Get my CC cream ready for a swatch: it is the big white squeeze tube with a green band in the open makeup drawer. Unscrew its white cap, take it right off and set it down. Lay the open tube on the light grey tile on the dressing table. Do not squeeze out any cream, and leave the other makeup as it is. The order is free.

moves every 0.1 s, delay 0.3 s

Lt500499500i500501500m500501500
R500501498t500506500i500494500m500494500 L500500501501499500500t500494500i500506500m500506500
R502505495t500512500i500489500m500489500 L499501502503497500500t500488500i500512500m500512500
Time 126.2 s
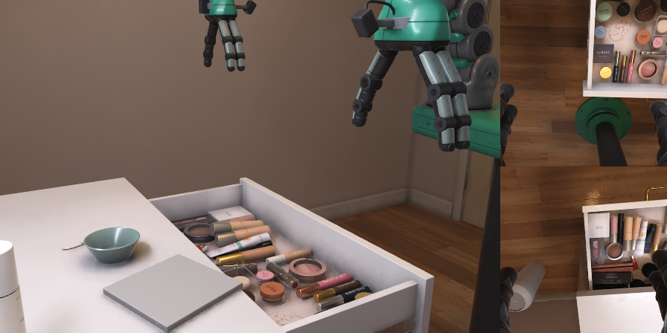C515 R485513514500600500546500411126t500425646i512574647m488574647e542425533 L545525388500600500454500589126t500575645i512426647m488426647e591421416

R504510489t500511500i500489500m500489500 L497502505507494501500t500489500i500512500m500512500
R506516483501501499500t500509499i500490499m500490499 L495503509511491502500t500491500i500511500m500511500
R509522476t500507500i500489500m500489500 L494503512515487502500t500493500i500511500m500511500
R512528470501501499500t500506500i500489500m500489500 L493504514518484502500t500494500i500511500m500511500
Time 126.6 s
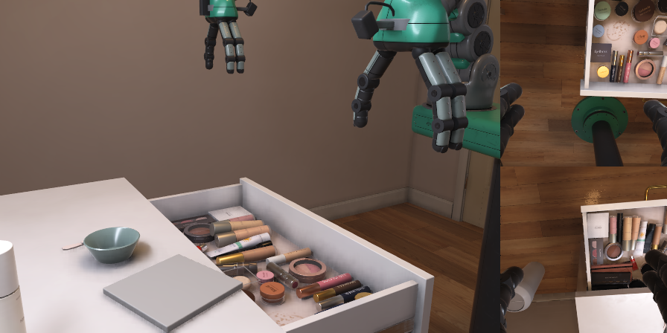C515 R485515512500600500546500411114t500434646i512565647m488565647e542426532 L544525389500600504451497587113t500566646i512435647m488435647e591422415

R513532466502501499500t500506500i500488500m500488500 L491506515520483501500t500494500i500511500m500511500
R512533463t500506500i500489500m500489500 L492507516521483500500t500493500i500511500m500511500
R513533464501501500500t500507500i500489500m500489500 L493507517521483499500t500493500i500511500m500511500
R513533465501501499500t500508500i500488500m500488500 L491506517522483498500t500492500i500512500m500512500
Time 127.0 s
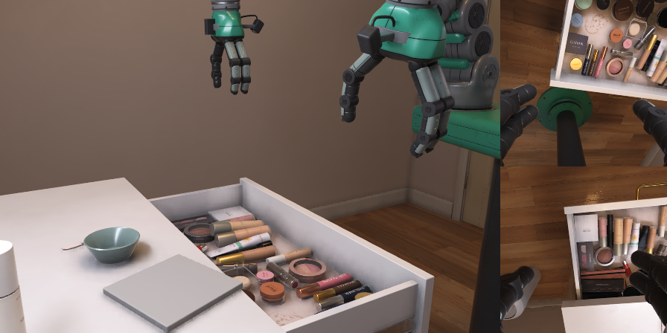C515 R490526501502600502545501411092t500443646i512552647m488552647e542430524 L541526395494596526434476572091t500557646i512449647m488449647e592425405

R512533465501501499500t500509500i500488500m500488500 L491506517523484497500t500491500i500512500m500512500
R512533466501501500500t500509500i500488500m500488500 L492507517523485496500t500491500i500511500m500511500
R511534469501501500500t500509500i500488500m500488500 L492507516523486495500t500491500i500505500m500505500
R510535475501501499500t500509500i500488500m500488500 L491506516523487494500t500491500i500504500m500504500
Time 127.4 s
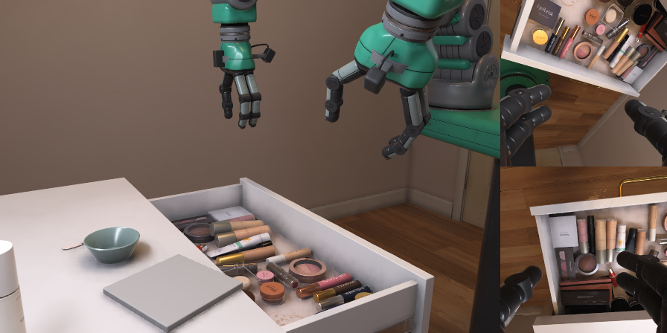C515 R495540485503600505544503410069t500451646i512538647m488538647e542439510 L537529403486584553418460542069t500548646i512462647m488462647e593433392

R508534480501501499500t500512500i500487500m500487500 L491507517523488493500t500489500
R505533484t500512500i500494500m500494500 L492508518524489492500t500493499i500507499m500507499
R504533488501500500500t500513500i500494500m500494500 L491507518525490491500t500498500i500501500m500501500
R504534490t500513500 L492508518525492490500t500496499i500501499m500501499
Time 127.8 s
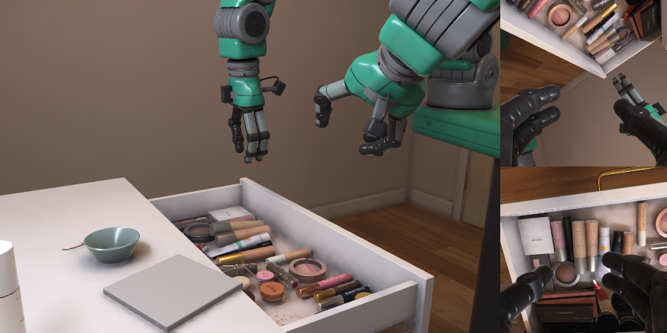C515 R500555472505600507542505410044t500463646i512524647m488524647e541450498 L534531412480563575409459510050t500537646i512470647m488470647e593447382

R503533490500501500500t500504499i500496499m500496499 L492508517524493490500t500498500i500498500m500498500
R504534491501501500500t500511496i500490497m500490497 L492507518524494490500i500498500m500498500
R504530492t500502500i500499500m500499500 L492507516522496490500
R503523493500500500500t500508498i500496499m500496499 L493506514519497491500
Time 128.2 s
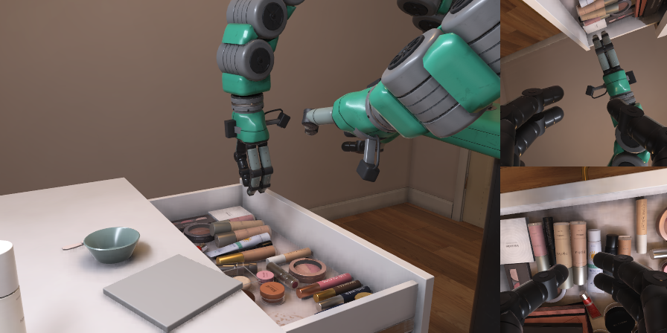C515 R501570467505599509542506409021t500478646i512517647m488517647e540462491 L530534420475536590405475484041t500531645i512473646m488473646e590464375

R502517495t500499501i500504501m500504501 L496505510514497494500
R502512497500501500500t500500501 L497503506509498497500
R501506499 L498501503505499498500
R500502500500500500500
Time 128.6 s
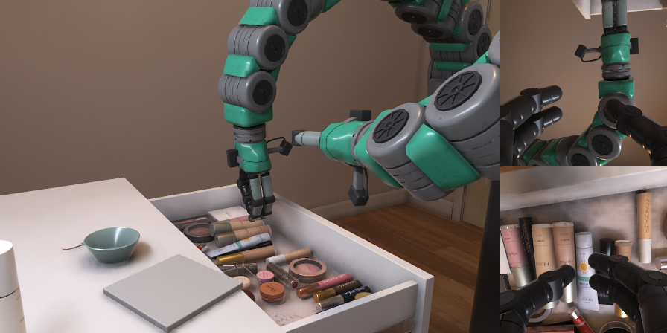C515 R503582464506599510541507409010t500485644i512512646m488512646e538472486 L527536427473511596404496473042t500530646i512471646m488471646e586481374

hold
L500500500
hold
R500502500t500505500i500496500m500496500
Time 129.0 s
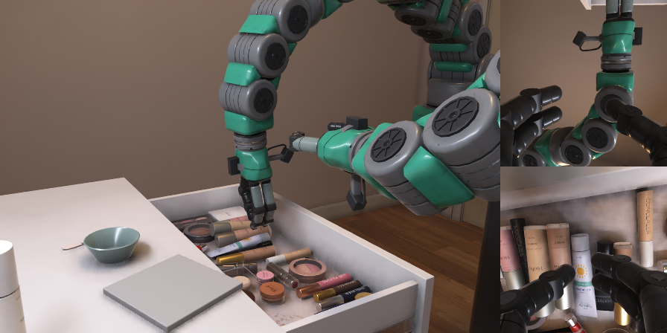C515 R503584463506599510541507409015t500483645i512515646m488515646e538475485 L526537428472505596404500472042t500530646i512471646m488471646e585485374

R499506500500499500500
R497510501t500502500i500498500m500498500
R496513502500499500500t500503499i500497499m500497499
R497513502t500501500i500498500m500498500
R498511501t500503499
R499508500500499501500t500505498i500497499m500497499
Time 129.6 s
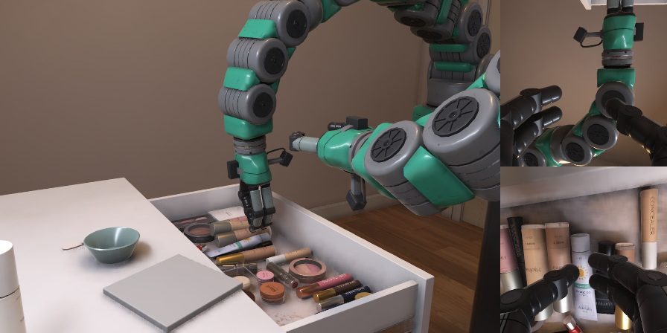C515 R502588464506599511542507409008t500487645i512512646m488512646e537479485 L526537428472505596404500472042t500530646i512471646m488471646e585485374

R500506499t500499500i500501500m500501500
R500504500t500498501i500500501m500500501
Ri500501501m500501501
hold
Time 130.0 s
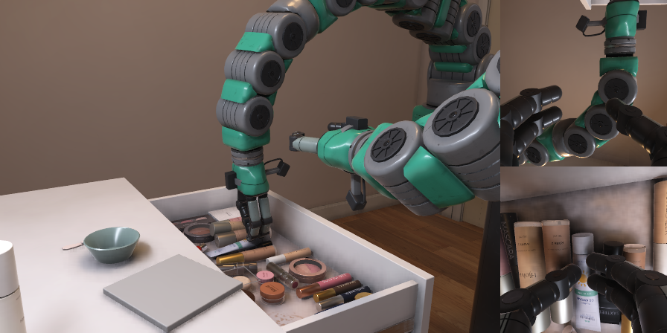C515 R501592464506599511542507410003t500490644i512510646m488510646e536481484 L526537428472505596404500472042t500530646i512471646m488471646e585485374

Rt500503499i500498499m500497499
Rt500504499i500497499
Rt500503499
Rt500501500i500499500m500498499
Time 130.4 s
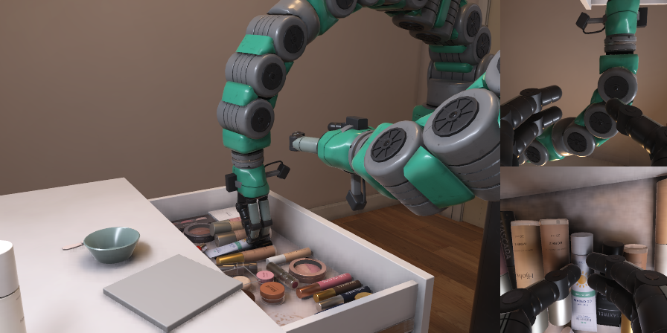C515 R501593464505599511543507410005t500489645i512511647m488511647e536482484 L526537428472505596404500472042t500530646i512471646m488471646e585485374

R502501501
R504501501500501500500t500499500m500499499
R507501502500502499500
R511502503500503499500i500501500
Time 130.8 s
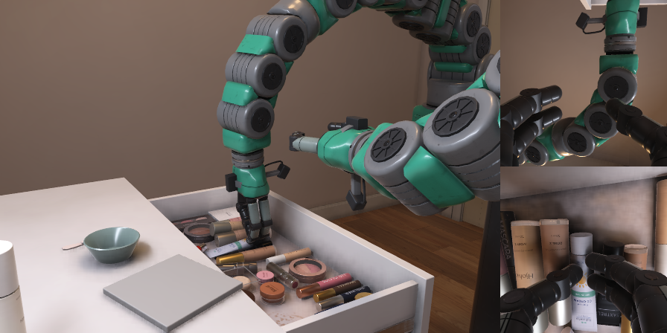C515 R501593464505599511543507410002t500491645i512510646m488510647e536482484 L526537428472505596404500472042t500530646i512471646m488471646e585485374

R513501504500503500500
R514501504500504500500t500502500i500499500m500499500
R513501503500504500500t500504499i500497499m500497499
R513501504500503499500
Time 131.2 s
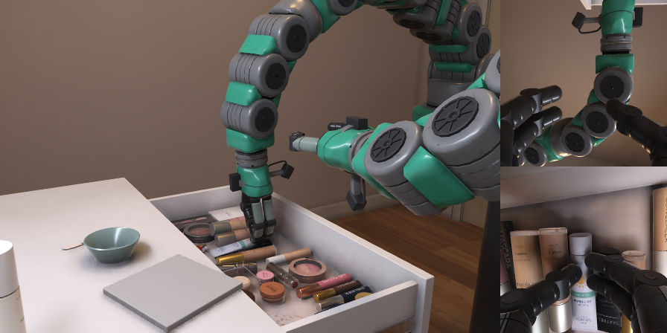C515 R505593465506599510540507409003t500490644i512509646m488510646e538479485 L526537428472505596404500472042t500530646i512471646m488471646e585485374

R510502504500503499500t500503499i500498499
R506501502t500502499m500498499
R504499501t500501500i500499500m500498500
R502497501m500499500
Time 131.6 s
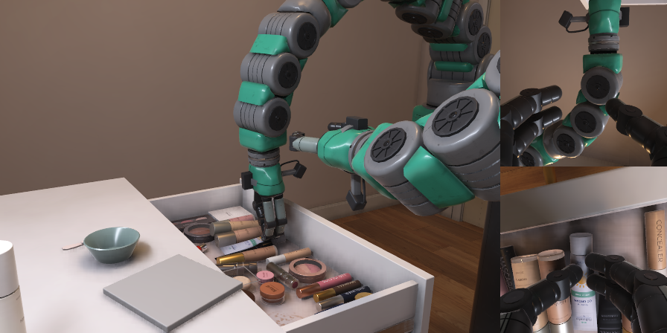C515 R510593466506599510536507407002t500490645i512509646m488510646e540477485 L526537428472505596404500472042t500530646i512471646m488471646e585485374

R503496502
R506496504t500497501i500502501m500502501
R508497505
R506499503
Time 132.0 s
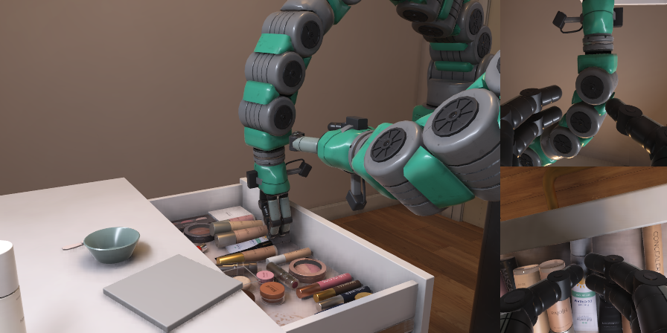C515 R512592467507599510534507406000t500491644i512509646m488509646e541476485 L526537428472505596404500472042t500530646i512471646m488471646e585485374

Ri500501500
hold
R500500500t500496500i500503500m500503500
R501501501499500501500t500491500i500509500m500509500
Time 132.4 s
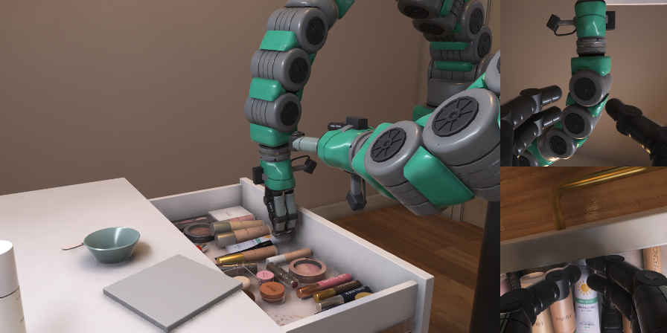C515 R515591469507599510534507406004t500489645i512510647m488510647e542473486 L526537428472505596404500472042t500530646i512471646m488471646e585485374

R502502501497500502500t500488500i500512500m500513500
R502504502495500502500i500510500
R503505503494501502500m500506500
R503507503496501502500t500498500
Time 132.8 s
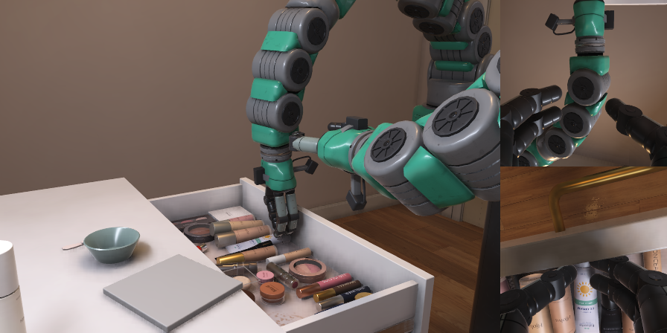C515 R515591469506599508534506406015t500483645i512515647m488515647e543473487 L526537428472505596404500472042t500530646i512471646m488471646e585485374

R502507501498500501500
R500507500
R500507500
R500506500
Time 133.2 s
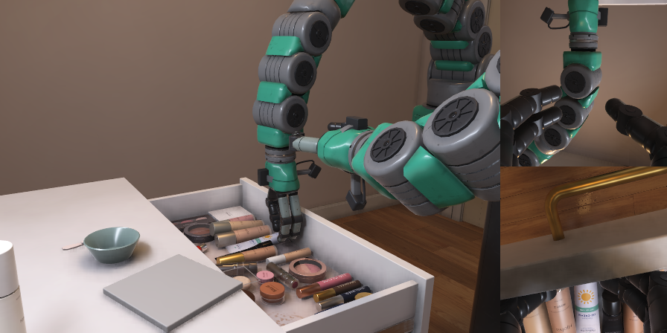C515 R516594469503600502533501406030t500476645i512523647m488523647e543472490 L526537428472505596404500472042t500530646i512471646m488471646e585485374

R500504501
hold
hold
Ri500499500
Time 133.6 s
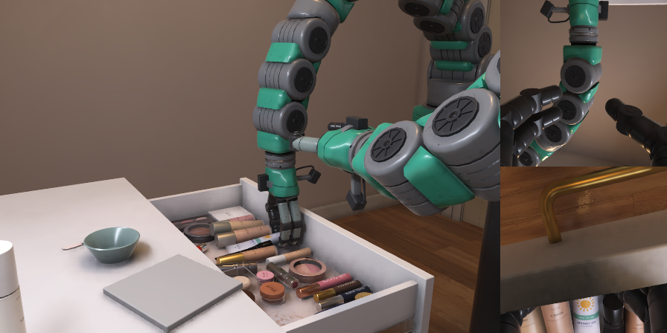C515 R516597469503600501533500406030t500476645i512523647m488524647e542475490 L526537428472505596404500472042t500530646i512471646m488471646e585485374

Rt500505500i500494500m500495500
hold
Rt500505500i500494500m500495500
Rt500505500i500494500m500495500
Rt500502500i500494500m500495500
Rt500501500i500498499m500499500
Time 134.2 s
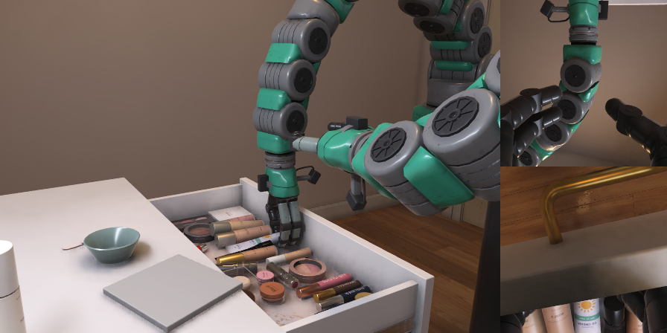C515 R516597469503600501533500406024t500479645i512519647m488521647e542474490 L526537428472505596404500472042t500530646i512471646m488471646e585485374

Rt500504498i500497498m500498499
Rt500508497i500495497m500496498
Rt500510497i500493498m500494498
Rt500509497i500493498
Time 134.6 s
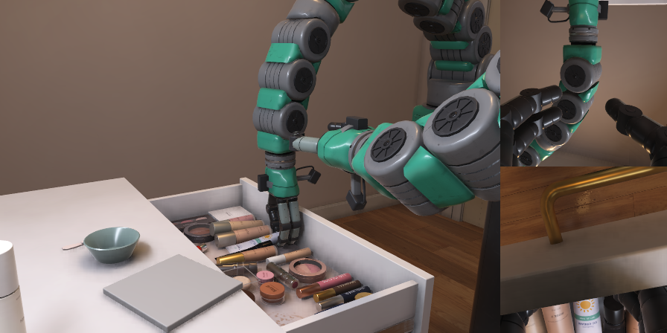C515 R516597469503600501533500406020t500480646i512516648m488519647e542474490 L526537428472505596404500472042t500530646i512471646m488471646e585485374

Rm500494498
Ri500492497
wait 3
R500499500498500500500
R500498500496500499500
R500496500494499498500
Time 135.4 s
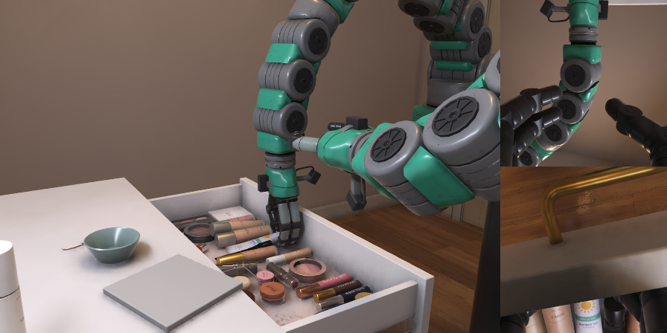C515 R516597470503600501533500406018t500482645i512516647m488518646e542475490 L526537428472505596404500472042t500530646i512471646m488471646e585485374

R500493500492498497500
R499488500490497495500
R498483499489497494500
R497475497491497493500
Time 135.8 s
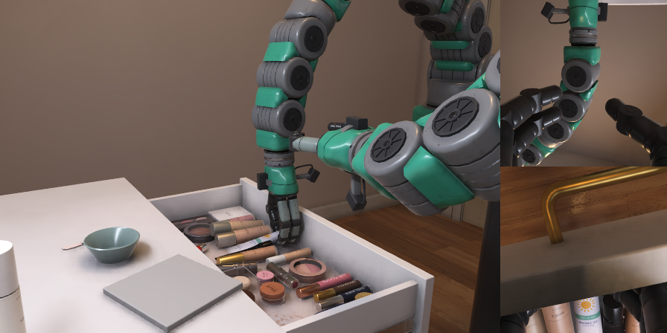C515 R516596469504600496534495406018t500482645i512516646m488518646e541474494 L526537428472505596404500472042t500530646i512471646m488471646e585485374

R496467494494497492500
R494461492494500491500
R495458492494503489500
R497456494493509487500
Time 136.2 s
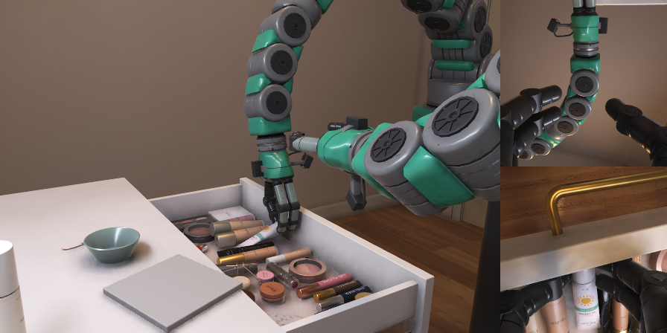C515 R516588469513597482537478410018t500482645i512516646m488518646e537470505 L526537428472505596404500472042t500530646i512471646m488471646e585485374

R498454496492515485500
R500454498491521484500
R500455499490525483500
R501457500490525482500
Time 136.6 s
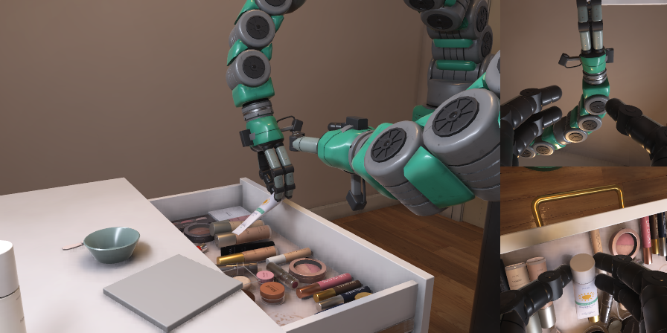C515 R514570465526592471527464411018t500482645i512516646m488518646e534463512 L526537428472505596404500472042t500530646i512471646m488471646e585485374

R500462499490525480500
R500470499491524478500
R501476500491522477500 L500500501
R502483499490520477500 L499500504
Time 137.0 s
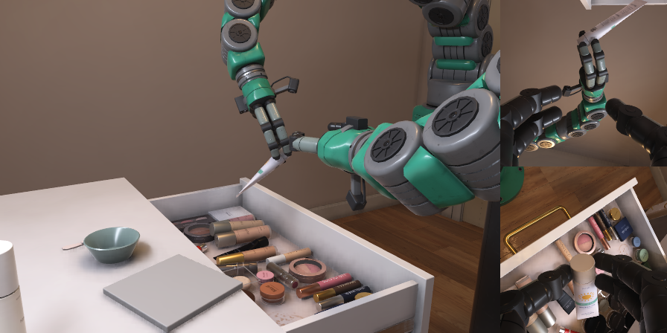C515 R515550464533579448486450415018t500482645i512516646m488518646e534456528 L526537428472505596404500472042t500530646i512471646m488471646e585485374

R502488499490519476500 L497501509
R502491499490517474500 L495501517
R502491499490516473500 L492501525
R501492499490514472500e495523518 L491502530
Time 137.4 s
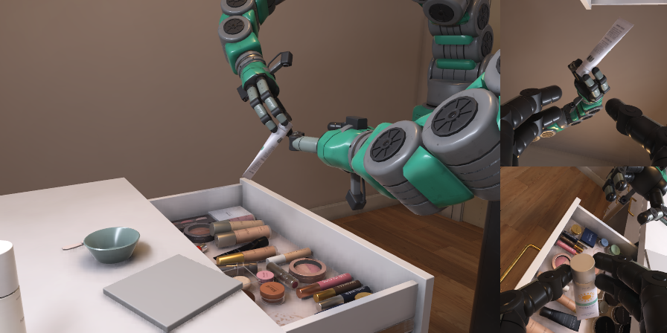C515 R515538463534559427443451434018t500482645i512516646m488518646e533459542 L526537428472505596404500472042t500530646i512471646m488471646e585485374

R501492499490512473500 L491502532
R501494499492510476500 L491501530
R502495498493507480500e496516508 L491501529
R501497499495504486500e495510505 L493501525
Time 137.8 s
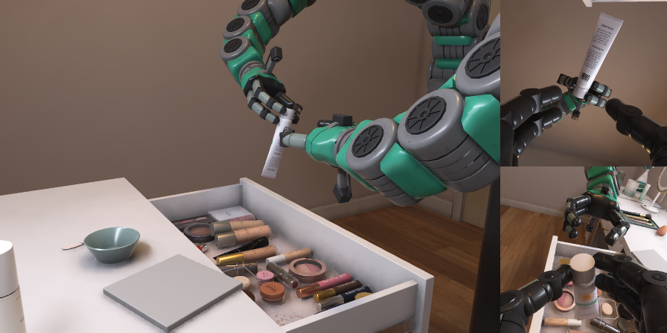C515 R516533462533532411413473458018t500482645i512516646m488518646e532470552 L523537439472505596404500472042t500530646i512471646m488471646e581485380

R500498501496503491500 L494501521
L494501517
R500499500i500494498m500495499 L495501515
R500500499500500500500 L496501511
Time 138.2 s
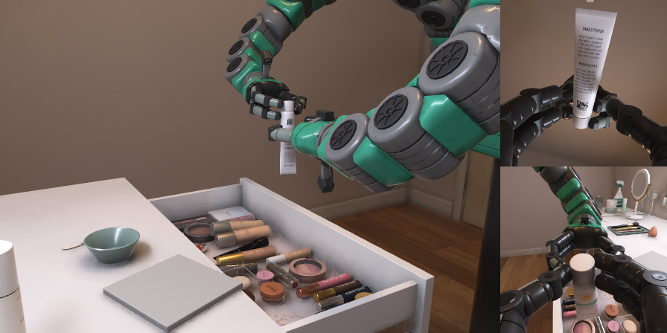C515 R517531461529514405405497470018t500482645i512516646m488518646e531477556 L519538451472505596404500472042t500530646i512471646m488471646e577484387

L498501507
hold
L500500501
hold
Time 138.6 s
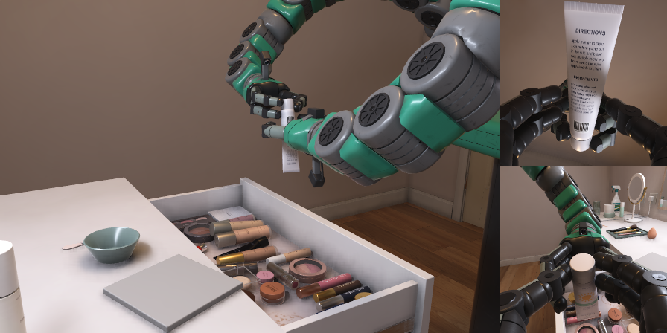C515 R517530461528511405404500472018t500482645i512516647m488518646e531478557 L517538458472505596404500472042t500530646i512471646m488471646e574484391

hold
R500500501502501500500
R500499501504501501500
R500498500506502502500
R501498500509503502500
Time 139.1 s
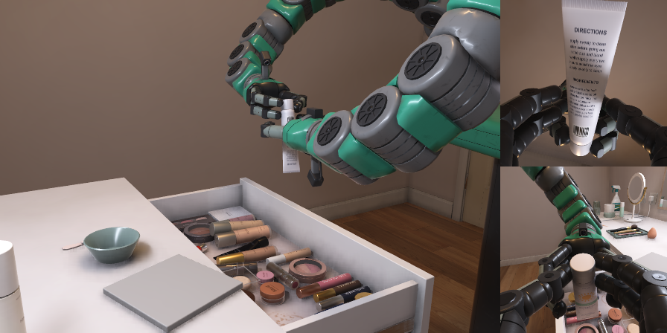C515 R516530461528511405404500472018t500482645i512516647m488518646e531478556 L517538459472505596404500472042t500530646i512471646m488471646e574484392

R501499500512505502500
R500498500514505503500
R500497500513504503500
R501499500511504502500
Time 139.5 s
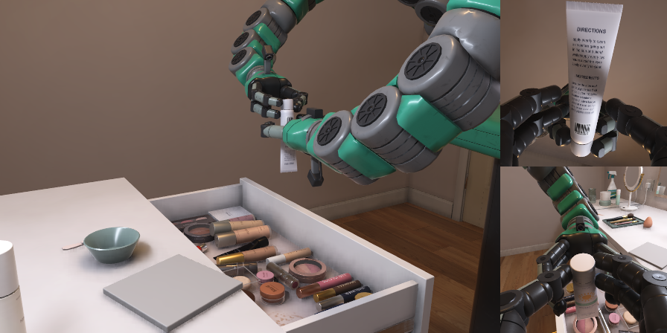C515 R517530461524522405403501476018t500482645i512516647m488518646e533472558 L517538459472505596404500472042t500530646i512471646m488471646e574484392

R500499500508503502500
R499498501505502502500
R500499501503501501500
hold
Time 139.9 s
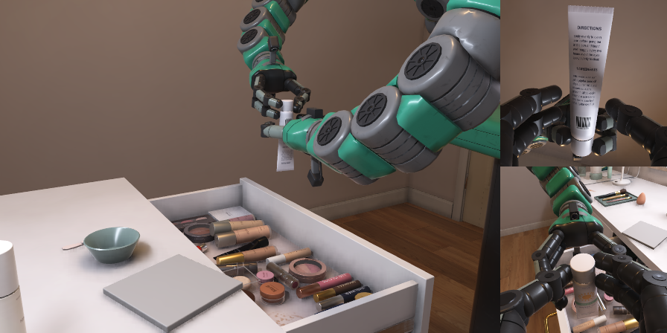C515 R516530461516539410402501483018t500482645i512516647m488518646e537460557 L517538459472505596404500472042t500530646i512471646m488471646e574484392

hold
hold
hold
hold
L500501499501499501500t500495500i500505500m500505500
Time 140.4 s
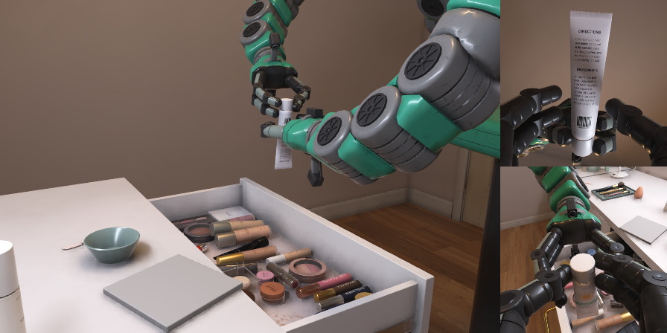C515 R516530461515543411401500484018t500482645i512516647m488518646e538456557 L517538459472505596404500472042t500530646i512471646m488471646e574484392

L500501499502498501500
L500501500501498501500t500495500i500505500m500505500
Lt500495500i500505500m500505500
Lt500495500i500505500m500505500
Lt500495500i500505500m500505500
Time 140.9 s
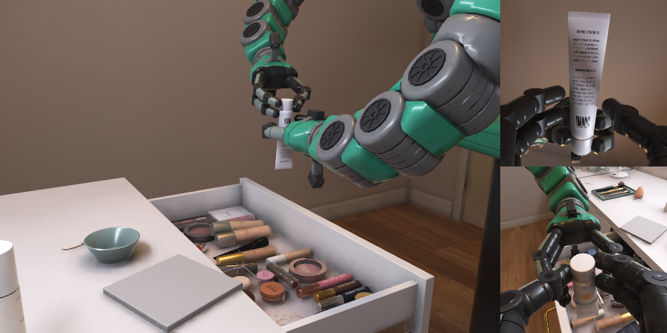C515 R516530461515543411401500484018t500482645i512516647m488518646e538456557 L517539459470503595405499470034t500526646i512475646m488475646e575485391

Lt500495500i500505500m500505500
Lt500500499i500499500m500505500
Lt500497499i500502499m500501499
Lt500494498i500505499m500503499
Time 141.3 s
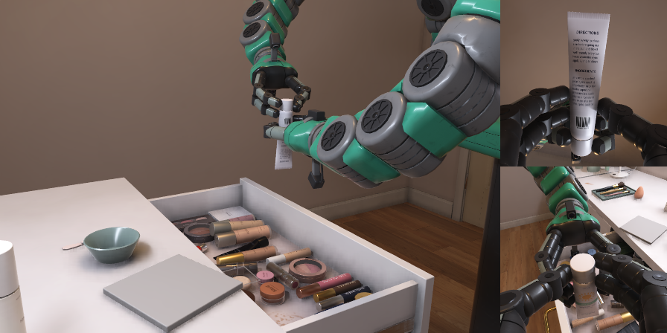C515 R516530461515543411401500484018t500482645i512516647m488518646e538456557 L517539459469504595405499469024t500521646i512479647m488480647e575485391

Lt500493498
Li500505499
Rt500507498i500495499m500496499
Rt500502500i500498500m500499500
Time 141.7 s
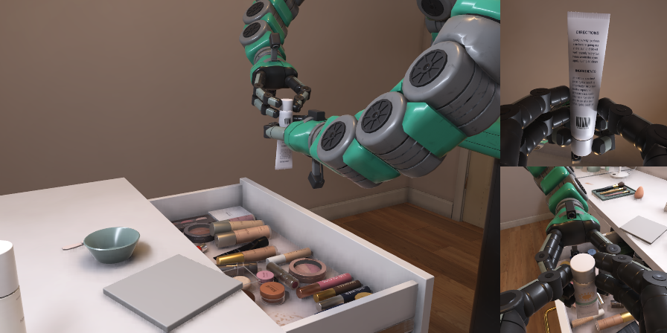C515 R516530461515543411401500484018t500482645i512516647m488518646e538456557 L517539459469504595405499469023t500520645i512480647m488481647e575485391

R500500500501500500500t500499500i500501500m500501500
Rt500499500m500501500
R500500500502500500500t500498500i500502500m500502500
R500499500505500501500t500498500i500503500m500503500
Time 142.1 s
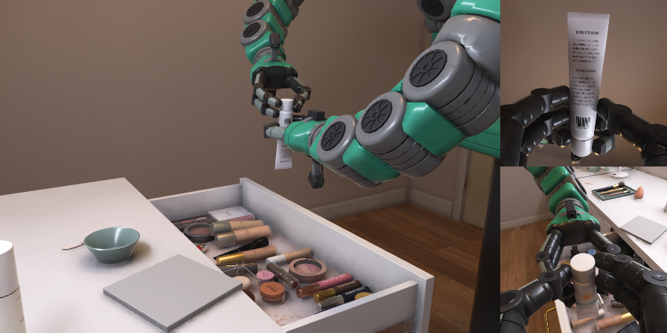C515 R516530461515543411401500484019t500482646i512517647m488518647e538456557 L517539459469504595405499469023t500520645i512480647m488481647e575485391

R500498500510500502500t500494500i500507500m500506500
R501497499517501503500m500504500
R501495498522501504500
R501494498524500505500
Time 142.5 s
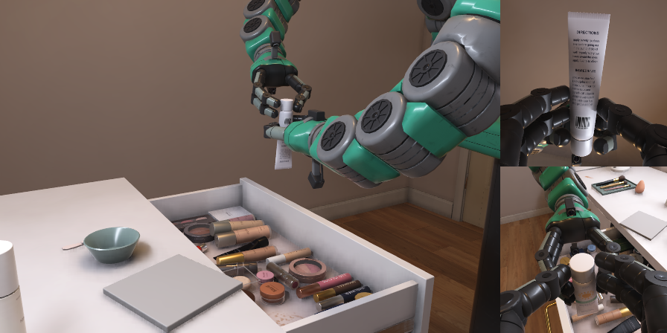C515 R516530462514551415401500484026t500478646i512521647m488522647e540451553 L517539459469504595405499469023t500520645i512480647m488481647e575485391

R501495498526500505500e526464448
R501496497526501504500e526472448
R500495496526501505500e526479446
R501497496526500505500
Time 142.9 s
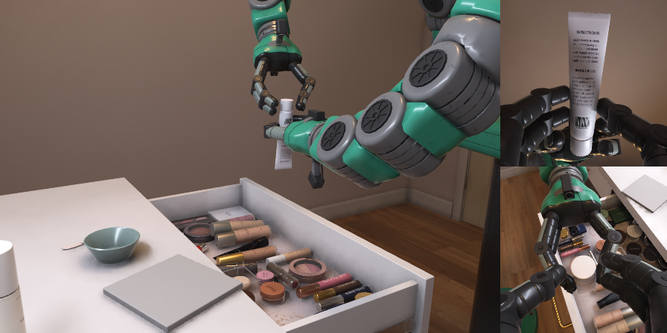C515 R517528462510575434401500484033t500474646i512525647m488524647e546436538 L517539459469504595405499469023t500520645i512480647m488481647e575485391

R501497495526500505500
R502498494526501505500 Li500505498m500504498
R501499494525501505500
R502500495521500504500
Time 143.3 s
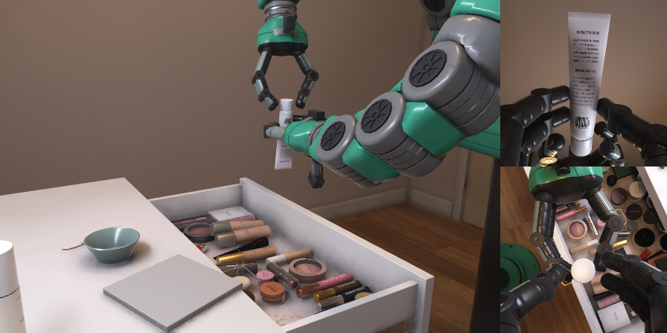C515 R516527461504595468401499485033t500474646i512525647m488524647e557427515 L517539459469504595405499469023t500520645i512480647m488481647e575485391

R502500497515500503500
R501500498508500501500
hold
R500499500500500500500
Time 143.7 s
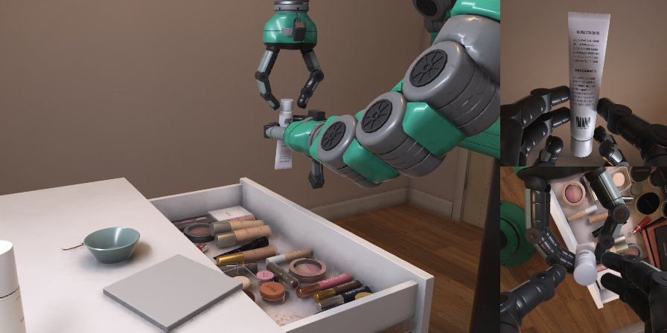C515 R517526459498600502401498485033t500474646i512525647m488524647e565431494 L517539459469504595405499469022t500520645i512480647m488481646e575485391

hold
hold
hold
Rt500506500i500494500m500495500 Lt500494498i500506498m500505499
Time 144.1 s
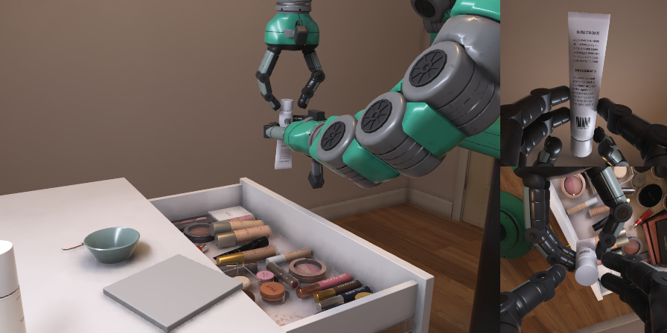C515 R518527459497600506401498485033t500474646i512525647m488524647e566433491 L517539459469504595405499469022t500520645i512480647m488481646e575485391

R499501500 Lt500489497i500509497m500508498
Rt500506500i500494500m500495500 Lt500487496i500510497m500509498
R500500500t500506500i500494500m500495500 Li500510497m500509497
Rt500506500i500494500m500495500 Li500511497m500510497
Rt500506500i500494500m500495500
Rt500501500i500494500m500499500
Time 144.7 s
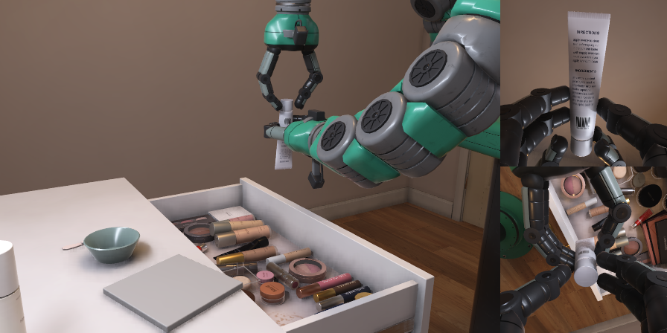C515 R517527459497600506401498485023t500480646i512520647m488520647e565433491 L517539459469504595405499469021t500519645i512480646m488481646e575485391

Rt500504498i500497498m500497498
Rt500509496i500494497m500493497
Rt500514494i500492496m500490496
Rm500491497
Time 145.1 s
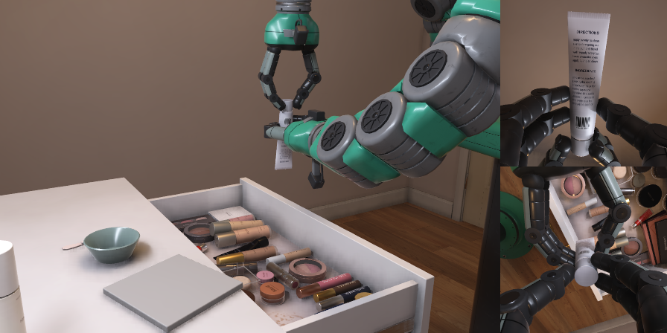C515 R517527459497600506401498485015t500483647i512515648m488517647e566433491 L517539459469504595405499469021t500519645i512480647m488481646e575485391

Rt500512495i500491497
R500500500500499500500t500514494i500490496m500489496
R500500500500493500500t500516493i500488495m500487495
R500499500500485499500
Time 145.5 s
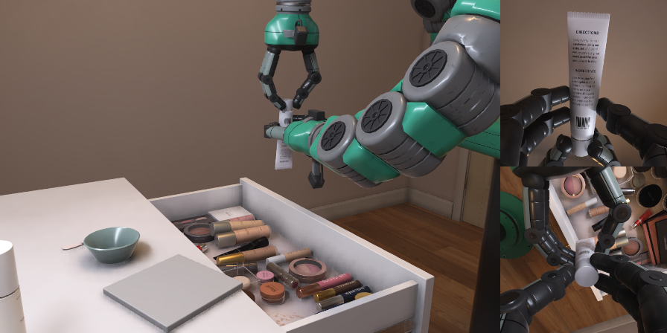C515 R517527459497600506401498485013t500485645i512514647m488516646e565433491 L517539459469504595405499469021t500519645i512480647m488482646e575485391

R500499500501476498500t500517493i500487495
R500500501501467498500
R500499501501458498500m500487496
R500499501501451497500
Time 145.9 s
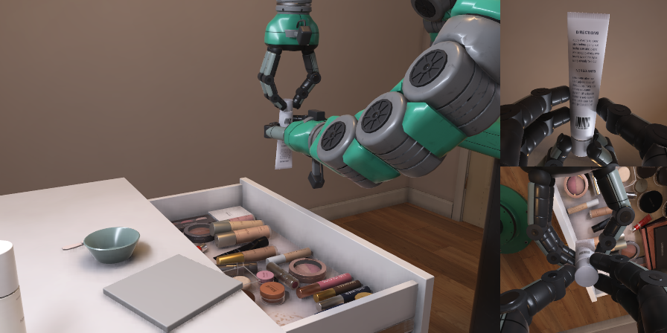C515 R517527459497600506403499474012t500485645i512514647m488516646e566432491 L517539459469503595405499469021t500519645i512480647m488482646e575485391

R499500501502448497500
R499500501502448497500
R499499501502448497500
R499499501502448497500
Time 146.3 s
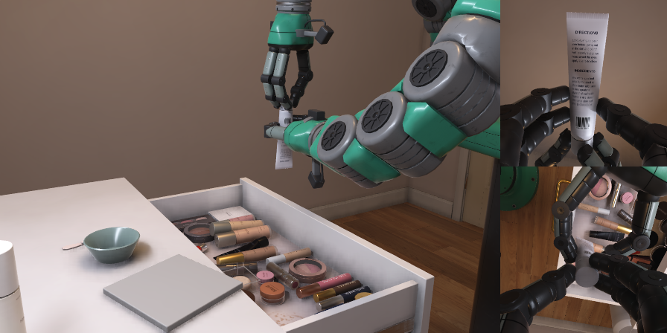C515 R517527460497600506436502423012t500486645i512513646m488516647e566432491 L517539459469504595405499469021t500519645i512480647m488482646e575485391

R499500501502448497500
R498500501502448497500
R499499500502447496500
R499499500502449497500
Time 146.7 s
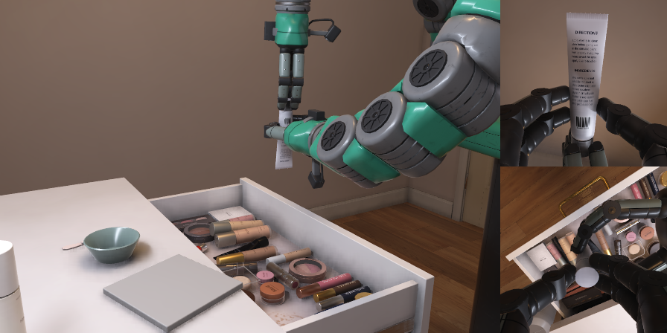C515 R517527460497600506510506401012t500486645i512513646m488516647e565431491 L517539459469503595405499469021t500519645i512480647m488482646e575485391

R499500500501455497500
R499500499501463498500
R499499499501472499500
R499499500501480499500
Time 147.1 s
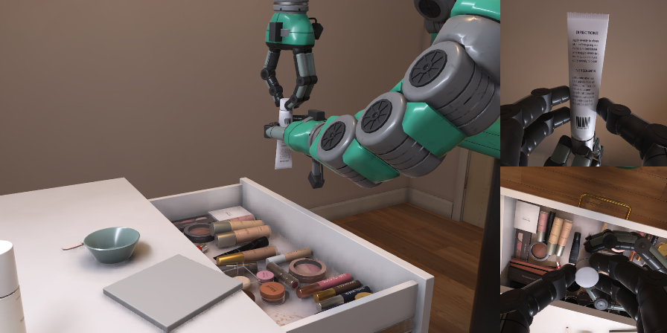C515 R516526460497600506583506444012t500486645i512513646m488516647e564431492 L517539459469503595405499469021t500520646i512480647m488482646e575485391

R500500500500489499500
Rm500486494
hold
hold
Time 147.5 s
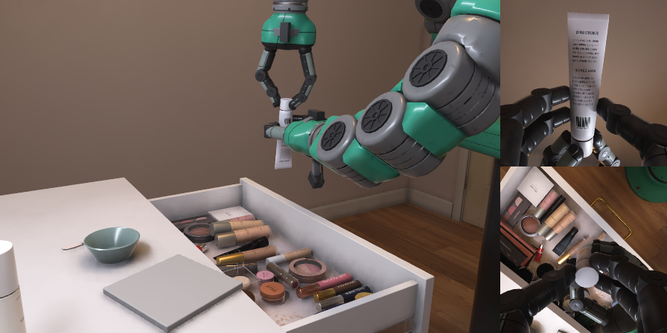C515 R516526460497600506597504478012t500486645i512513646m488516647e563431492 L517539459469503595405499469021t500520646i512480647m488482646e575485391

Rt500508497i500494498m500493498 Lt500490497i500509497m500507498
Rt500501500i500499500m500500501 Lt500492497i500507497m500505498
R500499500500501500500t500499500i500501500m500501500 Lt500494498i500506498
R500500500500503500500t500499500i500501500m500501500 Lt500495498i500505498m500504499
R500500500500512501500t500498499i500502499m500502499 Lm500503499
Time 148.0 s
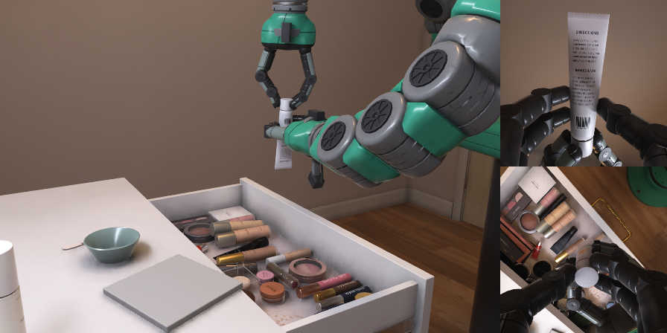C515 R516527460497600506598504481013t500485646i512514647m488516647e563431492 L517539459469503595405499469021t500520646i512480647m488482646e575485391

R500500500500524502500t500498499i500503499m500503499 Lt500495498i500504498
R501500501499539502500t500493500i500507500m500506500 Lt500495499i500504499
R501500501498550503500t500494500m500504500 Lt500496499m500502499
R501500501499555503500t500496500m500501500 Li500503499
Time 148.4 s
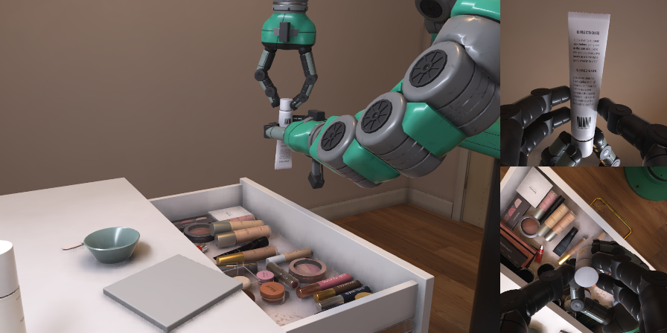C515 R516526460497600506595505468018t500482646i512516646m488519647e563431492 L517539459469504595405499469022t500521646i512480646m488481646e575485391

R502500500499557503500t500499500
R502500500498557503500
R501500500498557504500 Lm500502500
R501500499498556503500
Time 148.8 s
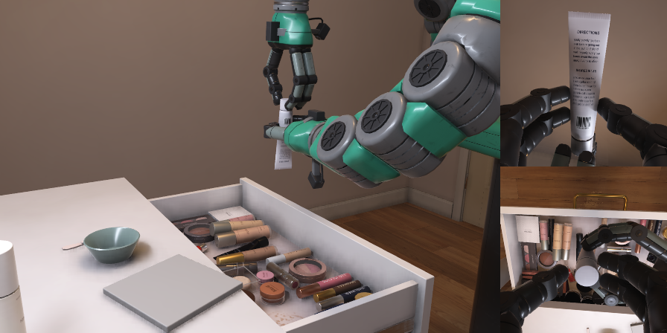C515 R517526460497600506546507412028t500477645i512522647m488523646e564431492 L517539459469504595405499469023t500521646i512480646m488481646e575485391

R501500498498556503500
R501501499499557503500
R501501499499557503500
R500500498498557504500
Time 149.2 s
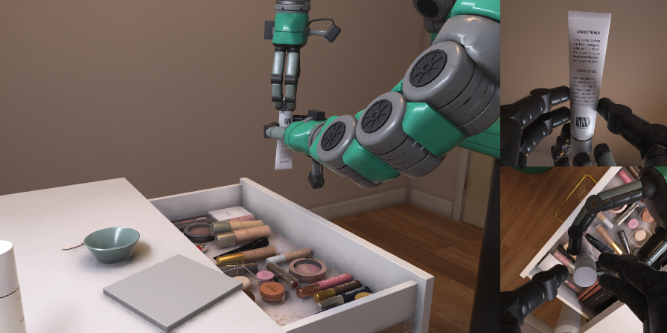C515 R517526460497600506463504407028t500477646i512522647m488522646e565431491 L517539459469504595405499469023t500521646i512480646m488481647e575485391

R499499498498556504500
R499499499498556503500
R499500499498557503500
R499500498498557504500
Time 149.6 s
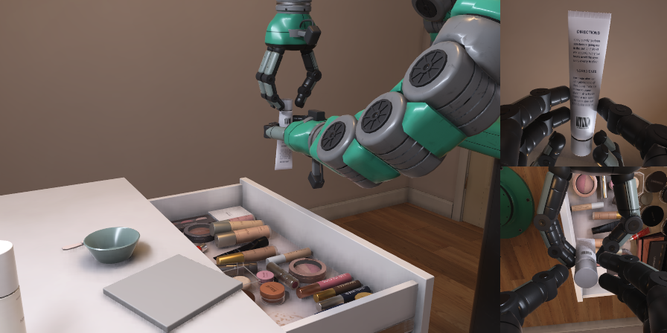C515 R517527459497600506405499468028t500477646i512522647m488522646e565432491 L517539459469504595405499469023t500521646i512480646m488481647e575485391

R499500499498556504500
R499500500498556503500
R498500500498557503500
R498500500499557503500
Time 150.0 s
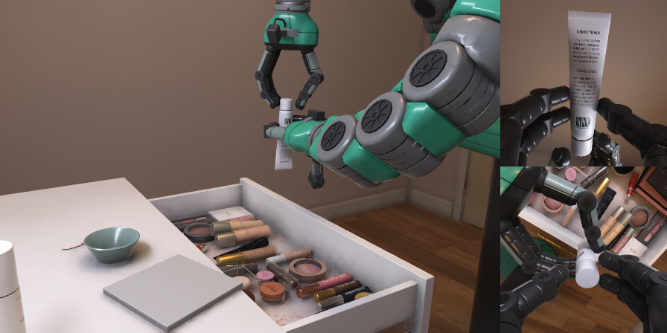C515 R517526459497600506420494560028t500477646i512522647m488522646e565433491 L517539459469504595405499469023t500521646i512480646m488481647e575485391

R499500500499557503500
R499500500498556504500
R499500501498555504500
R499500501499545502500
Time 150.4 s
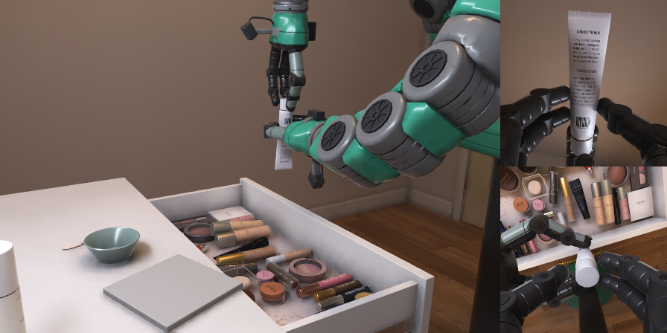C515 R516526459498600506484494598028t500477646i512522647m488522646e564433491 L517539459469504595405499469023t500521646i512480646m488481647e575485391

R500500501499532501500
R500500500500517501500
R500500500
hold
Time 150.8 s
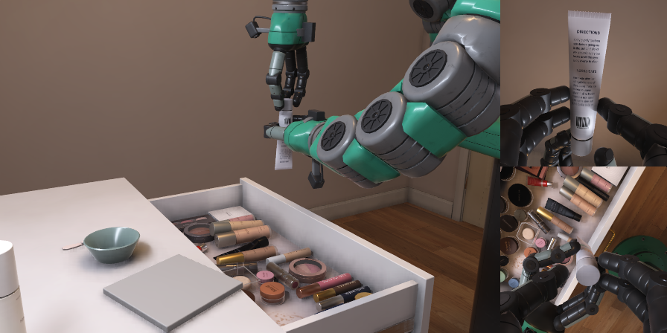C515 R516526459498600506554496584028t500477646i512522647m488522646e564433491 L517539459469504595405499469023t500521646i512480646m488481647e575485391

hold
R500500500497500499500t500503500i500497500m500498500
R500500501495500498500t500505500i500495500m500495500
R501500501497500498500t500505500i500495500
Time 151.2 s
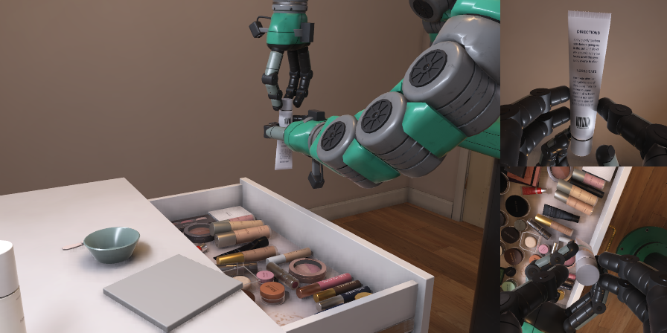C515 R516526459497600506562497578028t500477646i512522647m488522646e564433491 L517539459469504595405499469023t500521646i512480646m488481647e575485391

Rt500505500i500495500m500495500
Rt500505500i500495500m500495500
Rt500505500i500495500m500495500
Rt500501500i500499500m500499500
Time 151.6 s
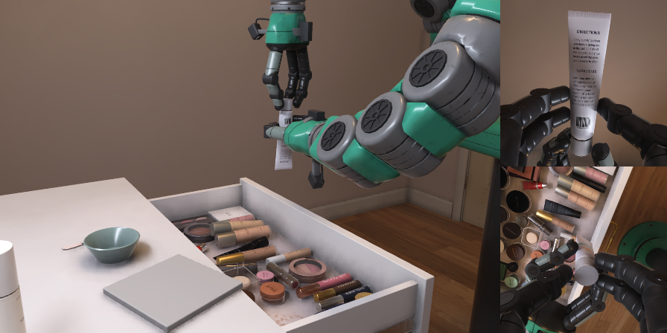C515 R516527459500600502562499578018t500482646i512517647m488517646e563432493 L517539459469504595405499469023t500521646i512480646m488481647e575485391

Rt500505498i500496498m500498499
Rt500508496i500494497m500495498
Rt500510496i500492497m500493497
hold
Ri500491497m500492497
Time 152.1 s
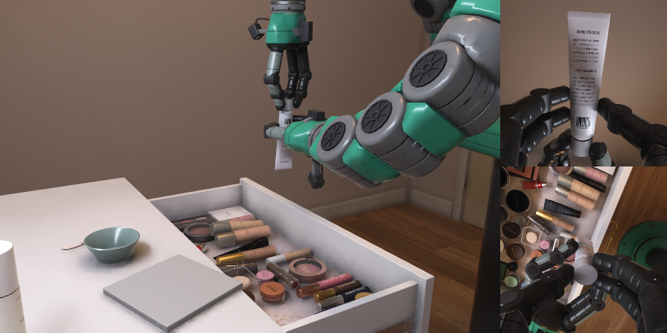C515 R516526459500600502562499578015t500484646i512516647m488516647e563432493 L517539459469504595405499469023t500521646i512480646m488481647e575485391

R500499500499498500500t500509496
R500499500500489500500m500493498
R500500500500477499500
R501500499500462499500
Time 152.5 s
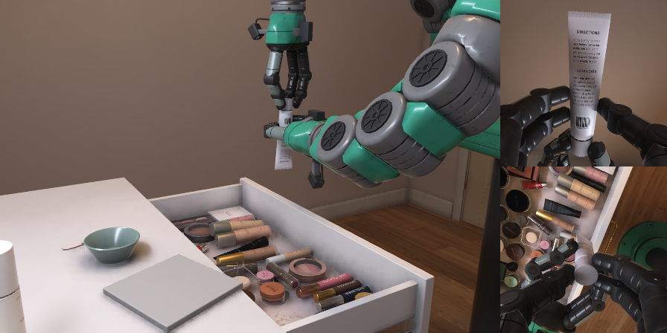C515 R516527459500600502562499579013t500485645i512515647m488515646e563432493 L517539459469504595405499469023t500521646i512480646m488481647e575485391

R501499499500451500500
R501499500500446500500
R501500501500446499500 Li500502500m500503499
R501500500500446499500
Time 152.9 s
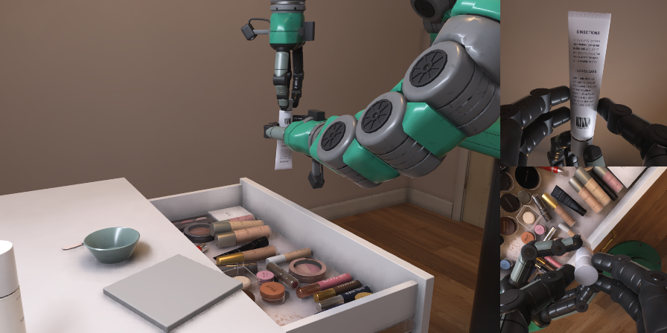C515 R517526459500600501522499597013t500485645i512515647m488515646e563432493 L517539459469504595405499469023t500521646i512480646m488481647e575485391

R501499500500445499500 L500500500
R501499501500445499500
R501500502500446499500
R501500501500446499500
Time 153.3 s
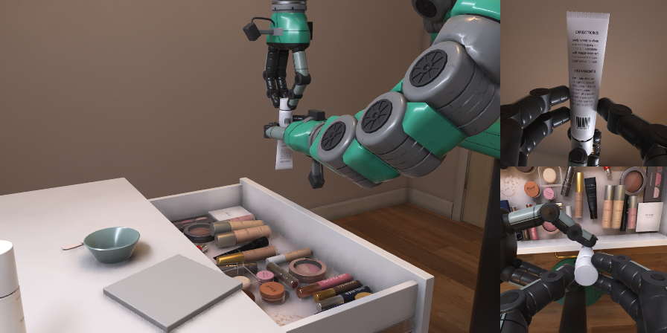C515 R517526459500600501443499582013t500485645i512515647m488515646e563431493 L517539459469504595405499469023t500520646i512479647m488481646e575485391

R501500501500446499500
R500500502500446499500
R500499501500445499500
R499499501500445500500
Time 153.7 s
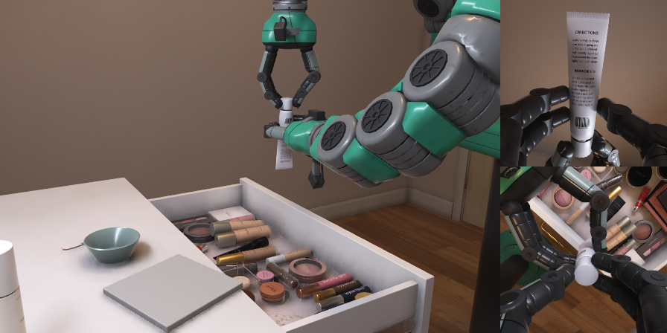C515 R517526460500600502401500514013t500485645i512515647m488515646e563431494 L517539459469504595405499469023t500520646i512479647m488481647e575485391

R499500501500446499500
R499500501500446499500
R499499501500446499500
R499499500500446499500
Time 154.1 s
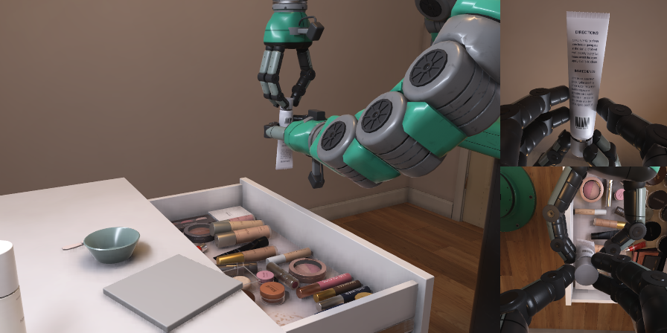C515 R517526460500600501423501436013t500485645i512515647m488515646e563430494 L517539459469504595405499469023t500520646i512479647m488481647e575485391

R498500500500446499500
R498499500500446500500
R499499499500445500500
R499499500500445499500
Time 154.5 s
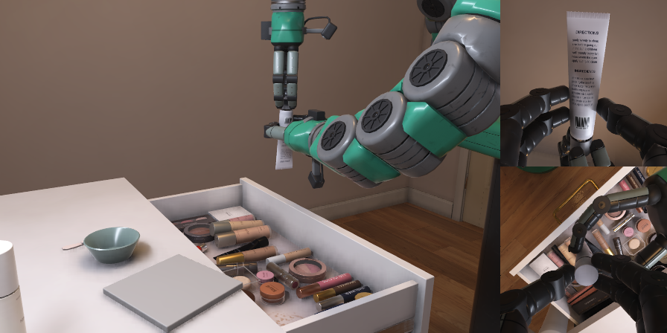C515 R517526461500600501494501400013t500485645i512515647m488515646e562430495 L517539459469504595405499469023t500520646i512479647m488480647e575485391

R499499499500445499500
R499500499500446500500
R500500498500445500500
R500499499500446500500
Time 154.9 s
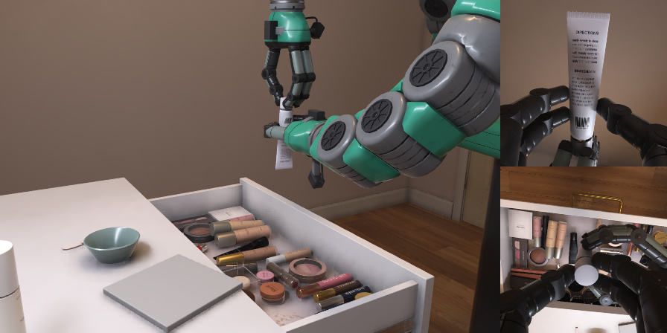C515 R516526460500600501570501428013t500485645i512515647m488515646e561429495 L517539459469504595405499469023t500520646i512479647m488480647e575485391

R500499499500448499500
R500500499501457499500
R500500499500469500500
R500498500500484500500
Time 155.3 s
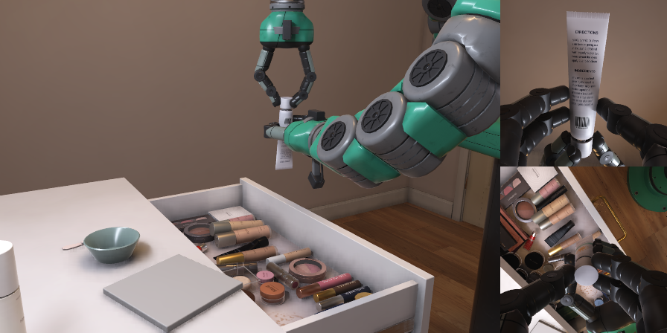C515 R516526460500600501600500502013t500485645i512515647m488515646e561429496 L517539459469504595405499469023t500520646i512479647m488481647e575485391

R500496500500495500500
R500497500
Lt500497499i500504499
hold
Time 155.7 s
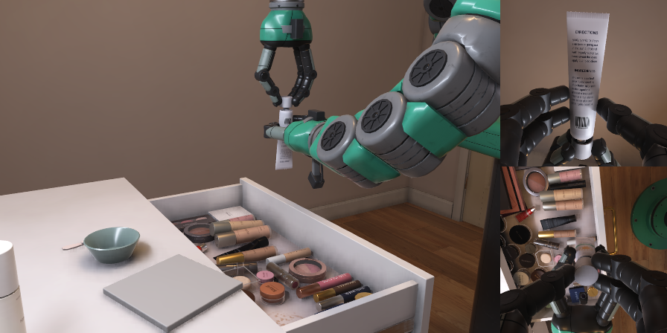C515 R516525460500600501592499540013t500485645i512515647m488515646e560429496 L517539459469504595405499469023t500520646i512479647m488481647e575485391

hold
R500498500
R500497500500501500500
R500496500500503500500
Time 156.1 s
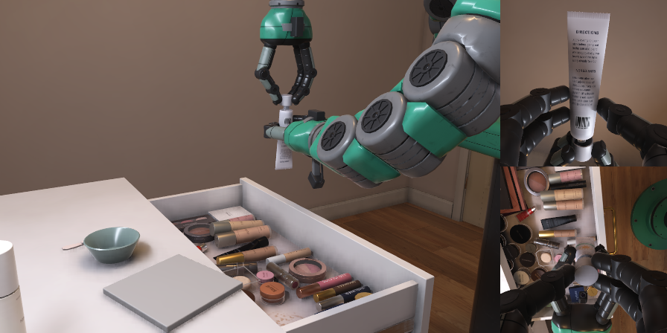C515 R516525460500600501592500540013t500485645i512515647m488515646e560429496 L517539459469504595405499469023t500520646i512479647m488481646e575485391

R500494500500504500500
R499491500500505500500 L499499497498500501500
R497490500500506500500 L497499493495500503500
R491491499499507501500 L495498487490501506500
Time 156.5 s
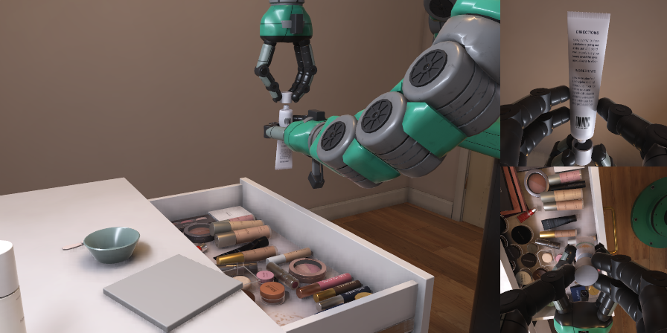C515 R516523460500600501593500538013t500485645i512515647m488515646e561429496 L517539459469504595405499469023t500520646i512480647m488481646e575485391

R484493499499509502500 L492497480485502509500
R475495499498510503500 L489495474481502512500
R468497498497511504500 L487494469478503514500
R463501498497512505500 L487494469476505515500
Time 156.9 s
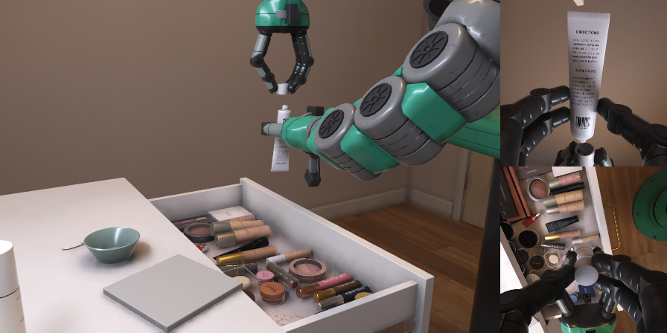C515 R512519459499600501596501526013t500485645i512515647m488515646e559428496 L515538453470514594405486472023t500520646i512480647m488481646e575479390

R460503498496513505500 L487494469475506515500
R461506499496513505500 L486494468475507514500
R462508499496512505500t500509497m500492497 L487494469476509513500
R463513498496512505500 L487495468476511512500
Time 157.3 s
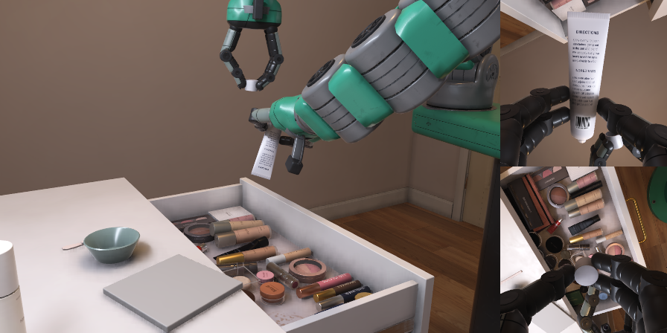C515 R498518459493600497599507511013t500485645i512515647m488515646e553431497 L510537441471536588409461486023t500520646i512480647m488481646e575470390

R463515498495513505500 L486496468476512511500
R463517498495513505500 L486499470476513511500
R464520499495512505500 L486501470476514510500
R464519499494512505500 L488504471477515508500
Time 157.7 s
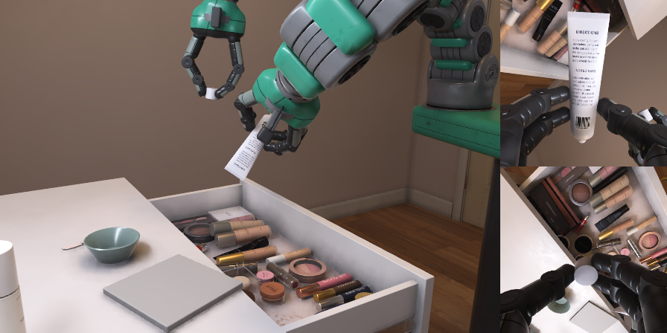C515 R481522458486599494599513491013t500485645i512515647m488515646e544440496 L504535426474561575419444517023t500520646i512480647m488481646e573459393

R464521499494512505500 L488506472478516507500
R465520498494512505500 L488508472478517506500
R466519497494512505500e483528503 L487509471477518505500
R469521498494511504500e484529503 L487511472478519504500
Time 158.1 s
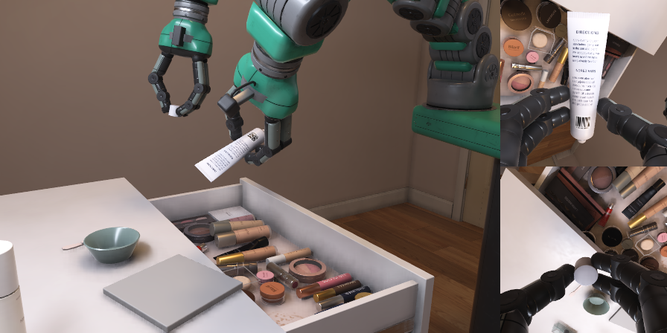C515 R465530458480597490594517471013t500485645i512515647m488515646e535452496 L498536413479580556435446553023t500520646i512480647m488481646e567455397

R472521498493511504500 L486511471478520503500
R477525498494510503500 L487512471479520501500
R481524499494509503500 L487512473480519500500
R487527499495508503500 L489517476483517499500
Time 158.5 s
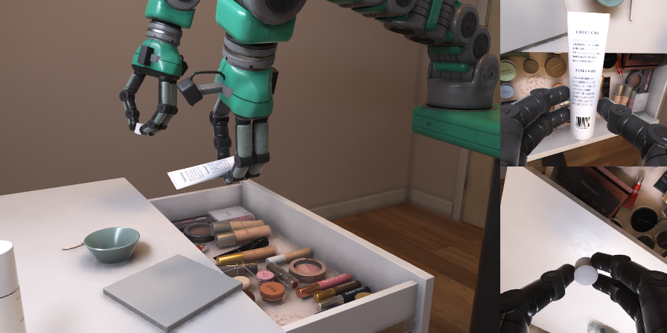C515 R451539457472595486587518454013t500485645i512515647m488515646e527466496 L493540399485593532458465583023t500520646i512480647m488481646e560457401

R490524499495508503500 L491520479486514499500
R492524499495507502500 L492525482489510499500
R492522499495507502500 L494528485492508499500
R494520500496506502500 L495525489495506499500
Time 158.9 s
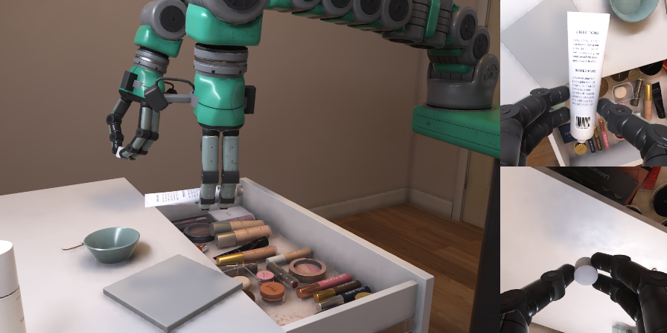C515 R442551456466592482578517440013t500485645i512515647m488515646e523479497 L487547387492599507485492599023t500520646i512480647m488481646e551469404

R495516500497505502500 L497523492496504500500
R497511500498503501500 L498515494497502500500
R498507500499502501500 L498508496
L499504498
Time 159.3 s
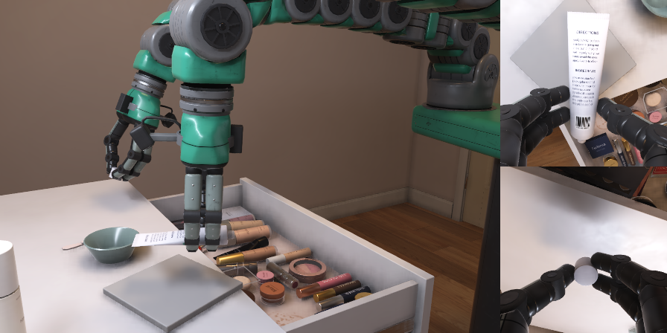C515 R439558456463591480572515433013t500485645i512515647m488515646e522483497 L485558381494600500494500600023t500520646i512480647m488481646e548478404

L500502499499500501500
L500500500
hold
hold
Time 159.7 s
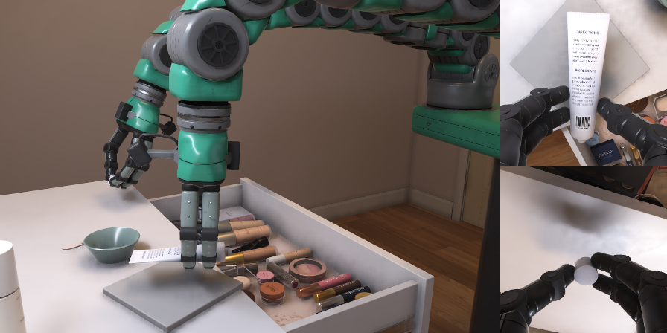C515 R439561456461590480570515430013t500485645i512515647m488515646e522485497 L484561380494600498495502600023t500520646i512480647m488481646e547483404

hold
R500502499 L501502500
R500504499 L501504500
R500507500 L500507499500500499500
R500510501 L500509499
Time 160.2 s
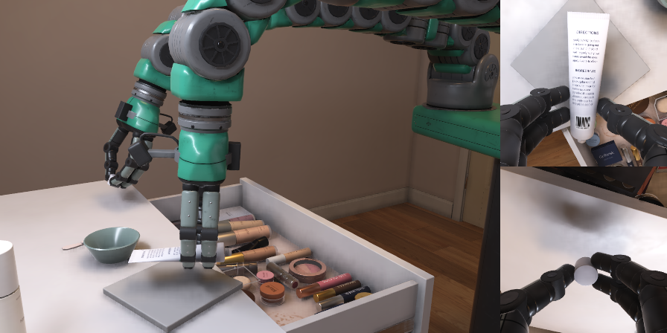C515 R439561456461590480570515430013t500485645i512515647m488515646e522485497 L484561380493600497495502600023t500520646i512480647m488481646e547481404

R500511500 L501512500
R500511500 L501511500
R501509500 L501508500
R501506500 L501505500
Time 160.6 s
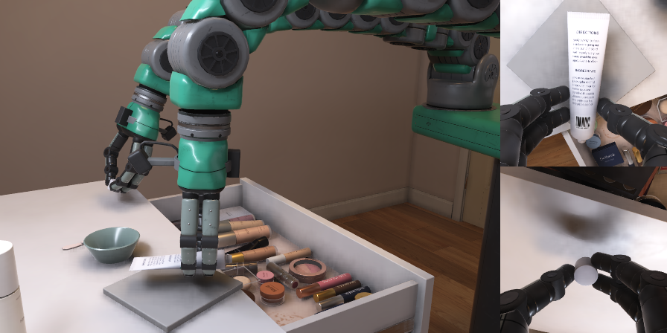C515 R439564456461590480570515430013t500485645i512515647m488515646e522486497 L484564380494600497495502600023t500520646i512480647m488481646e547483404

hold
hold
hold
Rt500505499i500496499m500496499 Lt500498500i500502500m500502500
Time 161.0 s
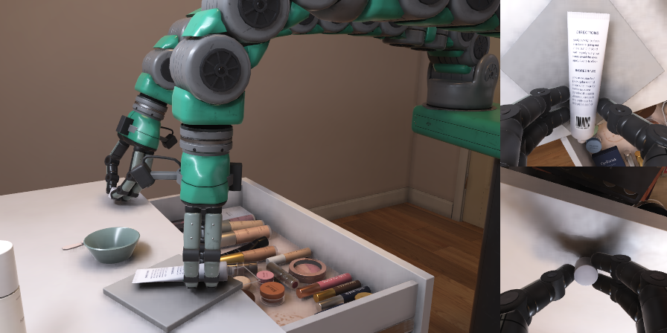C515 R439567456461590480570515430013t500485645i512515647m488515646e521489496 L485567380495600497495502600023t500520646i512480647m488481646e547485404

Rt500499500i500499500m500499500 Lt500499500i500500501m500500501
Ri500501500m500501500 Lt500501500i500499500m500499500
Rt500499500i500502500m500502500 L499501500t500502500i500498500m500498500
Rt500499500i500503500m500503500 Lt500503500i500498499m500498499
Rt500498500i500503500m500503500 Lt500504500i500497500m500497500
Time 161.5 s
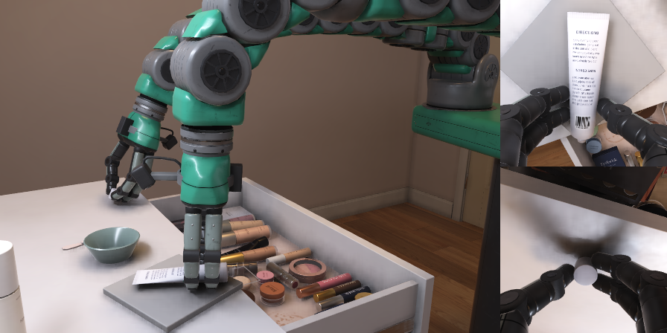C515 R439568456461590480570515430014t500484646i512515647m488515646e521489496 L485567380494600497495502600024t500521646i512479647m488480647e547484404

Rt500493500i500507500m500507500 Lt500505500i500496500m500496500
Lt500505500i500497500m500497500
Lt500505500
Ri500503500
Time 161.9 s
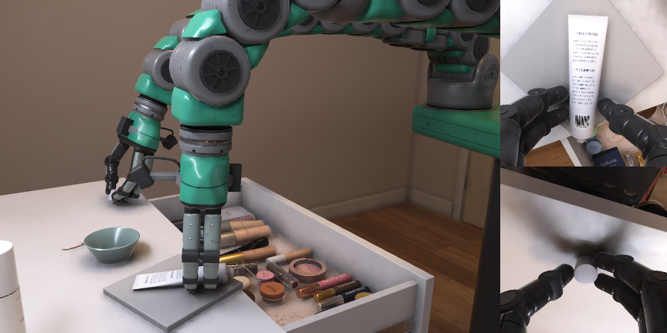C515 R439568456461590480570515430019t500482646i512518647m488518647e521489496 L485567380494600497495502600028t500523646i512477647m488478647e547485404

hold
Ri500502500
R500499501 L501499500
R501496501 L501496500t500500501
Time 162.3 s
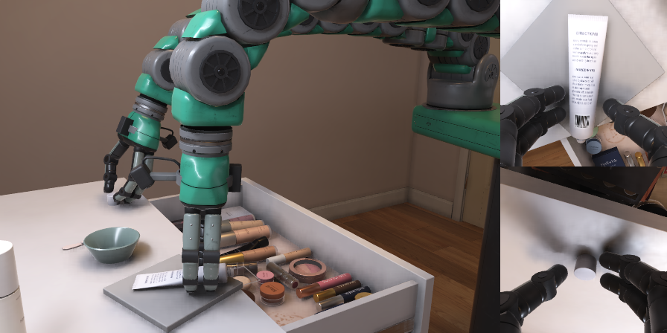C515 R439568456461590480570515430031t500475646i512523647m488524647e521489496 L485567380494600497495502600036t500528645i512474647m488475647e547485404

R503490501 L500490500t500499500
R505484502i500499500 L500483500t500498500
R508477504 L503476501i500501500
R511469507 L506469503
R515464509 L510462504
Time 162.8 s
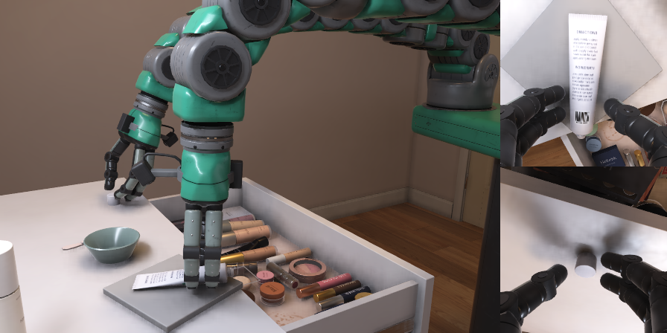C515 R439566456461590480570515430032t500475646i512525647m488524647e522486497 L485566380494600497495502600036t500528646i512474647m488475647e547483404

R520459511500500499500 L514459506501500499500
R521459511 L515457507
R519460511 L514460507
R516468509 L512468506
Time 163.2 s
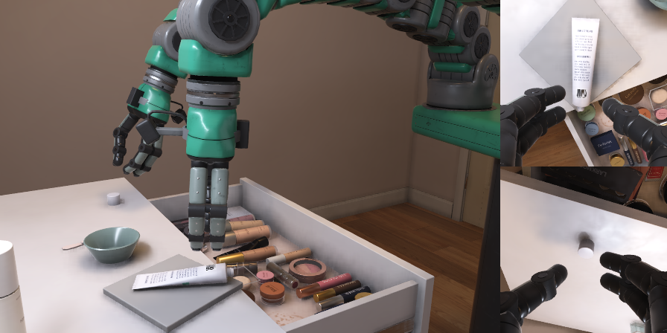C515 R444553459460589479570515430031t500475646i512524647m488524647e526470500 L488553381494600497495503600035t500527646i512475647m488475647e550471405

R511479506 L508479504
R506488503 L504487502
R502496501
hold
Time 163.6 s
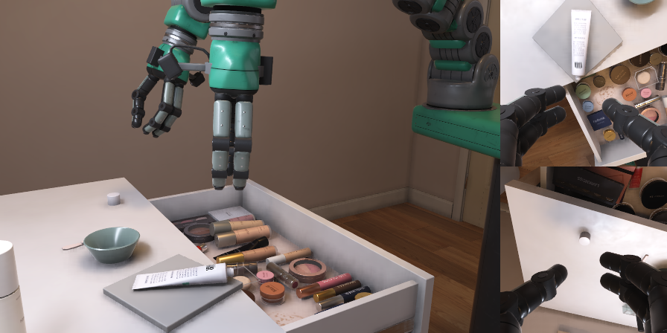C515 R453537464460589479570515430031t500475646i512524647m488524647e533452505 L494536383494600498495502600035t500527646i512475647m488475647e556455408

hold
hold
hold
hold
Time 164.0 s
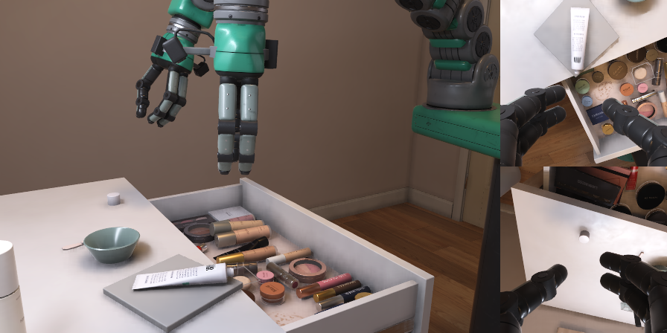C515 R454533464461590480570515430031t500475646i512524647m488524647e535449506 L495533384495600498495502600035t500527646i512475647m488475647e557453409

hold
hold
hold
hold
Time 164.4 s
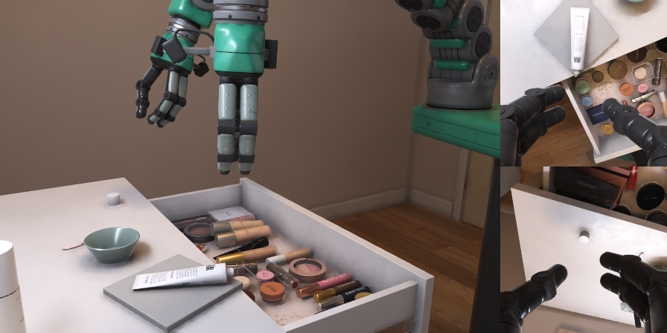C515 R455534464461590480570515430031t500475646i512524647m488524647e535450506 L495533384495600498495502600035t500527646i512475647m488475647e556453409

hold
hold
hold
hold
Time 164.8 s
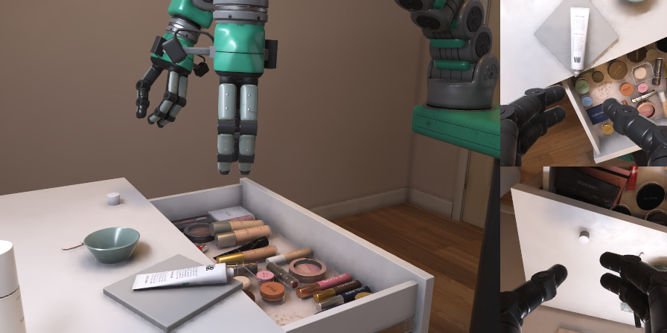C515 R455534464461590480570515430031t500475646i512524647m488524647e535450506 L495533384495600498495502600035t500527646i512475647m488475647e556453409

done
